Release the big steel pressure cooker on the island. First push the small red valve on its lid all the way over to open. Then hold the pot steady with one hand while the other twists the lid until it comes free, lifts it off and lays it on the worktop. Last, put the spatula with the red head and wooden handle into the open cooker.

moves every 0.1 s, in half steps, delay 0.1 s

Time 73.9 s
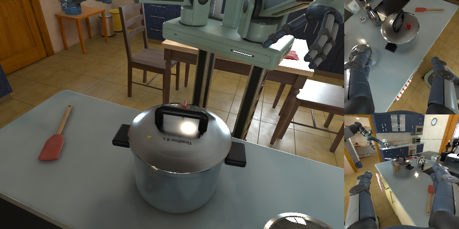C538 R433541452556507417417499444126t500425646i512574647m488574647e423538510 L569543366436573475479514597126t500575645i512426647m488426647e607508404

R500498500 L500498500
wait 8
R502500499t500501500i500499500m500499500 Lt500499500i500501500m500501500
R504504492498500504500t500512500i500488500m500488500 L497500500499504498500t500488500i500512500m500512500
R507510482496500508500 L493502498498508497500
R516520465492502516500t500511499i500489499m500489499 L486504495495516494500t500489500i500511500m500511500
R524528446488502524500t500507499i500490499m500490499 L478506494494524489500t500492499i500511499m500511499
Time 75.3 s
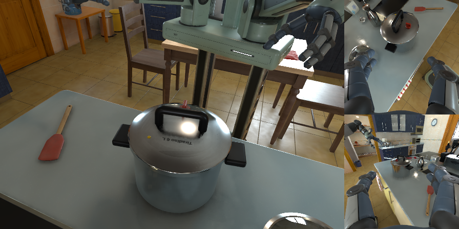C538 R434542451555507417417496444110t500436646i512563647m488563647e423539509 L568543366437574476481515597110t500565646i512437647m488437647e606507404

R534540426483502533500t500506500i500489500m500489500 L469506493492534486500t500494500i500511500m500511500
R539548414481502540500t500506500i500488500m500488500 L464508493491540485500t500494500i500511500m500511500
R544556403480504543500t500506500i500488499m500488499 L460510491489544483500t500494500i500512500m500512500
R546558399480504543500t500507500i500488495m500488495 L455510492488544484500t500493500i500512500m500512500
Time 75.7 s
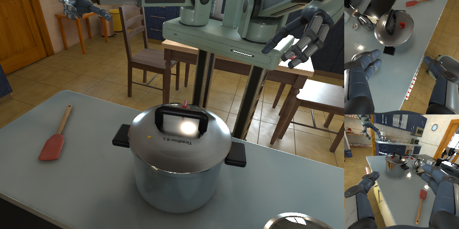C538 R439549438553510416419475446090t500443646i512550647m488550647e429543501 L563544365439578485502520598091t500557646i512449647m488449647e602506398

R547560395479504544500t500508500i500488490m500488490 L455512492487544483500t500492500i500512500m500512500
R549564394479504544500t500509500i500487485m500487485 L453512491487544483500t500492500i500512500m500512500
R549564391479504544500t500509497i500495493m500495493 L451512492488544481500t500491500i500505500m500505500
R549566391479504544500t500509493i500496493m500496493 L448512492489544483500t500491500i500505500m500505500
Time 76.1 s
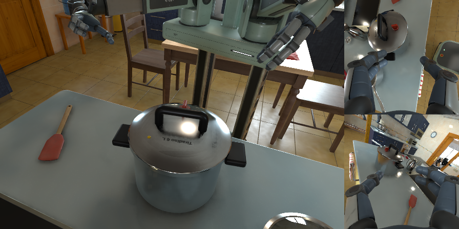C538 R447560420548512413428449453065t500452646i512534635m488534635e438550488 L556547364444583494529526592069t500548646i512462647m488462647e593505391

R549566391479504544500t500509490 L448512492489544483500t500491500i500504500m500504500
R549566391479504544500t500509489 L447512493489544483500t500490500
R549566391479504544500t500504493 L445512492488544481500t500493499i500507499m500507499
R548566392479504544500t500503495 L445512492487544483500t500496500i500501500m500501500
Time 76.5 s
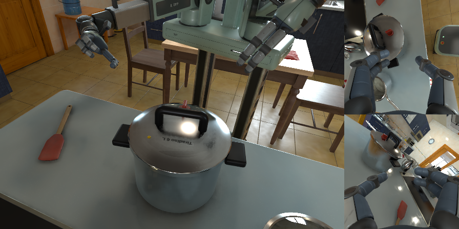C538 R456571402544512411443427462051t500464635i512532631m488532631e447559474 L547549362453588502554527580054t500537646i512466647m488466647e582504385

R547566395479506544500t500502497 L445512492487544483500t500492498i500506499m500506499
R546566396480506543500t500501502i500498499m500498499 L447512493488544484500t500499500i500498500m500498500
R546564399480504543500t500499501i500501500m500501500 L445512495489544483500
R544562403480504543500t500501498i500501500m500501500 L445512495488544481500
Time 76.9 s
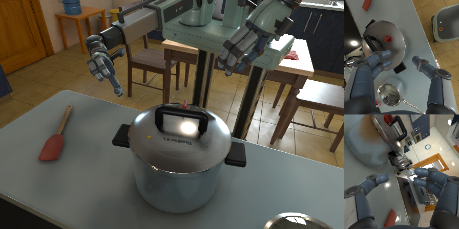C538 R463582383538511408463411474048t500466632i512531630m488531630e455569460 L538552361463593506575526561045t500532645i512470646m488470646e569503380

R537556413481504540500 L445512495488544481500
R531550425483504536500 L445512495487544483500
R523536444488504527500 L448512495488544484500
R517524464492502519500 L448512495489544483500
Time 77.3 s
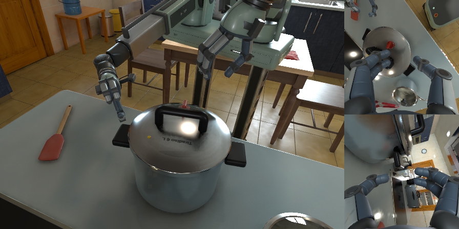C538 R470592369534509406484402485048t500467630i512532630m488532630e462579447 L529554360475597508591520537049t500534645i512467646m488467646e555503377

R509512483 L449510496488544481500
L449510496488544481500
L452510497487544483500
R500498500 L455510497488544484500
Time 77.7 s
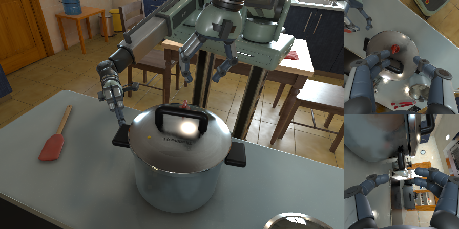C538 R471594365533509406490401487048t500467629i512532630m488532630e465582443 L521557359487599506599512511049t500534645i512467646m488467646e541503376

L460508498488540484500
L466506499491536485500
L476504498493526488500
L484502499495518494500
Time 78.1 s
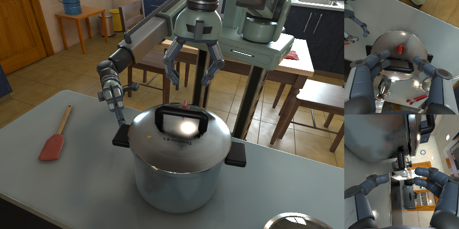C538 R471594365533509406490401487048t500467629i512532630m488532630e465582443 L515558358498600502599502488049t500534645i512467646m488467646e530504378

L490500500498510497500
L496500501
hold
hold
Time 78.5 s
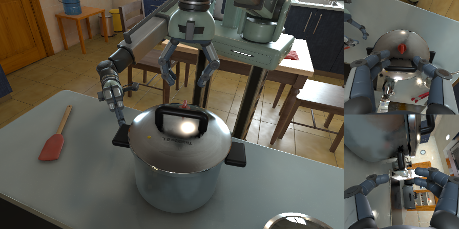C538 R471594365533509406490401487048t500467629i512532630m488532630e464582443 L513559358500600500598500482049t500534645i512467646m488467646e526504378

hold
hold
hold
L501496502
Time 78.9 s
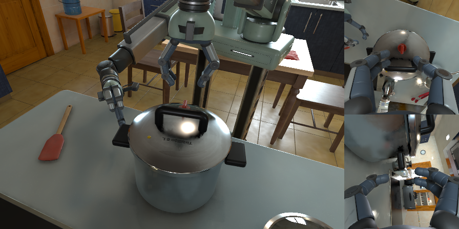C538 R471594365533509406490401487048t500467629i512532630m488532630e464582443 L513559358500600500598500482049t500534645i512467646m488467646e526505378

R501496502
hold
hold
hold
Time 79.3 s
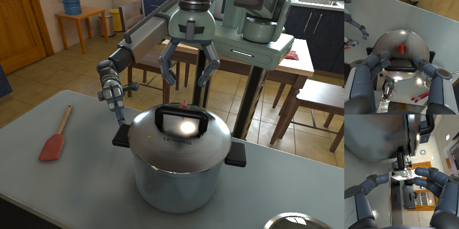C538 R471594365533509406490401487048t500467629i512532630m488532630e465582443 L513559358500600500598500482049t500534645i512467646m488467646e526504378

L500504500t500495500i500504500m500504500
L501514502
L501526502i500504500m500504500
L503534500t500495500i500504500m500504500
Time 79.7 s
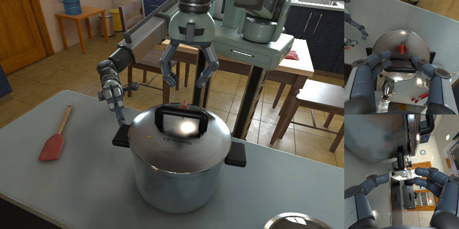C538 R471594365533509406490401487048t500467629i512532630m488532630e465582443 L513560358500600500598500482043t500530645i512470646m488470646e526505378

L503538500500502500500t500495500i500504500m500504500
L503538500i500504500m500504500
L503538500t500495500i500504500m500504500
L500536500t500495500i500504500m500504500
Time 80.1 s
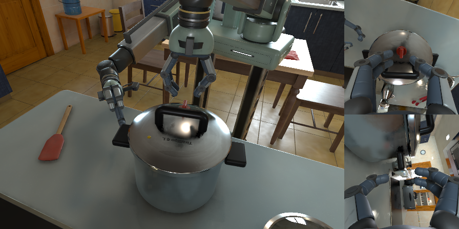C538 R471594365533509406490401487048t500467629i512532630m488532630e465582443 L513567358500600501598500481034t500525645i512474646m488474646e527511378

L500532500i500504500m500504500
L500528500t500495500i500504500m500504500
L501522502t500496500i500504500m500504500
L501516502t500496500i500504500m500504500
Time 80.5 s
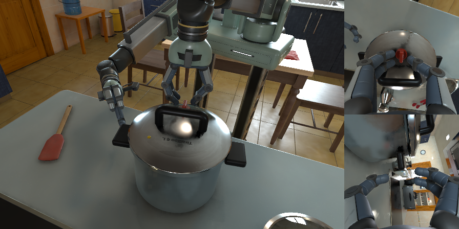C538 R471594365533509406490401487048t500467629i512532630m488532630e465582443 L513572358500600501598500481024t500520645i512479646m488479646e527516378

L501510502t500496500i500501500m500501500
L500508500t500496500i500498500m500498500
Lt500496500
Lt500496500
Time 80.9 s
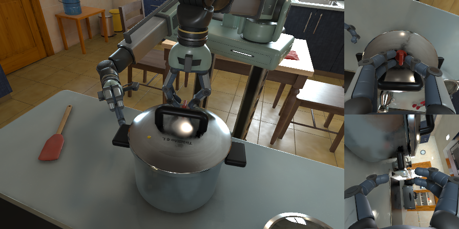C538 R471594365533509406490401487048t500467629i512532630m488532630e465582443 L514575358500600500598500481018t500515645i512480646m488480646e527518378

Lt500496500
L500498503500502500500t500496500
L500498503500512500500t500496500
L500498503500530500500t500497499i500502500m500502500
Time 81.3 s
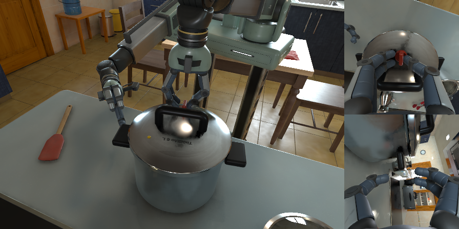C538 R471594365533509406490401487048t500467629i512532630m488532630e465582443 L514575358500600500598500480015t500511645i512479646m488479646e527518378

L498498501500558500500t500488494i500509497m500509497
L498498501500586500500t500478487i500518494m500518494
L498498501500608500500t500472481i500522490m500522490
L497498502498620501500i500520492m500517493
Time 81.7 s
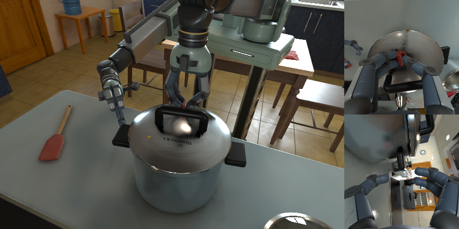C538 R471594365533509406490401487048t500467629i512532630m488532630e465582443 L514575358500600500585500448005t500508644i512483645m488489643e527518378

L496498501498628501500t500473483i500523490
L494496502500630500500m500512496
L494496502500628500500i500522491
L495496504500622500500m500512495
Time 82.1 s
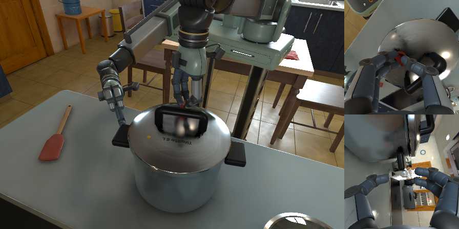C538 R471594365533509406490401487048t500467629i512532630m488532630e465582443 L514575357500600500530500405002t500507643i512484645m488491643e527518378

R498498501498500501500 L496496505500602500500
L498496507500580500500
L498498507500550500500
hold
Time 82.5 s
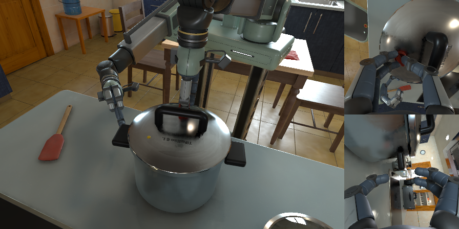C538 R471594365533509406491401488048t500467629i512532630m488532630e464582443 L514575357500600500475500403002t500507643i512485645m488491643e527518378

hold
hold
hold
L499496508500492500500t500480488i500516493m500509496
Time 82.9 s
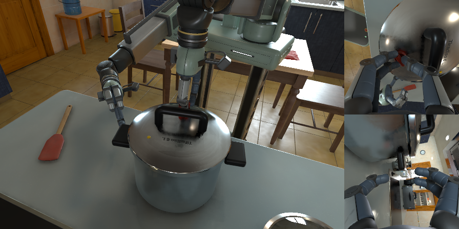C538 R471594365533509406491401488048t500467629i512532630m488532630e464582443 L514575357500600500468500405002t500507643i512485645m488491643e527518378

R501496502 L499494508500484500500t500493497i500506498m500503499
R503498498 L499492508500484500500t500501500i500499500m500499500
R505498491 L498488507t500503500i500497500m500497500
R511500479 L499478506501496504500t500504499i500495500m500495500
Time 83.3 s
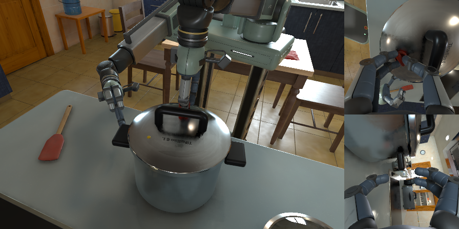C538 R471594365533509406491401488048t500467629i512532630m488532630e465582442 L514575357500600500475500403005t500510644i512484645m488491643e527518378

R515502468 L498466501499498511500t500519500i500483501m500481502
R520502457 L500446497496496521500t500522500i500482501m500484503
R519500450 L504430492492496529500t500518501i500489501m500487503
R519498450500502500500 L503428485491496537500t500506501i500499501m500494502
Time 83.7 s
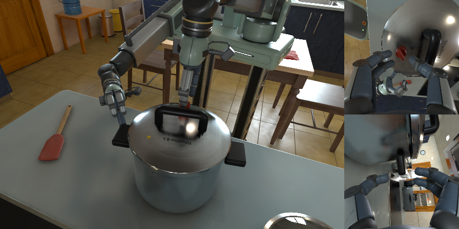C538 R474595359533508406491401488048t500467629i512532630m488532630e466583438 L513569358493600498477497403039t500528645i512469646m488476645e530514379

R517498454 L503434475490496543500m500497501
R513498462 L501454462490496549500
R509498473 L500472452490496549500i500502500
L500488447490496546500m500499500
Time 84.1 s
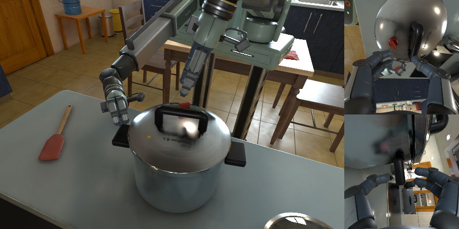C538 R476595351532508406491401488048t500467629i512532630m488532630e468583431 L513559353469595492481486403042t500531646i512470647m488472646e541508379

L499496450491496540500
L498498458492496532500
R500498500 L501498472493498523500
L501498484
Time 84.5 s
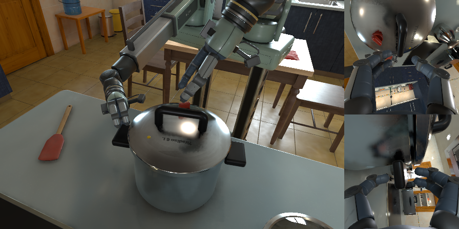C538 R477595350532508406491401488048t500467629i512532630m488532630e469583429 L512558344449585487487477403042t500531646i512471647m488471646e552511375

hold
hold
hold
hold
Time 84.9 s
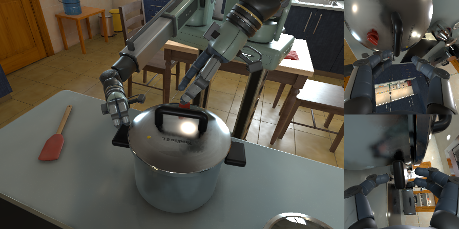C538 R477595350532508406491401488048t500467629i512532630m488532630e469583429 L512558343446583486488475404042t500531646i512471647m488471646e555513374

hold
hold
L497498502
hold
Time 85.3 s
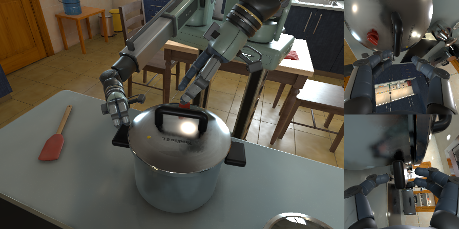C538 R477595350532508406491401488048t500467629i512532630m488532630e469583429 L512558343446583486488475404042t500531646i512471647m488471646e555513374

hold
hold
hold
L501498512505494491500t500489500i500511500m500510500
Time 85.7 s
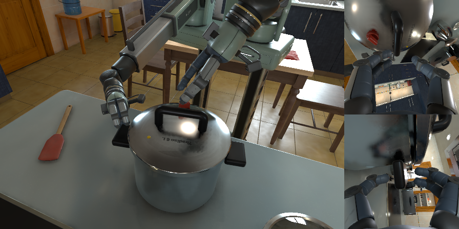C538 R477595350532508406491401488048t500467629i512532630m488532630e469583429 L512558343446583486488475404042t500531646i512471647m488471646e554513374

L502498522510488480500t500491498i500507498m500506499
L503500536514482469500t500496500i500504500m500504500
L506504546515480463500t500496500i500505500m500505500
L506510554516480462500i500503501m500504501
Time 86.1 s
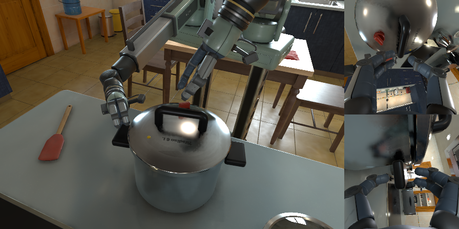C538 R477595350532508406491401488048t500467629i512532630m488532630e469583429 L512558346454588487491481402027t500522645i512478646m488477646e550511376

L507516558517478459500i500504500
L505524552517478459500t500489497i500508498m500508498
L503530543518478461500t500498499i500502499m500502499
L501536527518478461500t500501500i500499500m500499500
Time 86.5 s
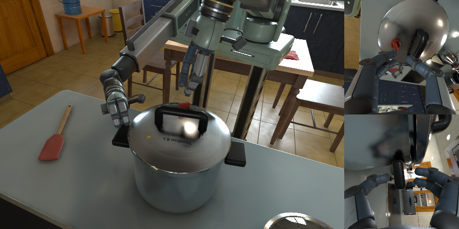C538 R477595350532508406491401488048t500467629i512532630m488532630e469583429 L514561355476597491501491400020t500519645i512482646m488482647e540509381

L499536516517476464500i500497501m500497501
L498526507515456473500i500498501m500498501
L500514503509430485500
L500502503504400495500
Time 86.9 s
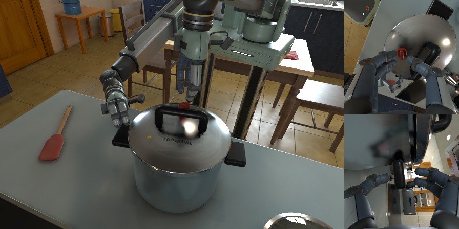C538 R477595350532508406491401488048t500467629i512532630m488532630e469583429 L514567359497600499516500401020t500519645i512482646m488482646e529512380

L500498503502380499500
L501498502500366500500
L500498500500360500500
L500498500500360500500
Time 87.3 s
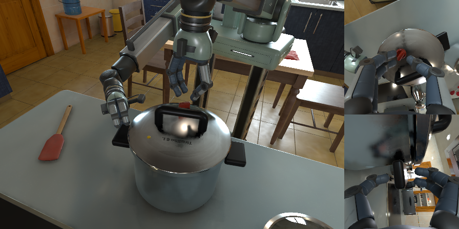C538 R477595350532508406491401488048t500467629i512532630m488532630e469583429 L514568359500600500578500438021t500519645i512481647m488481647e528512379

L500498500500360500500
L501498502500360500500
L501498502500358500500
L501498502500358500500
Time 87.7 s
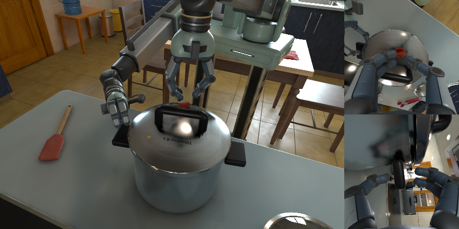C538 R477595350532508406491401488048t500467629i512532630m488532630e469583429 L514568359500600500599500514021t500519645i512481647m488481647e528512379

L498498501500358500500
L498498501500360500500
L498498501500360500500
L501498502500366500500
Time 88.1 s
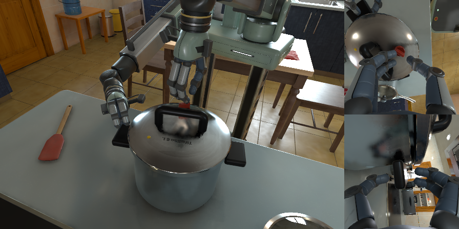C538 R477595350532508406491401488048t500467629i512532630m488532630e469583429 L514568359500600500557500582021t500519645i512481647m488481647e528512379

L501500502500374500500
L501508502500398500500
L500520500500426500500
L500528500500456500500
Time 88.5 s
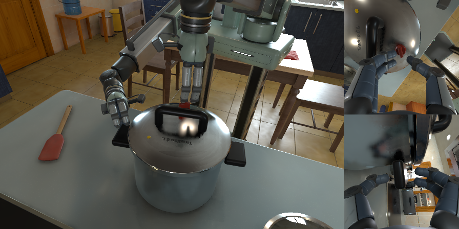C538 R477595350532508406491401488048t500467629i512532630m488532630e469583429 L514569359500600500493500600021t500519645i512481647m488481647e528513379

L500530500
L501524502
L501518502
hold
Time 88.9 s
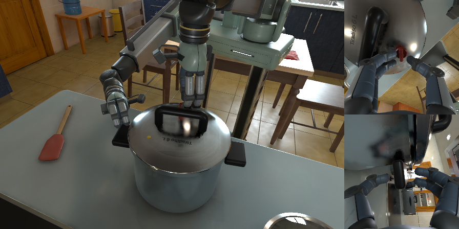C538 R477595350532508406491401488048t500467629i512532630m488532630e469583429 L514574359500600500479500598021t500519645i512481647m488481647e528517379

hold
hold
hold
Lt500496501i500505500m500505500
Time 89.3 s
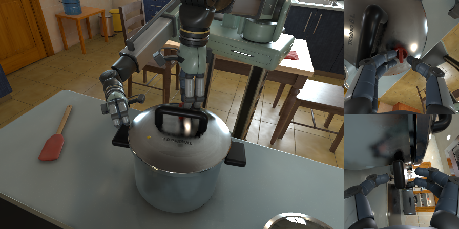C538 R477595350532508406491401488048t500467629i512532630m488532630e469583429 L515575359500600500479500598021t500519645i512481647m488481647e528518379

hold
Lt500496500i500505500m500505500
Lt500494500i500501500m500505500
Lt500494500m500505500
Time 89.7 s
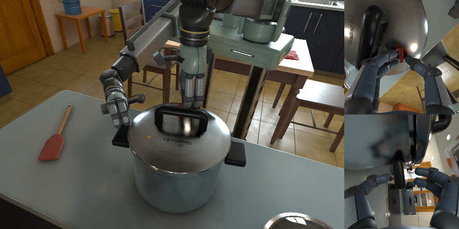C538 R477595350532508406491401488048t500467629i512532630m488532630e469583429 L515575359500600500479500598013t500516646i512484647m488486647e528518379

Lm500505500
Lt500494500m500506500
Lt500498499i500502499m500501499
Lt500487494i500511496m500510496
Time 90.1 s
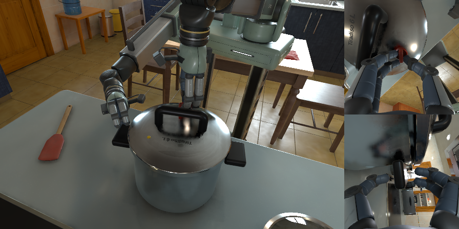C538 R477595350532508406491401488048t500467629i512532630m488532630e469583429 L515574359500600500479500598007t500511647i512484647m488490648e528518379

Lt500476486i500520491m500519490
Lt500469479i500526487m500525486
Lt500470480i500526487
Li500522490
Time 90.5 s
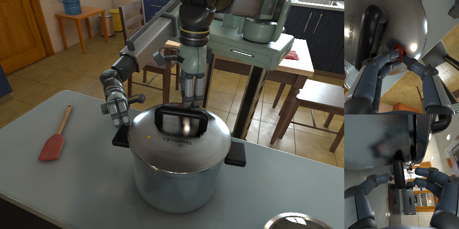C538 R477595350532508406491401488048t500467629i512532630m488532630e469583429 L515575359500600500479500598002t500509645i512488645m488491646e528518379

Lm500524487
hold
hold
L500498500497508500500
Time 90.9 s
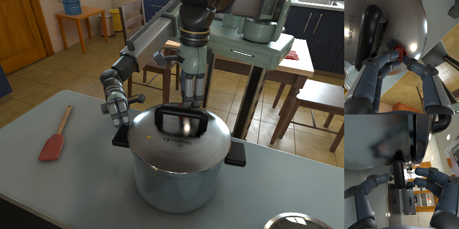C538 R477595350532508406491401488048t500467629i512532630m488532630e469583429 L515575359500600500479499598002t500509645i512488646m488491646e528518379

L499498498497524500500
L499498498500538500500
L499498498500546500500
L499498498500550500500
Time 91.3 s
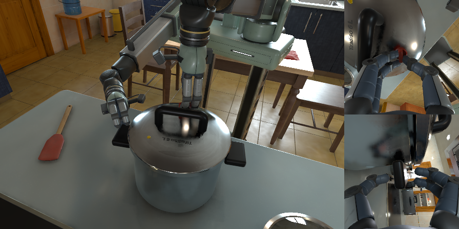C538 R477595350532508406491401488048t500467629i512532630m488532630e469583429 L515575359500600500489500599002t500509645i512488646m488491646e528518379

L499498498500550500500
L497498500500550500500
L497498500500550500500
L497498500498550501500
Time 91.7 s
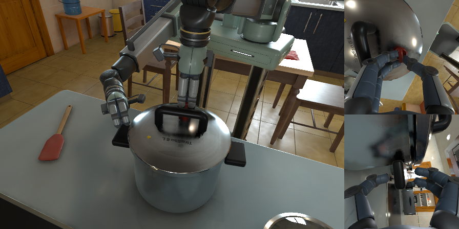C538 R477595350532508406491401488048t500467629i512532630m488532630e469583429 L515575358500600500521500598002t500509645i512487646m488492646e528518379

L497498500500550500500
L497498500500552500500
L497498500500552500500i500526488m500520488
L497498500500546500500
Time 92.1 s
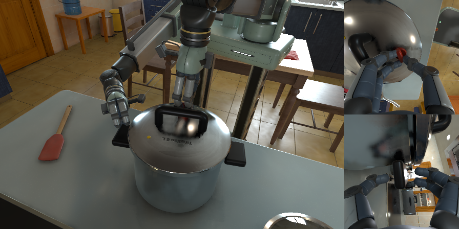C538 R477595350532508406491401488048t500467629i512532630m488532630e469583429 L515575358500600500546500589004t500510645i512484646m488494646e528518379

hold
hold
hold
hold
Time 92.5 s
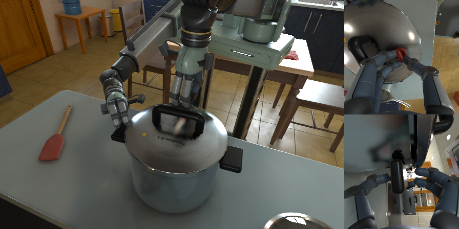C538 R477595350532508406490401488048t500467629i512532630m488532630e469583429 L515575357499600500557501582004t500510645i512483646m488494646e529518378

Ri500500501
Lt500476486i500521492m500514492
R501496502 Lt500491496i500508498m500505498
R501496504500504500500 Lt500501500i500499500m500499500
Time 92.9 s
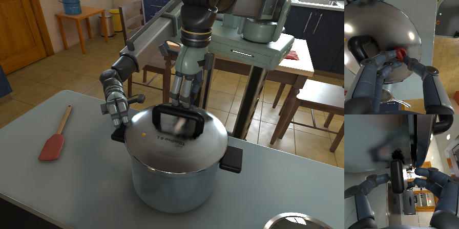C538 R477595350532508406490401488048t500467629i512532631m488532630e469583429 L515575357499600500558501582004t500510645i512483646m488494646e529518378

R500496510500508500500 Lt500503500i500497500m500497500
R499498516500512500500 L495496506t500505500i500495500m500495500
R499498518500514500500 L496494505t500518500i500484500m500479500
R499498518500514500500 L498490504t500520499i500482499m500474499
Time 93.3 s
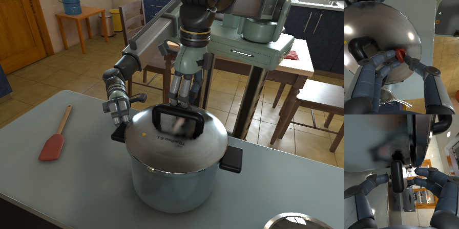C538 R477595351528508404490401488048t500467629i512532631m488532630e471583431 L514574358499600500559500581013t500514645i512478647m488490646e528518378

R499496516500512500500 L500482500t500514500i500487499m500482500
R499498511500508500500 L502470499500500503500i500499499m500493500
L500452497497494510500t500500501i500506500
R500498503500502500500 L499438496496490518500t500499500
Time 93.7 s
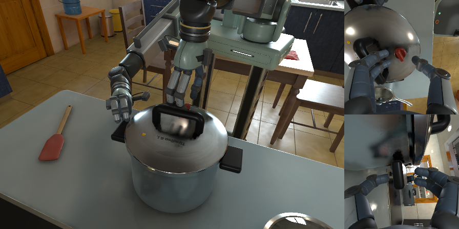C538 R476595354522508403489401489048t500467629i512532631m488532630e474582434 L514571358499600500560501580046t500531645i512465646m488470646e528516378

L498432491494484528500
L498436484494480535500
L496454475492478539500
L490472467493478541500
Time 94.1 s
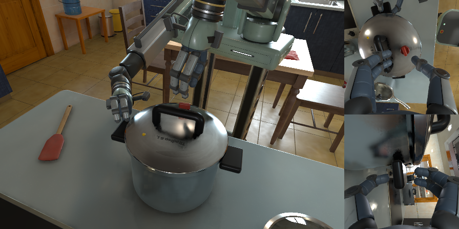C538 R476595354521508403489401489048t500467629i512532631m488532630e475582435 L513561356483598496551512585042t500530645i512471646m488471646e535508379

L486488463493478541500
L485496461493478541500
L488498461492478539500
L489498463493480536500
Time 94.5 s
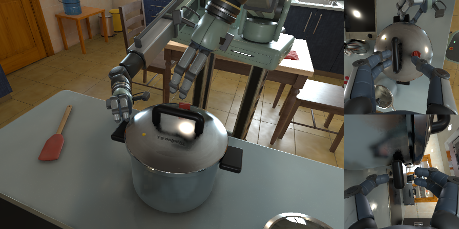C538 R476595354521508403489401489048t500467629i512532631m488532630e475582435 L511559350464593490537524590042t500530645i512471646m488471646e544509378

L491498472493482531500
L492498481496488521500
L496500488
hold
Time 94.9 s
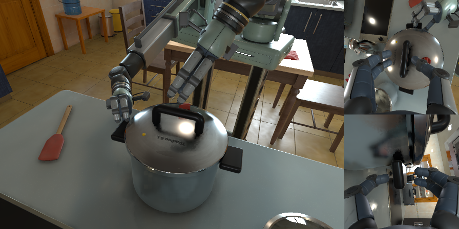C538 R476595354521508403489401489048t500467629i512532631m488532630e475582435 L509558344449584482522533592042t500530645i512471646m488471646e550513378

hold
L500498503498500501500
hold
hold
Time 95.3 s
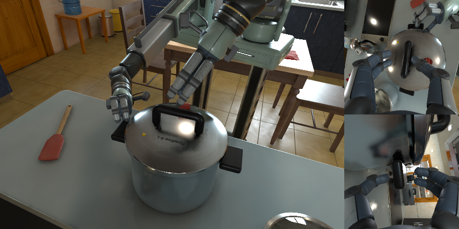C538 R476595354521508403489401489048t500467629i512532631m488532630e475582435 L509559344448583481521534592042t500530645i512471646m488471646e550514377

hold
Rt500504500i500495499m500495500 L500508500t500495500i500505500m500504500
L500520500
R500498503m500495500 L500534500t500495500m500504500
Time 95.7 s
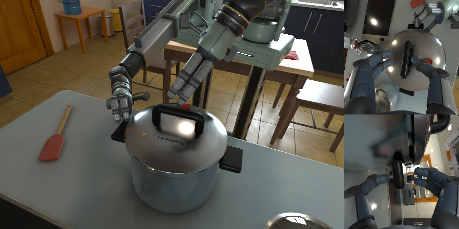C538 R476595354521508403489401489045t500469629i512531631m488531630e475582435 L509559344448583481521534592038t500528645i512473646m488472646e550514378

Rt500506500i500495500m500495500 L500544500t500495500i500505500m500504500
Ri500495500m500495500 L501548502t500495500i500504500m500504500
Ri500495500m500495500 L501544502t500495500i500504500m500504500
Rt500502500i500495500m500495500 L501532502t500495500i500504500m500504500
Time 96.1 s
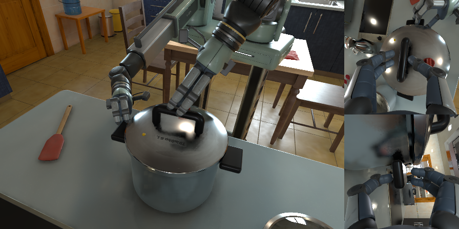C538 R476595354521508403489401489035t500474629i512526630m488526630e475582435 L509566344448583481521534592028t500523645i512477646m488476646e551520378

Rt500502500i500495500m500495500 L501522502t500495500i500504500m500504500
Rt500497500i500495500m500495500 Lt500495500i500504500m500504500
Ri500495500m500495500 Lt500495500i500504500m500504500
Ri500495500m500495500 Lt500495500i500499500m500504500
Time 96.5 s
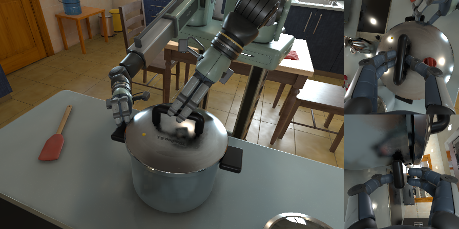C538 R476595354521508403489401489027t500475629i512519630m488519630e475582435 L509570344448583481521534592018t500516645i512481647m488481646e551524378

Ri500495500m500495500 Lt500495500i500499500m500499500
Ri500495500m500495500 L498500501500492500500t500490495i500509497m500508497
Ri500495500m500498500 L498500501500484500500t500479489i500520493m500518493
Ri500495500m500501500 L498498501500472500500t500471481i500527488m500526488
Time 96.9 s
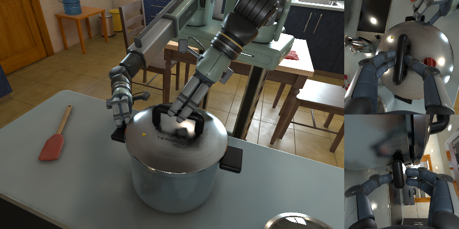C538 R476595354521508403489401489025t500473629i512514630m488515631e475582435 L509571344448583480519534592014t500513645i512481646m488481646e551524378

Ri500495500 L498498501500462500500t500472483i500525489m500525489
Rt500506499i500499499m500498499 L498496501500454500500t500472483i500525489m500525489
Rt500512497i500495497m500493497 L498496501500452500500
Rt500518492i500490493m500487493 L498496501500450500500m500527488
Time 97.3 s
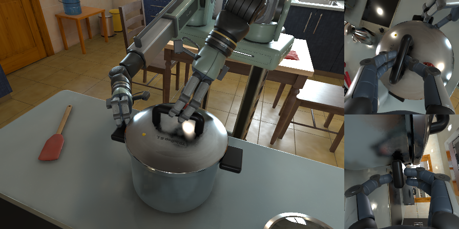C538 R476594354521508403489401489023t500473629i512511631m488516631e475582435 L509571344453583471503534594012t500512644i512484646m488481647e548524384

Rt500519490i500486491m500484491 L498496501500448500500t500473484i500523490m500529487
Ri500486491 L497496500501448502500
Rt500517491i500484491m500482491 L499496498500446503500m500531485
L499496498500446503500
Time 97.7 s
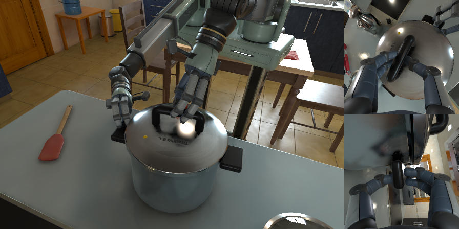C538 R476594354521508403489401489014t500481628i512511630m488514630e475582434 L508571344463583459476534591013t500512644i512484646m488479648e544524390

Ri500483490m500482490 L499496498500444503500
Rm500482489 L499496498500444500500
L499496498500444500500
L498496501500448500500m500526488
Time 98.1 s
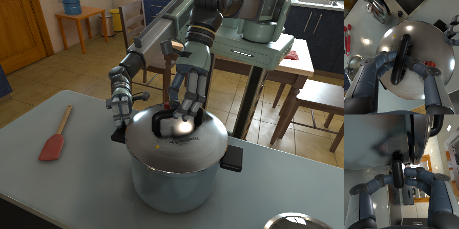C538 R476594354521508403489401490014t500482628i512511631m488514631e475582435 L508571344477583449450535580012t500512644i512484646m488483646e537524395

L497496502500450500500
L497496502500450500500
L497496500500452500500
L498496501500466500500
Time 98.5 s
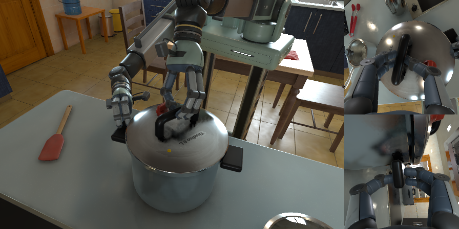C538 R476594354521508403489401490014t500482628i512511631m488514631e475582435 L508571344490583445432535564012t500512644i512484646m488483646e529524397

hold
hold
hold
hold
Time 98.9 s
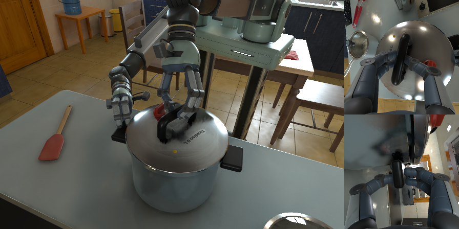C538 R476594354521508403489401490014t500482628i512511631m488514631e475582435 L508571344498583444423535554012t500513644i512484646m488483646e525524397

hold
hold
hold
hold
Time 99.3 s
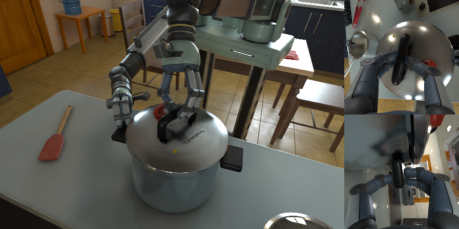C538 R476594354521508403489401490014t500482628i512511631m488514631e475583435 L508571344498583444423535554012t500513644i512484646m488483646e525524397

hold
L500488500
L503480500
L507466499
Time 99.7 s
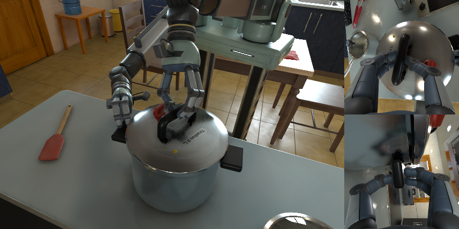C538 R476594354521508403489401490014t500482628i512511631m488514631e475583435 L508571344498583444423535554012t500513644i512484646m488483646e525524397

L516454501
L536446497
L559452495
L591464490
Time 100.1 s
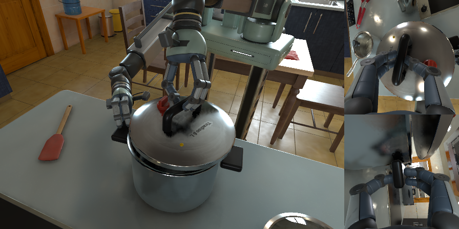C538 R476594354521508403489401490014t500482628i512511631m488514631e475582435 L512564343498583444423535554012t500513644i512484646m488483646e527519397

L615478489
L631486487
L637490487
L640494488
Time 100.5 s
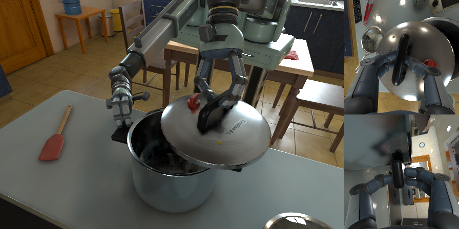C538 R476594354521508403489401490014t500482628i512511631m488514631e475582435 L531561341498583444423534554012t500513644i512484646m488483646e542516396

L641498489
L641502492
Rm500481488 L639506493
L638514494
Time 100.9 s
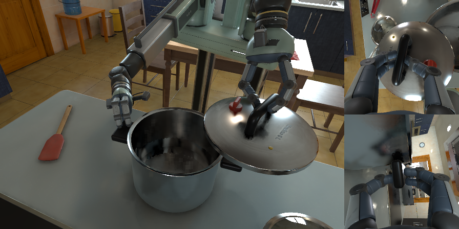C538 R476594354521508403489401490014t500482628i512511631m488514631e475582435 L555562339498583444423534554012t500513644i512484646m488483646e562517395

L633526495
L626542499
L614560500
L592580504
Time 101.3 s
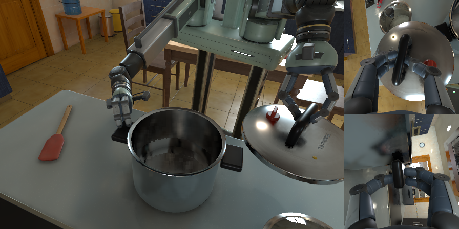C538 R476594354521508403489401490014t500482628i512511631m488514631e475582435 L577568338498583444423534554012t500513644i512484646m488483646e581521395

L569600507
L540614509
L517620509
L500614510
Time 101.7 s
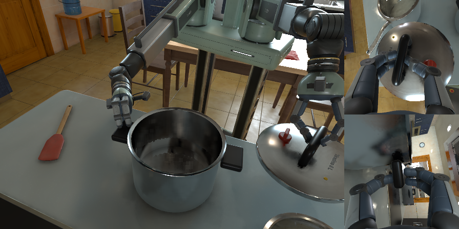C538 R476594354521508403489401490014t500482628i512511631m488514631e475582435 L588585338498583444423534554012t500513644i512484646m488483646e591535397

L490602510
L489582509
L491564507t500472484m500525487
L494546505
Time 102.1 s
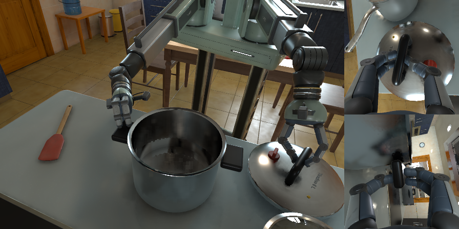C538 R476594354521508403489401490014t500482628i512511631m488514631e475582435 L587602339498583444423535554012t500513644i512484646m488483646e591550398

L495532504
L497518502
L500510503
L500502503
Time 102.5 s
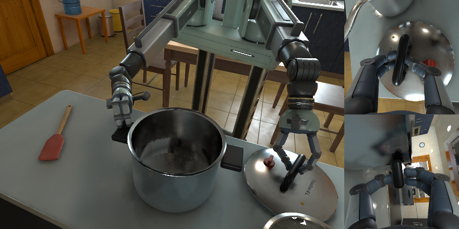C538 R476594354521508403489401490013t500482628i512511631m488514631e475582435 L587609339498583444423535554012t500513645i512484646m488484646e591556398

hold
hold
Rt500509496i500491495m500490494 L498504501t500485494i500512496m500513495
Rt500499500i500499500m500499500 Lt500501500i500501500m500501500
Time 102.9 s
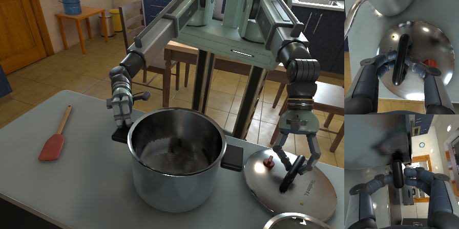C538 R476594354521508403489401490014t500482628i512511631m488514631e475583435 L587610340498583444423534554012t500513645i512484646m488484646e591556398

Rt500498500i500502500m500502500 Lt500502500i500498500m500498500
R500500503t500496500i500504500m500504500 Lt500504500i500496500m500496500
R497500510t500491500i500514499m500512499 L500498500t500512500i500490500m500490500
R496500521t500484502i500522498m500519498 L500486500t500526500i500475500m500477500
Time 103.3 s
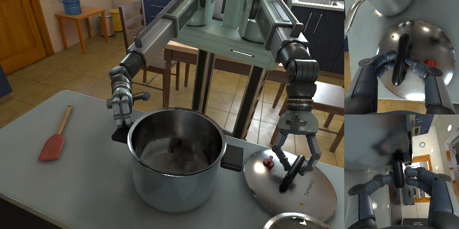C538 R476595354521508403489401489019t500479629i512514631m488516632e475583435 L586610339498583444423535554018t500516645i512480646m488481646e591557398

R491498537502502499500t500490500i500518499m500516499 L498468501t500522500i500480500m500482500
R485498549503502498500i500510500m500509500 L495452504500502500500i500488500
R478498550507502492500t500500499m500502500 L485444514502510499500t500505500
R472500545512502486500 L474444522504518495500
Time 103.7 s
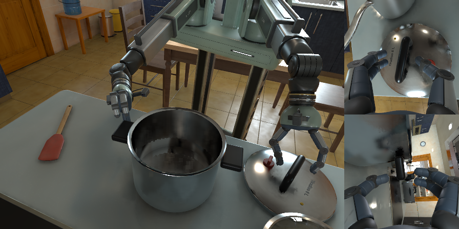C538 R475595359521509403489401488048t500467629i512532630m488532631e474582440 L586606340498583444423535554059t500538645i512461646m488462647e590553398

R464500528520502480500 L457450536504528492500
R457502513525504473500 L443458547504534489500
R454504503528506468500 L433466557505540486500
R452504497531510465500 L428468564505544486500
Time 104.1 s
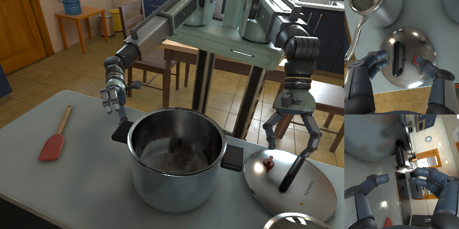C538 R469596365521518404476406477048t500467629i512532631m488532631e470579444 L579597346493584447435537566061t500540645i512461646m488461646e588546402

R454504496531512465500 L424468569505548486500
R455506494531514465500 L423466570505548486500
R454506496531518465500 L421466571506548485500
R454508496530520467500 L421466571506546485500
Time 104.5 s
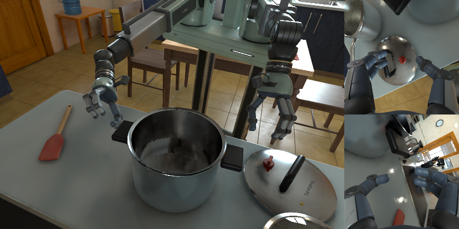C538 R461597364519531407456418464048t500467629i512532631m488532631e464573442 L566592357487587452458539582061t500540645i512461646m488461646e581541410

R455506497529524469500 L422466573507546487500
R456508496529526469500 L422466573507548487500
R458508498527528469500 L424468572507548487500
R458510498525530470500 L424470569506548485500
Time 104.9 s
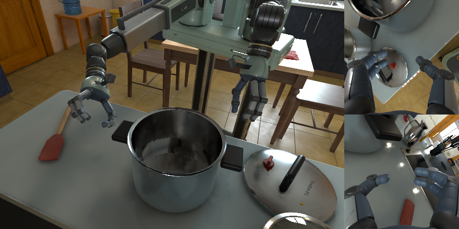C538 R453599363514544411437435458048t500467629i512532631m488532631e459569438 L552587370482590459486539591061t500540645i512461646m488461646e573536417

R459510499524532472500 L428474566506546485500
R459512499522534473500 L432476563505546486500
R462512499520536474500 L439480555506542488500
R462512499519538475500 L447482546505538491500
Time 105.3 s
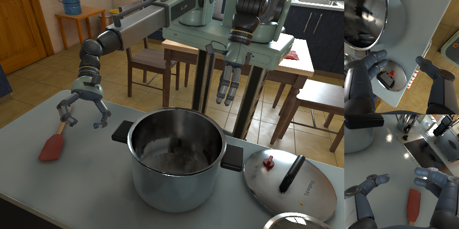C538 R446602363506554416420452463048t500467629i512532631m488532631e457565435 L540583381480592467514536592061t500540645i512461646m488461646e565531422

R464512500516540475500 L461488535504528492500
R463512501514540476500 L473492524504520495500
R466514501513542477500 L485494514
R464514503510544480500 L494496505502506499500
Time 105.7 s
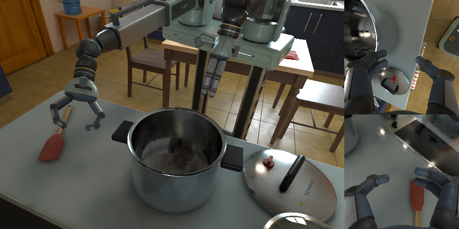C538 R439604363496562421408467479048t500467629i512532631m488532631e456563432 L534581386480594473530533589061t500540645i512461646m488461646e559528424

R466516501507544479500
R466514501505544481500
R467516503501546482500
R467514503499546483500
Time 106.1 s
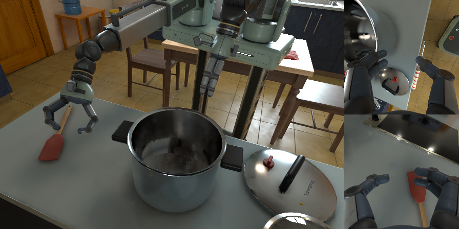C538 R434607364486566426402478499048t500467629i512532631m488532631e456563429 L533581387480594473532532589061t500540645i512461646m488461646e559528424

R470516503498546484500
R470514501496546485500
R470514501492546486500
R470512501489546489500
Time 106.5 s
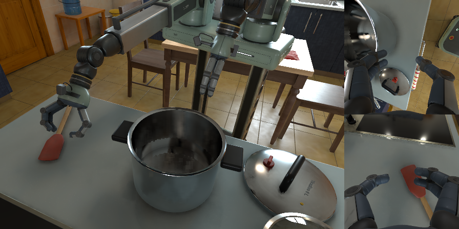C538 R427610364472567432405489529048t500467629i512532631m488532631e458565427 L533581387480594473532532589061t500540645i512461646m488461646e559528424

R473512501489542489500
R477508500487536490500
R483506501489528493500
R488504501494520495500
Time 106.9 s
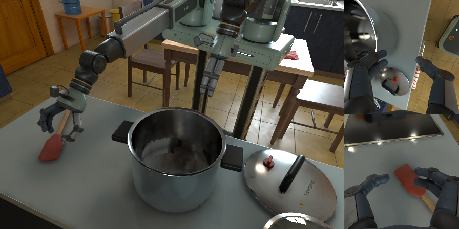C538 R423612364460565435414497550048t500467629i512532631m488532631e460568425 L533581387480594473532532589061t500540645i512461646m488461646e559528424

hold
hold
hold
hold
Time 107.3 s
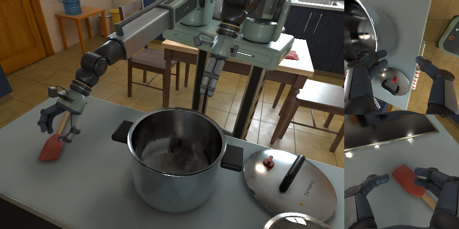C538 R421613364457565437417500556048t500467629i512532631m488532631e460569424 L533581387480594473532532589061t500540645i512461646m488461646e559528424

hold
hold
hold
L500500500
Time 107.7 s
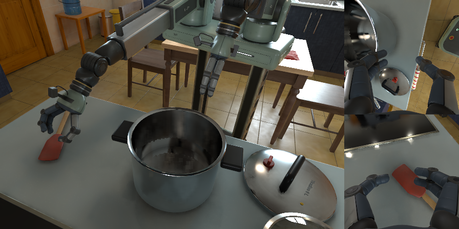C538 R421613364457565437417500556048t500467629i512532631m488532631e460569424 L533581387480594473532532589061t500540645i512461646m488461646e559528424

hold
hold
hold
hold
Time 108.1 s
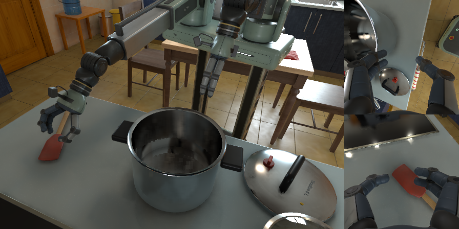C538 R421613364457565437417500556048t500467629i512532631m488532631e460569424 L533581387480594473532532589061t500540645i512461646m488461646e559528424

Lt500505502i500495502m500495502
Lt500516504i500484503m500484503
Lt500527502i500477502m500477502
Lt500529499i500471499m500471499
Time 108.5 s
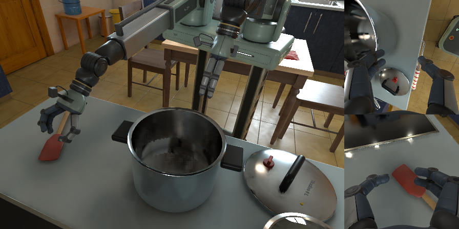C538 R421613364457565437417500556048t500467629i512532631m488532631e460569424 L533581387480594473532532589079t500549648i512452649m488452649e559528424

Lt500521497i500478497m500478497
Lt500512497
hold
hold
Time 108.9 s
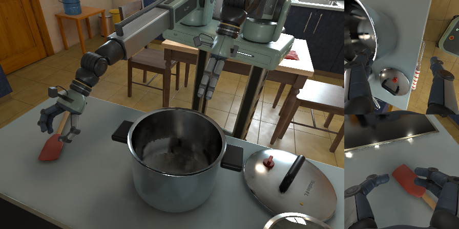C538 R421613364457565437417500556048t500467629i512532631m488532631e460569424 L533581387480594473532532589126t500574646i512427647m488427647e559528424

R499514498 Lt500495500i500506500m500506500
R499530498 Lt500488500i500512500m500512500
R497542500 Lt500488500i500512500m500512500
R498544501 Lt500490499i500511499m500511499
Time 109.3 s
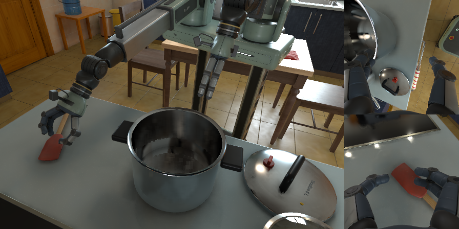C538 R421616364457565437417500556048t500467629i512532631m488532631e460571424 L533581387480594473532532589115t500567646i512435647m488435647e559528424

R498538501 Lt500493500i500511500m500511500
R501530502 Lt500494500i500511500m500511500
R510516503 Lt500494500i500512500m500512500
R526512508 Lt500494499i500512497m500512497
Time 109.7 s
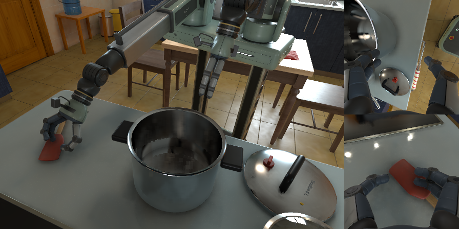C538 R421621364457564437417500556047t500467629i512532631m488532630e460576423 L533581387480594473532532589095t500559646i512446647m488446647e559528424

R549512515 Lt500493500i500512493m500512493
R573512522m500498501 Lt500492500i500513487m500513487
R586510527 Lt500491499i500511487m500511487
R590506528m500498501 Lt500490495i500504493m500504493
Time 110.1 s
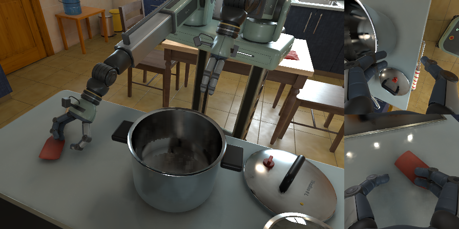C538 R429622366457565437417499556048t500467629i512532631m488532630e466577425 L533581387480594473532532589068t500550646i512464638m488464638e559528424

R589498527 Lt500490491i500502495m500502495
R589496527 Lt500490488
R589498527 Lt500494492
R589498527 Lt500497495
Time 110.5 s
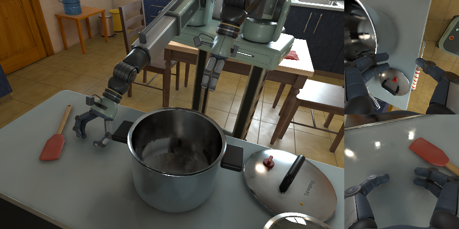C538 R444623371457564437417500556047t500467629i512532631m488531631e479577431 L533581387480594473532532589051t500537636i512468631m488468631e559528424

R588498528 Lt500498496
R588498528 Lt500498497
R589500527 Lt500498501i500503499m500503499
R585500525 Lt500500501i500501500m500500501
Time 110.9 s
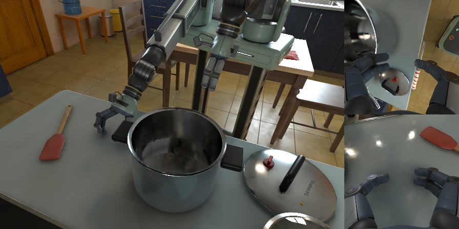C538 R459622376457564437417500556047t500467629i512532631m488531631e492577436 L533581387480594473532532589048t500534630i512468630m488468630e559528424

R569498520 Lt500499498i500500501m500500501
R549496515 Li500499501m500499501
R527490509 Lt500499498
R511480504 L498500501
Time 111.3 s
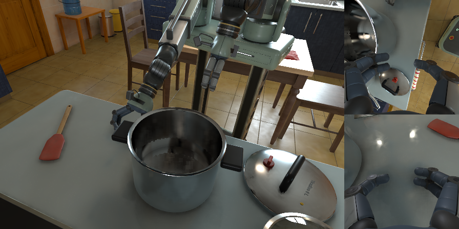C538 R470622379457565437417500556047t500467629i512532631m488531631e503576440 L533581387480594473532532589047t500533629i512469631m488469631e559528424

R493466508500504500500 L491502505500504500500
R479456516500506500500 L479508506500508497500
R456454534500514500500 L460518511501518494500
R434458552500520500500 L441528515504526492500
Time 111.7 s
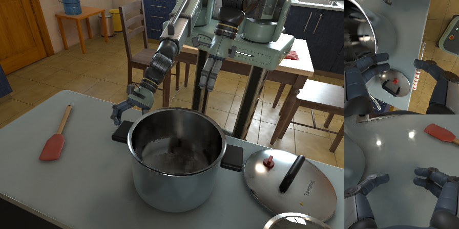C538 R469617381456565438418500558047t500467629i512532631m488531631e504573442 L531582387480594474535532588046t500532629i512469631m488469631e558529424

R414462569500526500500 L420538521504536489500
R402468579500528500500 L407544524506542488500
R397468583500528500500 L398548526505546486500
R395468584498528501500 L397550527506546485500
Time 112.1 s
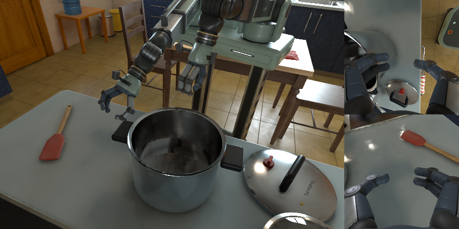C538 R455611392447565445428500569047t500467629i512532631m488531631e497567448 L518589391481596481554527580046t500532629i512469631m488469631e547532422

R395468584500526500500 L395550528506546485500
R397468585500526500500 L395550528505546486500
R395468584500524500500 L395550528506546488500
R395468584501522502500 L394550527506548488500
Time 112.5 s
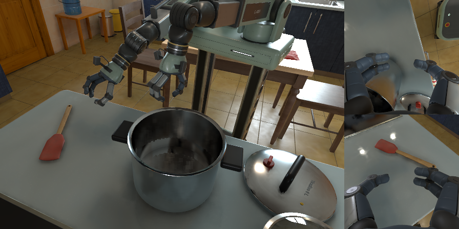C538 R437606406440565453439500579047t500467629i512532631m488531631e487563456 L501597395485598488576519563046t500532629i512469631m488469631e529538420

R395468584501520502500 L394550527507548487500
R395468584500518500500 L395550528506548485500
R399470581500514500500 L397552527505546486500
R406474575500512500500 L397550527505546486500
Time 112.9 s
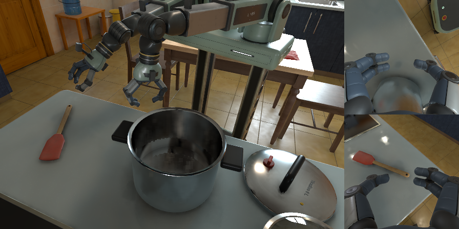C538 R419601420435565460448500585047t500467629i512532631m488531631e475559464 L483606400492600495591510540046t500532629i512469631m488469631e510544419

R425480560 L406546525506542488500
R448486543500506503500 L416540522504536489500
R470492523 L438530518504528492500
L459520512502520496500
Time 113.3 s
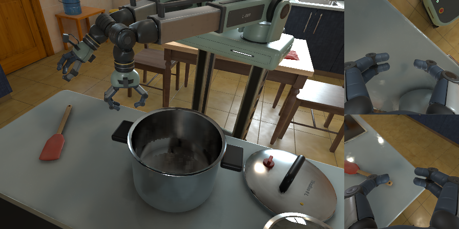C538 R407598430433564463452500588047t500467629i512532631m488531631e465556471 L467614404499600499598502517046t500532629i512469631m488469631e491551418

R495496504500502500500 L478510507
hold
hold
L500498500
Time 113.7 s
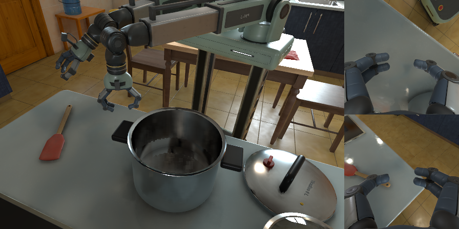C538 R405598431433564464453500588047t500467629i512532631m488531631e464556471 L463616405500600500599500511046t500532629i512469631m488469631e485554419

hold
hold
hold
hold
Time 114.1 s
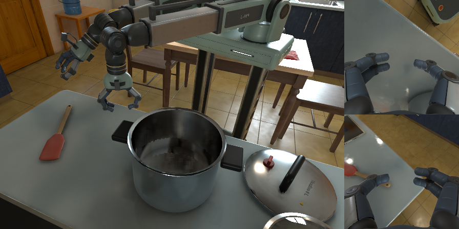C538 R405598431433564464453500588047t500467629i512532631m488531631e464556471 L463616405500600500599500511046t500532629i512469631m488469631e484554419

L502498499
hold
R502498499
L502498499
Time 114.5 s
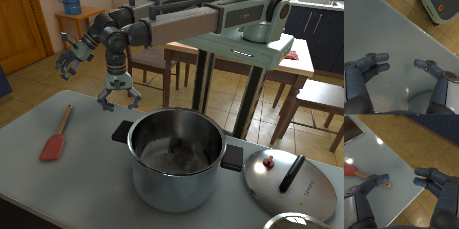C538 R405598431433564464453500588047t500467629i512532631m488531631e464556471 L463616405500600500599500511046t500532629i512469631m488469631e485554419

hold
hold
R503502498504496499500
R504504495506490498500
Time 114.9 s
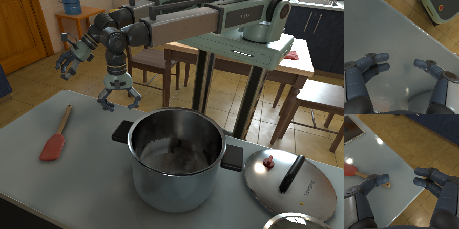C538 R405598431433564464453500588047t500467629i512532631m488531631e464556471 L463616405500600500599500511046t500532629i512469631m488469631e485553419

R504510489514480495500
R505514486518472494500
R505518484523466490500
R505520481525462490500
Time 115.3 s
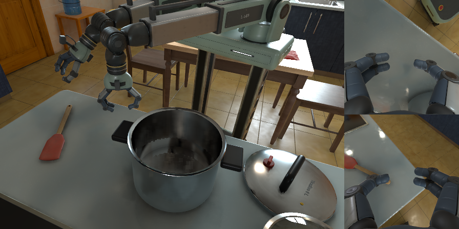C538 R406600429439569462443495582047t500467629i512532631m488531631e462555470 L463616405500600500599500511046t500532629i512469631m488469631e485553419

R507520479527460489500
R508520478527460489500
R507520479527460489500
R506520478527460489500
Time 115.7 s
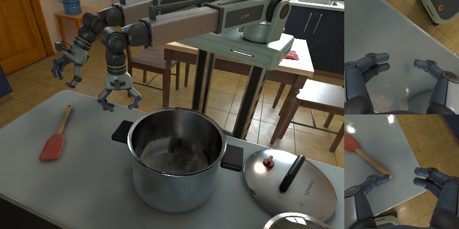C538 R408604426452579461425487565047t500467629i512532631m488531631e455554468 L463616405500600500599500511046t500532629i512469631m488469631e485553419

R506520478526460488500
R507520477526460488500
R507522477527460489500
R507522477527460489500
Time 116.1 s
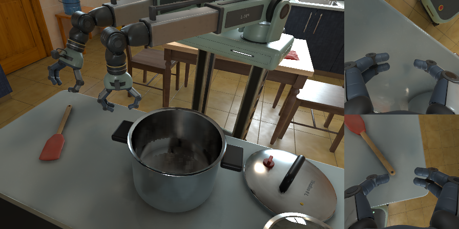C538 R409608422466587464412484544047t500467629i512532631m488531631e448553462 L463616405500600500599500511046t500532629i512469631m488469631e485553419

R507522477525460490500
R507520477525462490500
R507522477527462489500
R507522477527462489500
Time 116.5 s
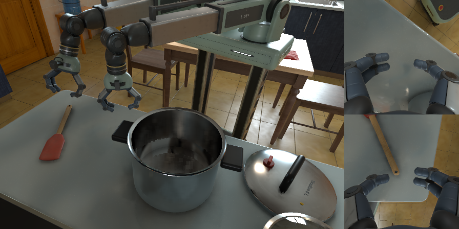C538 R410612418479594472403484520047t500467629i512532631m488531631e442553454 L463616405500600500599500511046t500532629i512469631m488469631e485553419

R506520478527462489500
R507518479524464489500
R505514484519470492500
R506510488514480495500
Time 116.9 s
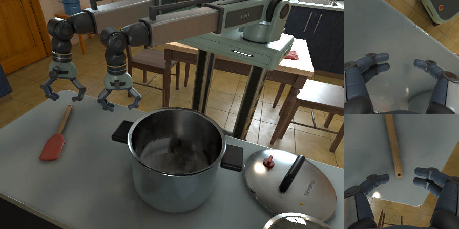C538 R411616415489598482401488499047t500467629i512532631m488531631e436554444 L463616405500600500599500511046t500532629i512469631m488469631e485553419

R504506495508488497500
R503502498
hold
hold
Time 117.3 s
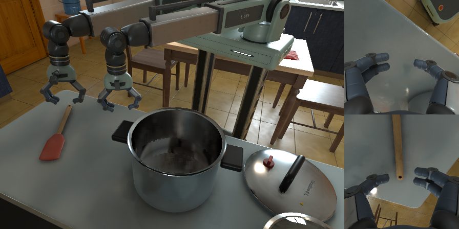C538 R412617414493599487401491489047t500467629i512532631m488531631e434555440 L463616405500600500599500511046t500532629i512469631m488469631e485553419

R500510500t500504501i500495500m500495500
R501524502
R501534502t500507500i500495500m500495499
R501538502i500495500m500495500
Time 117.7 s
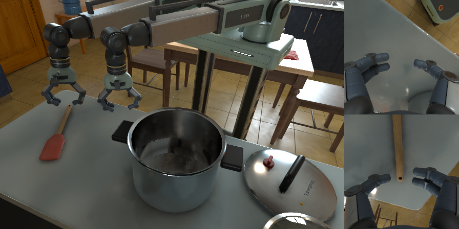C538 R412619414493599487401492489042t500470630i512529631m488528631e434557440 L463616405500600500599500511046t500532629i512469631m488469631e485553419

R501534502500502500500t500504500i500495500m500495500
R501530502t500503500i500495500m500495500
R500520500i500495500m500495500
R500512500t500502500i500495500m500495500
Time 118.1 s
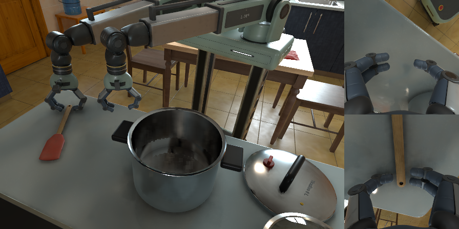C538 R412626414493599487401492489030t500475630i512523631m488522631e434562440 L463616405500600500599500511046t500532629i512469631m488469631e485553419

Rt500497500i500495500m500495500
Ri500495500m500495500
R500504500i500495500m500495500
Ri500495500m500495500
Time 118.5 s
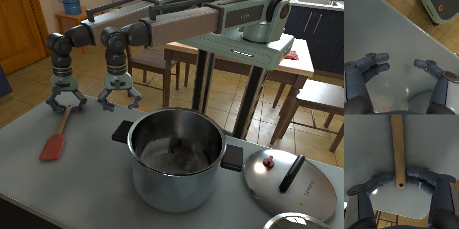C538 R412627414493599487401492490024t500476628i512517631m488517631e433563440 L463616405500600500599500511046t500532629i512469631m488469631e485553419

Ri500495500m500495500
Ri500495500m500495500
Ri500495500m500495500
Ri500495500m500495500
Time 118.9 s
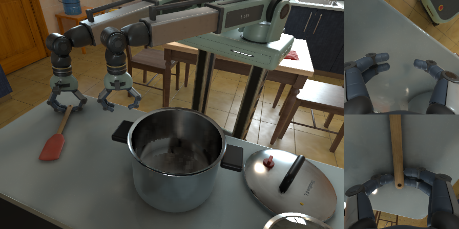C538 R412627414493599487401492490019t500475628i512512631m488511630e433563440 L463616405500600500599500511046t500532629i512469631m488469631e485554419

Ri500495500m500495500
Ri500495500m500495500
R504498502t500504501i500500499m500501500
R504496502500498500500t500507500i500499499m500500499
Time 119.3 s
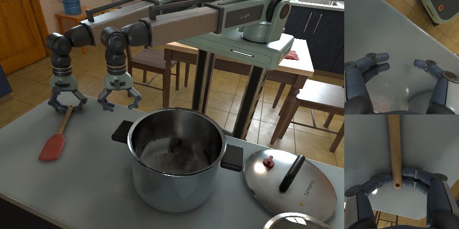C538 R412627414493599487401492490015t500475628i512507631m488507630e433563440 L463616405500600500599500511046t500532629i512469631m488469631e485554419

R507494502500490500500t500509499i500498498m500498499
R508494507498482501500t500508498i500495497m500495497
R512494509498470501500i500494496
R515496513500460500500t500506498i500493497m500494498
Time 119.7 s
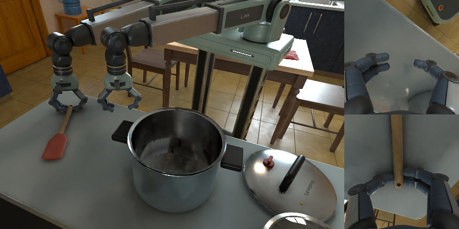C538 R413626414494599486402491483013t500479629i512510631m488509631e434563440 L463616405500600500599500511046t500532629i512469631m488469631e485554419

R518496514500454500500
R519498515500452500500m500495498
R519498515500450500500i500494497
R519498515500450500500
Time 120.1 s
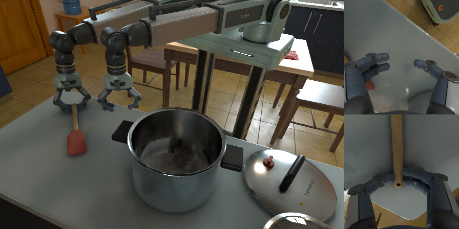C538 R415626417497599485409491458013t500478630i512509631m488508631e434563443 L463616405500600500599500511046t500532629i512469631m488469631e485553419

R518498514500450500500
R519498515500452500500
R518498517500452500500
R518498517500452500500
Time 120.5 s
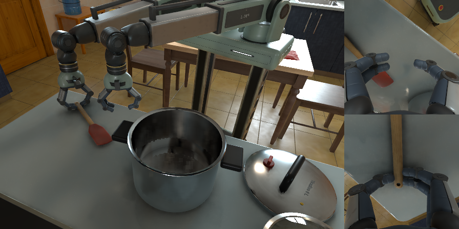C538 R419626419502599485425491434013t500478630i512509631m488508631e435563446 L463616405500600500599500511046t500532629i512469631m488469631e485553419

R517498515500452500500
R518500514500454500500
R514502512500462500500
R512502509500470500500
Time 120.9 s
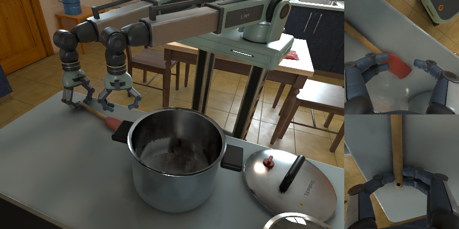C538 R422626422505599486446491416013t500478630i512509631m488508631e436563448 L463616405500600500599500511046t500532629i512469631m488469631e485553419

R508502507500482500500
hold
Rt500507497
Ri500493497m500494497
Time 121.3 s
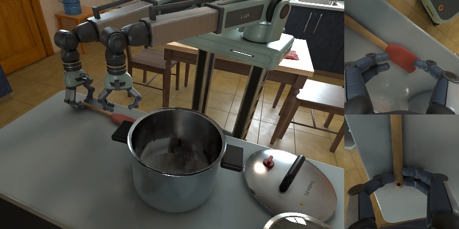C538 R423626423507599486455491411013t500479629i512509631m488508631e436563448 L463616405500600500599500511046t500532629i512469631m488469631e485553419

Rt500508497
hold
Rt500504498i500496498m500497498
R500502500500500500500t500499500i500499500m500499500
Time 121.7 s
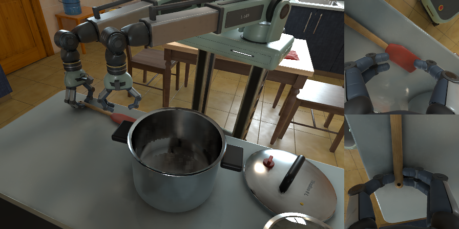C538 R423626423507599487455491411013t500479629i512509632m488508631e436563448 L463616405500600500599500511046t500532629i512469631m488469631e485553419

Rt500498500i500502500m500502500
Rt500496500i500504500m500504500
R501502502t500491500i500515499m500516500
Rt500482506i500527502m500524503
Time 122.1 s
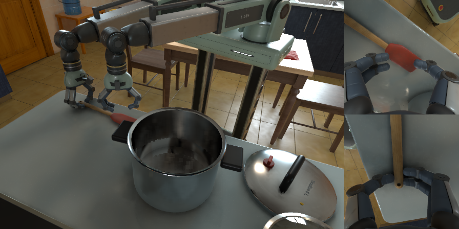C538 R423627423507599487455491411016t500477629i512511632m488510631e436563448 L463616405500600500599500511046t500532629i512469631m488469631e485553419

R502500503t500474512i500523503m500530504
R504498505t500474513i500515503m500526503
R505496506i500505502m500509502
R506490508m500499501
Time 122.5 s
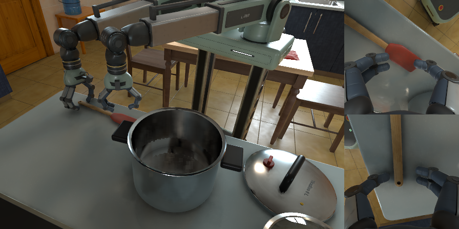C538 R423625423507599487455491411055t500466635i512535635m488540635e436562448 L463616405500600500599500511046t500532629i512469631m488469631e485553419

R503480513495502504500t500483505m500494501 L497498500503498500500
R500466520489502509500t500487502 L492498503505494504500
R496456528482504516500t500495499 L485496507509486508500
R494448538476504524500t500507497 L477496510514478515500
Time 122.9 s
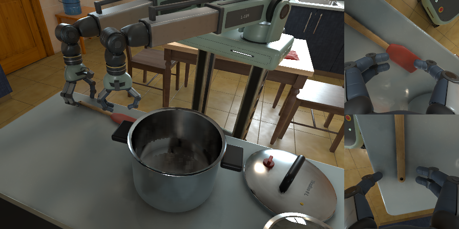C538 R423621425504599484455488411070t500449641i512536636m488536636e437559451 L462616405499600502599501513046t500532629i512469631m488469631e484554418

R495450542472504529500t500513494 L470496513518470519500
R493454543469506532500t500512495 L464496515520466522500
R495456539467506533500t500507497 L461496518523464523500
R497458538466506534500 L458496518524462524500
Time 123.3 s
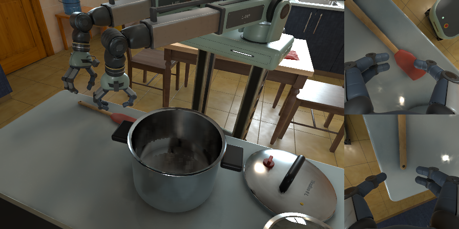C538 R421613431488594468456466416057t500462635i512536636m488536636e446554465 L457616408487599510595510530046t500532629i512469631m488469631e486554416

R497460535466504534500t500501500 L459498516524462524500
R496464534466506534500 L461498518522462526500
R496468531467506533500 L461498518522462526500
R496470528469506532500 L459496519522462526500
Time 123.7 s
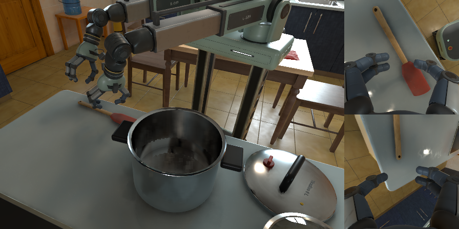C538 R420606437469582451463443427056t500463635i512536636m488536636e456554481 L449616411470594518584517552046t500532629i512469631m488469631e488556414

R497476522474504528500 L461496518524462524500
R498482517480504520500 L461498518523464523500
R499488511487502513500 L467498516519470521500
R499492506493502508500 L474498512515476516500
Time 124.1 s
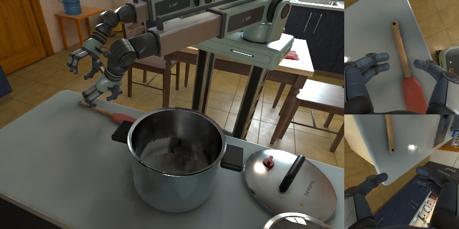C538 R419602440457568441471428437056t500463635i512536636m488536636e464557491 L442615414453586522568519571046t500532629i512469631m488469631e491560415

L483498508509484511500
hold
L498498501
hold
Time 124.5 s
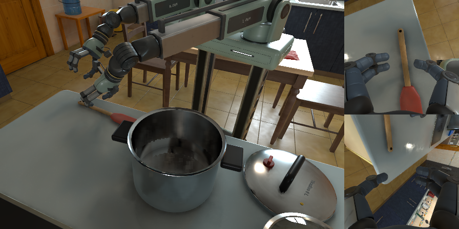C538 R419602441455566440472426439056t500463635i512536636m488536636e466558492 L439615415446582522560519577046t500532629i512469631m488469631e492562416

hold
L501514502t500496500i500505500m500504500
L501528502
L501542502t500494500i500505500m500505500
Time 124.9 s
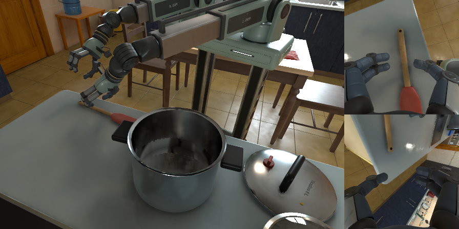C538 R419602441455566440472426439056t500463635i512536636m488536636e466558492 L439616415446581521560519578043t500531629i512470631m488470631e492562416

L503544500t500495500i500505500m500506500
L503540500t500496500i500505500m500506500
L503534500t500497500i500505500m500506500
L502524499t500498500i500505500m500506500
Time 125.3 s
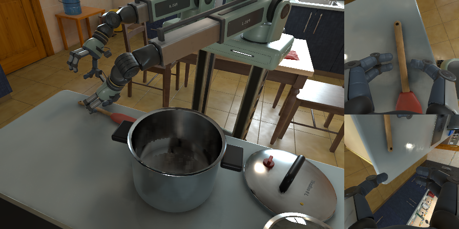C538 R419602440455566440472426439056t500463635i512536636m488536636e466558492 L439624416446581522560519578032t500525630i512476631m488476631e493569417

L500516500t500498500i500505500m500506500
Lt500503500i500505500m500506500
Li500505500m500506500
L500504497i500505500m500506500
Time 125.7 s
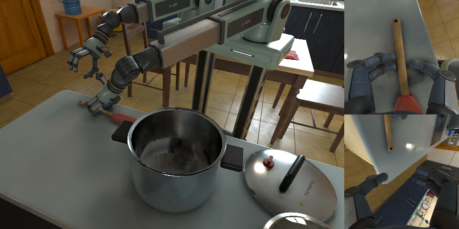C538 R419602441455566440472426439056t500463635i512536636m488536636e466558492 L439625416446581521560519578024t500524629i512482631m488482631e492571417

Li500505500
Lt500502501i500505500m500506500
Li500505500m500506500
Li500505500
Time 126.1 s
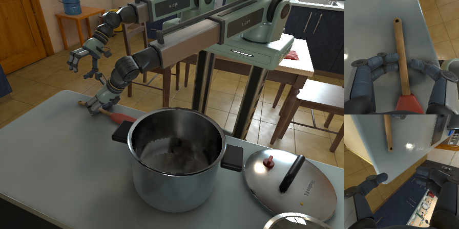C538 R419602441455566440472426439056t500463635i512536636m488536636e466558492 L439625415446581521560520578022t500526629i512487631m488486631e492571416

Li500505500m500506500
Li500505500
L502504503i500505500m500506500
L502498503m500503500
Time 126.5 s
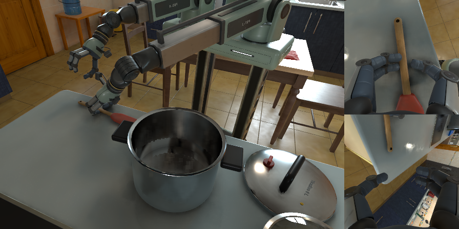C538 R419602441455566440472426439056t500463635i512536636m488536636e466558492 L439625415446581521560520577018t500526629i512493631m488489631e492571416

L502490503t500492500i500501499m500503499
L502478503t500490498i500502498m500504498
L501464502t500488497i500504497m500505497
L500452500i500504498
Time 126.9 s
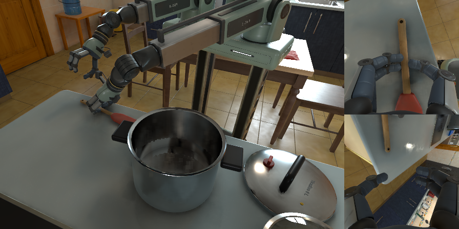C538 R419602440455566440472426439056t500463635i512536636m488536636e466558492 L439623416446581521560519577008t500520629i512496630m488492630e492570417

L502444499t500495501i500500501m500503501
L502440499t500496503i500498502
L502448499t500496502
L500466500t500495501
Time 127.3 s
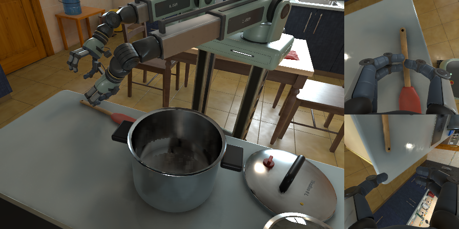C538 R419602441455566440472426439056t500463635i512536636m488536636e466558492 L439614415446581521560520578000t500513629i512497630m488496630e493563417

Lt500494500
Lt500495500
Lt500500499i500501500m500501500
Lt500499499i500502499m500502499
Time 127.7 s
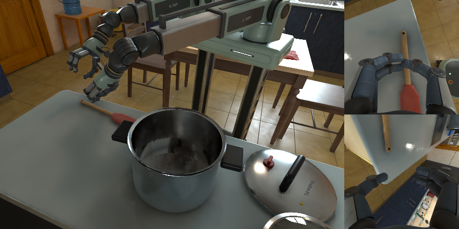C538 R419602440455566440472426439056t500463635i512536636m488536636e466558492 L439612415446581521560519577000t500507630i512496631m488496631e493559417

L502500499499500498500t500503500i500498500m500498500
L502500499499498496500t500512502i500485501m500485501
L504502499497496490500t500522502i500479501m500479501
L506504498493494485500t500522500i500476500m500475500
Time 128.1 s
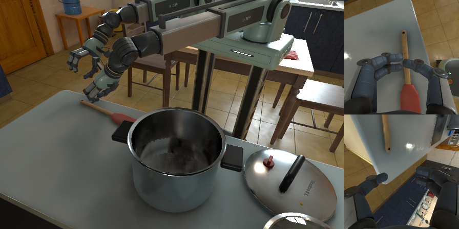C538 R419602440455566440472426439056t500463635i512536636m488536636e466558492 L439612415447582521560519578000t500511630i512494631m488494631e492559417

L507508499491492479500i500482499
L509512498489488473500
L510514497487486467500i500495500
L509514495487486464500
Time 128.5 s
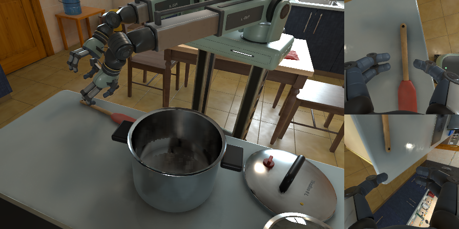C538 R419602441455566440472426439056t500463635i512536636m488536636e466558492 L441613415455588515559516579044t500532630i512470630m488470631e489557419

L511514494486486463500m500499500
L509514495487486464500
L509512495487488467500
L508512497489488473500
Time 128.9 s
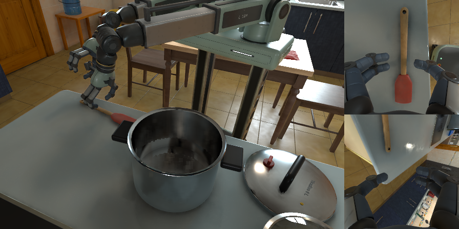C538 R419602441455566440472426439056t500463635i512536636m488536636e466558492 L443617414476597504554509584047t500533630i512469631m488469631e480556423

L506508498491492479500
L506506498493494485500
hold
L503500500499498496500
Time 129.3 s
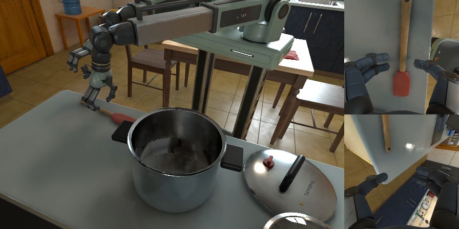C538 R419602441455566440472426439056t500463635i512536636m488536636e466558492 L444618413488599499551507586047t500533630i512469631m488469631e474556426

hold
hold
L500512500t500499500i500503500m500503500
L502524499t500496500i500505500m500505500
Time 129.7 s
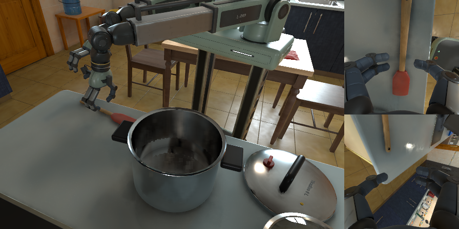C538 R419602441455566440472426439056t500463635i512536636m488536636e466558492 L444619413489599499550507586047t500533630i512469631m488469631e473556426

L502534499i500505500m500505500
L502536499t500493500i500505500m500505500
L502532499i500505500m500505500
L501526502i500505500m500505500
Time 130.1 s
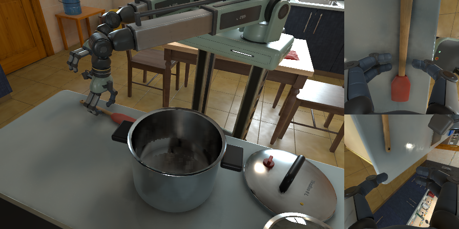C538 R419602441455566440472426439056t500463635i512536636m488536636e466558492 L444624413489599499550507586036t500527630i512474631m488474631e473560426

L501516502t500497500i500505500m500505500
L500510500i500505500m500505500
Lt500498500i500505500m500505500
Lt500497500i500505500m500505500
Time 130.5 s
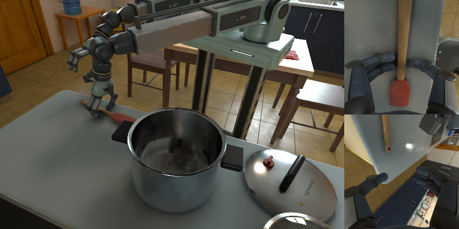C538 R419602441455566440472426439056t500463635i512536636m488536636e466558492 L445627414489599499550507586028t500524629i512479631m488479631e473563426

Lt500497501i500505500m500505500
Lt500496501i500505500m500505500
L502504499t500496501i500505500m500505500
Lt500496501i500505500m500505500
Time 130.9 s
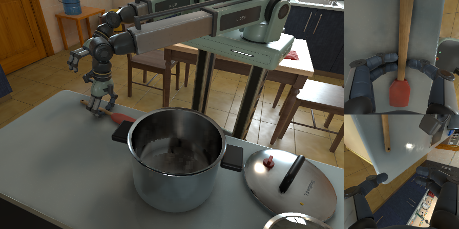C538 R419602441455566440472426439056t500463635i512536636m488536636e466558492 L444627414489599499550506586018t500521629i512486631m488485631e473563426

Lt500496501i500505500m500505500
Lt500501501i500505500m500500501
Lt500499499i500501499m500501499
L500504497t500497498i500502498m500502498
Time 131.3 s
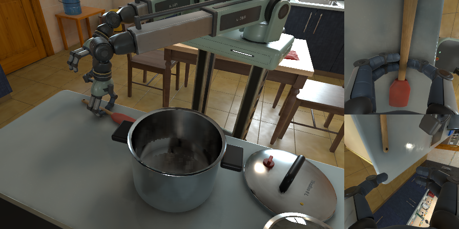C538 R419602441455566440472426439056t500463635i512536636m488536636e466558492 L444627414489599499550506586013t500519629i512489631m488488631e473563426

L500498497t500494498i500503497m500504498
L502488499
L502480499t500494498i500505498m500505498
L500472500t500494498
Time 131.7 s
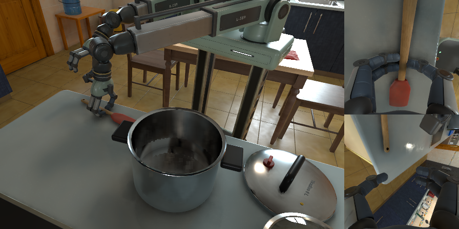C538 R419602440455566440472426439056t500463635i512536636m488536636e466558492 L444626413489599499550507586012t500518629i512489630m488488630e473563426

L500468500
L500462500m500505498
L502458499
L502458499
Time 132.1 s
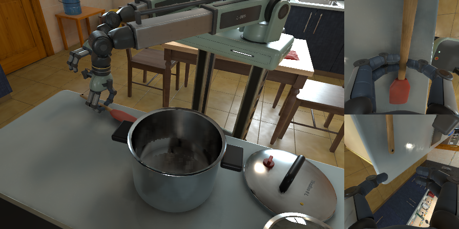C538 R419602441455566440472426439056t500463635i512536636m488536636e466558492 L444621413489599499550507586011t500518629i512490630m488489631e473559426

L500462500
L501468502
L501480502
hold
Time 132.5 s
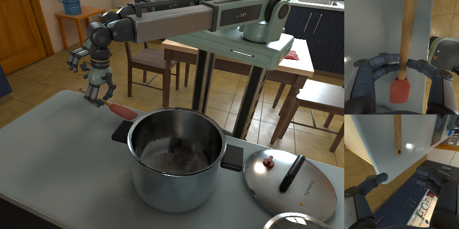C538 R419602441455566440472426439056t500463635i512536636m488536636e466558492 L444615413489599499550507586011t500518629i512490630m488489631e473553426

hold
hold
L505486496
L509474493501498502500
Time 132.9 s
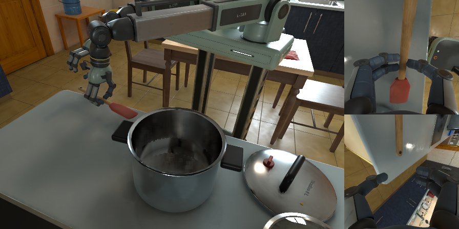C538 R419602441455566440472426439056t500463635i512536636m488536636e466558492 L444615413489599499550507586011t500518629i512490630m488489631e473553426

L521450484502494503500
L530430477502492506500
L540408464503488508500
L546394452505486509500
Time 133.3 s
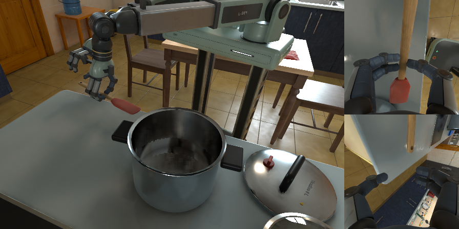C538 R419602440455566440472426439056t500463635i512536636m488536636e466558492 L448606411487599499548507588011t500518629i512490630m488489631e477547424

L550390441506484511500
L553392431505482514500
L553398421505480514500
L554404413507478515500
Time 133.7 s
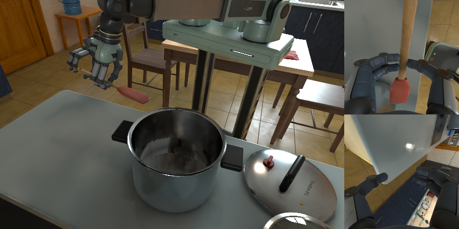C538 R419602441455566440472426439056t500463635i512536636m488536636e466558492 L455590402481598501540507591011t500518629i512490630m488489631e487533416

L556412406506476518500
L558422399506474518500
L560432395506472521500
L562444391506470521500
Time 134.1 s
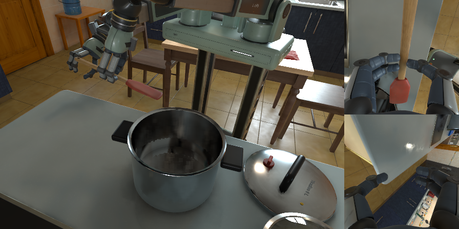C538 R419602440455566440472426439056t500463635i512536636m488536636e466558492 L465574385470595501524507597011t500518629i512490630m488489631e500521403

L564460387506466524500
L567476387506464524500
L568496389505462526500
L567514394505462526500
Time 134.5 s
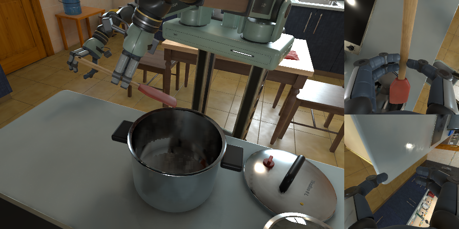C538 R419602440455566440472426439056t500463635i512536636m488536636e466558492 L474568368459591498507505600011t500518629i512490630m488489631e515517388

L566532403505462526500
L565548411505460526500
L564566423504460528500
L563580431502460526500
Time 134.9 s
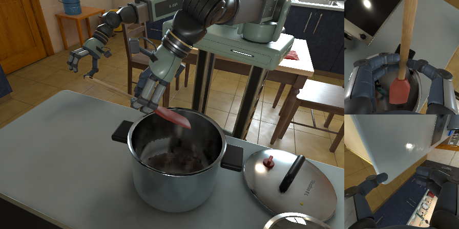C538 R419602440455566440472426439056t500463635i512536636m488536636e466558492 L485572351447584490484501599011t500518629i512490630m488489631e530524378

L559590442502462526500
L553594451501464524500t500493496i500504499
L543590461500470520500
L532580473501476514500
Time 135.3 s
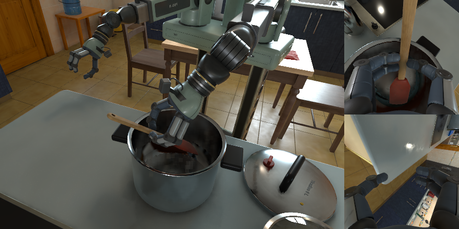C538 R419602440455566440472426439056t500463635i512536636m488536636e466558492 L495588339437575478461495592011t500518629i512489631m488489631e543541375

L517562482
L505544491501492504500
L501526494
L498514497
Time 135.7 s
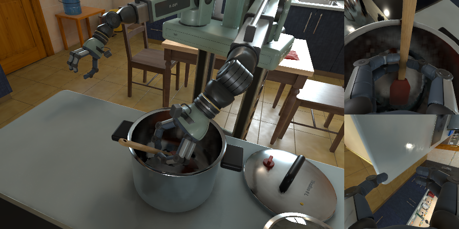C538 R419602440455566440472426439056t500463635i512536636m488536636e466558492 L498599336436571473453492588011t500518629i512489631m488489631e548553375

L499506498
hold
hold
hold
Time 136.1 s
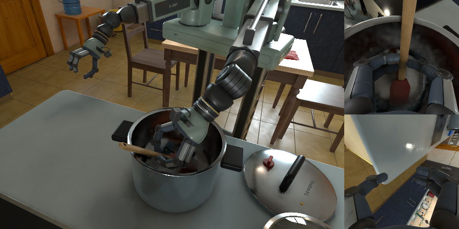C538 R419602440455566440472426439056t500463635i512536636m488536636e466558492 L498600335436571472453492588011t500518629i512489631m488489631e548555375

hold
hold
L498498501
hold
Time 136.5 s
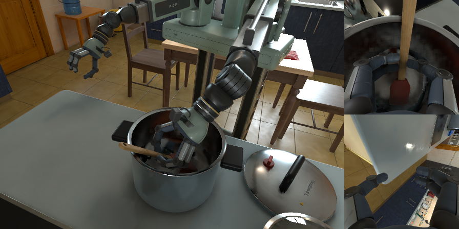C538 R419602440455566440472426439056t500463635i512536636m488536636e466558492 L498600336436571472453492588011t500518629i512489631m488489631e548555375

hold
hold
L501500502t500495498i500504499m500504498
L501502502t500498499i500501499m500502499
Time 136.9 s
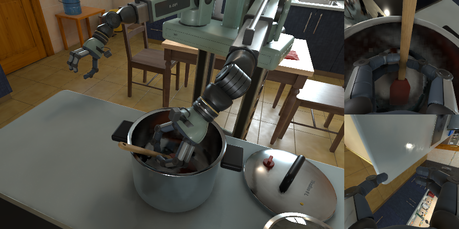C538 R419602440455566440472426439056t500463635i512536636m488536636e466558492 L498600336436571472453492588011t500518629i512489631m488489631e548555375

Lt500501500i500499500m500499500
Lt500503500i500497500m500497500
Lt500505500i500495500m500495500
L501496502t500516499i500480499m500483499
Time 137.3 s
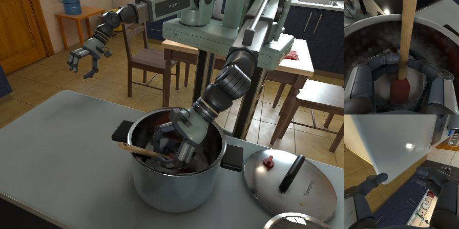C538 R419602440455566440472426439056t500463635i512536636m488536636e466558492 L498601336436571472453492588015t500520630i512487631m488487631e548555375

L505492504t500514501m500482500
L512484506t500509501m500486500
L520472510i500494500m500493500
L528460514
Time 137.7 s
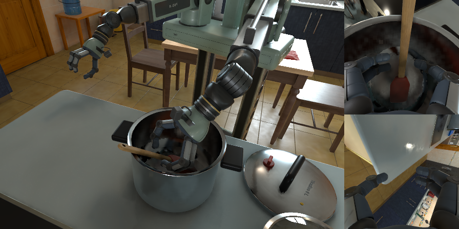C538 R419602440455566440472426439056t500463635i512536636m488536636e466558492 L499599336436571472453492588046t500533630i512469630m488470631e548554376

L536442517
L543426520t500499499
L550408522
L556398523
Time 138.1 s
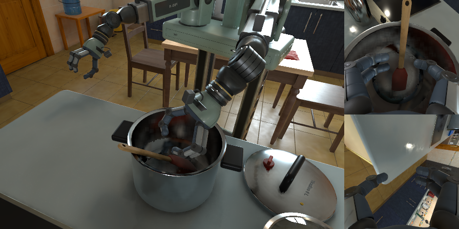C538 R419602440455566440472426439056t500463635i512536636m488536636e466558492 L504591339436571472453492588047t500533630i512469631m488469631e553547379

L556390523
L550386522
L542392518
L533406513
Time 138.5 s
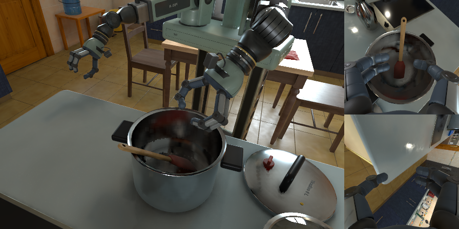C538 R419602440455566440472426439056t500463635i512536636m488536636e466558492 L514571343436571472453492588046t500532629i512469631m488469631e561533383

L522428508
L515450506
L507472502
hold
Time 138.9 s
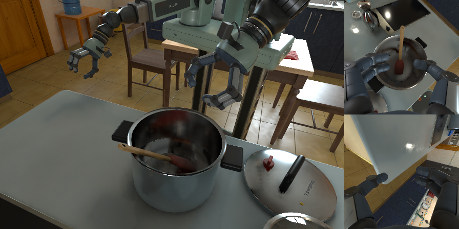C538 R419602440455566440472426439056t500463635i512536636m488536636e466558492 L518560344436571472453492588046t500532629i512469631m488469631e565522384

L500494500
hold
hold
hold
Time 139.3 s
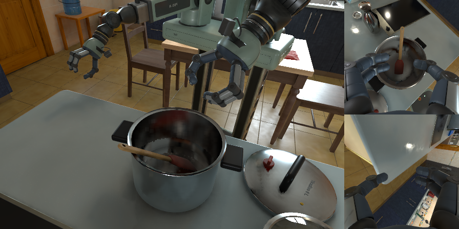C538 R419602440455566440472426439056t500463635i512536636m488536636e466558492 L518559344436571472453492588046t500532629i512469631m488469631e565520385

hold
hold
hold
hold
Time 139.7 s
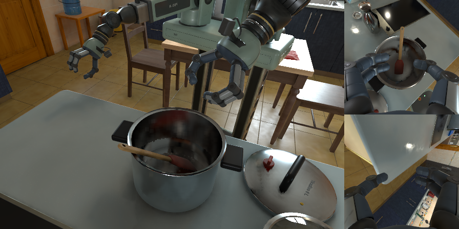C538 R419602440455566440472426439056t500463635i512536636m488536636e466558492 L518559345436571472453492588046t500532629i512469631m488469631e565520385

hold
hold
hold
hold
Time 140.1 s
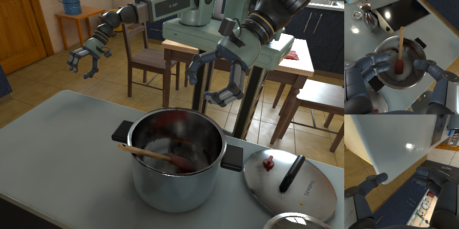C538 R419602440455566440472426439056t500463635i512536636m488536636e466558492 L518559345436571472453492588046t500532629i512469631m488469631e565520385

hold
hold
hold
hold
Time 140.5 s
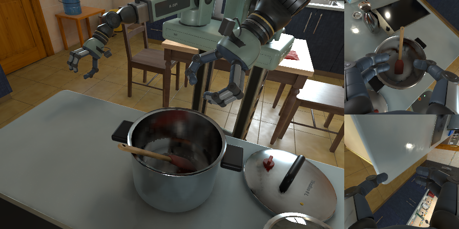C538 R419602440455566440472426439056t500463635i512536636m488536636e466558492 L518559345436571472453492588046t500532629i512469631m488469631e565520385

done
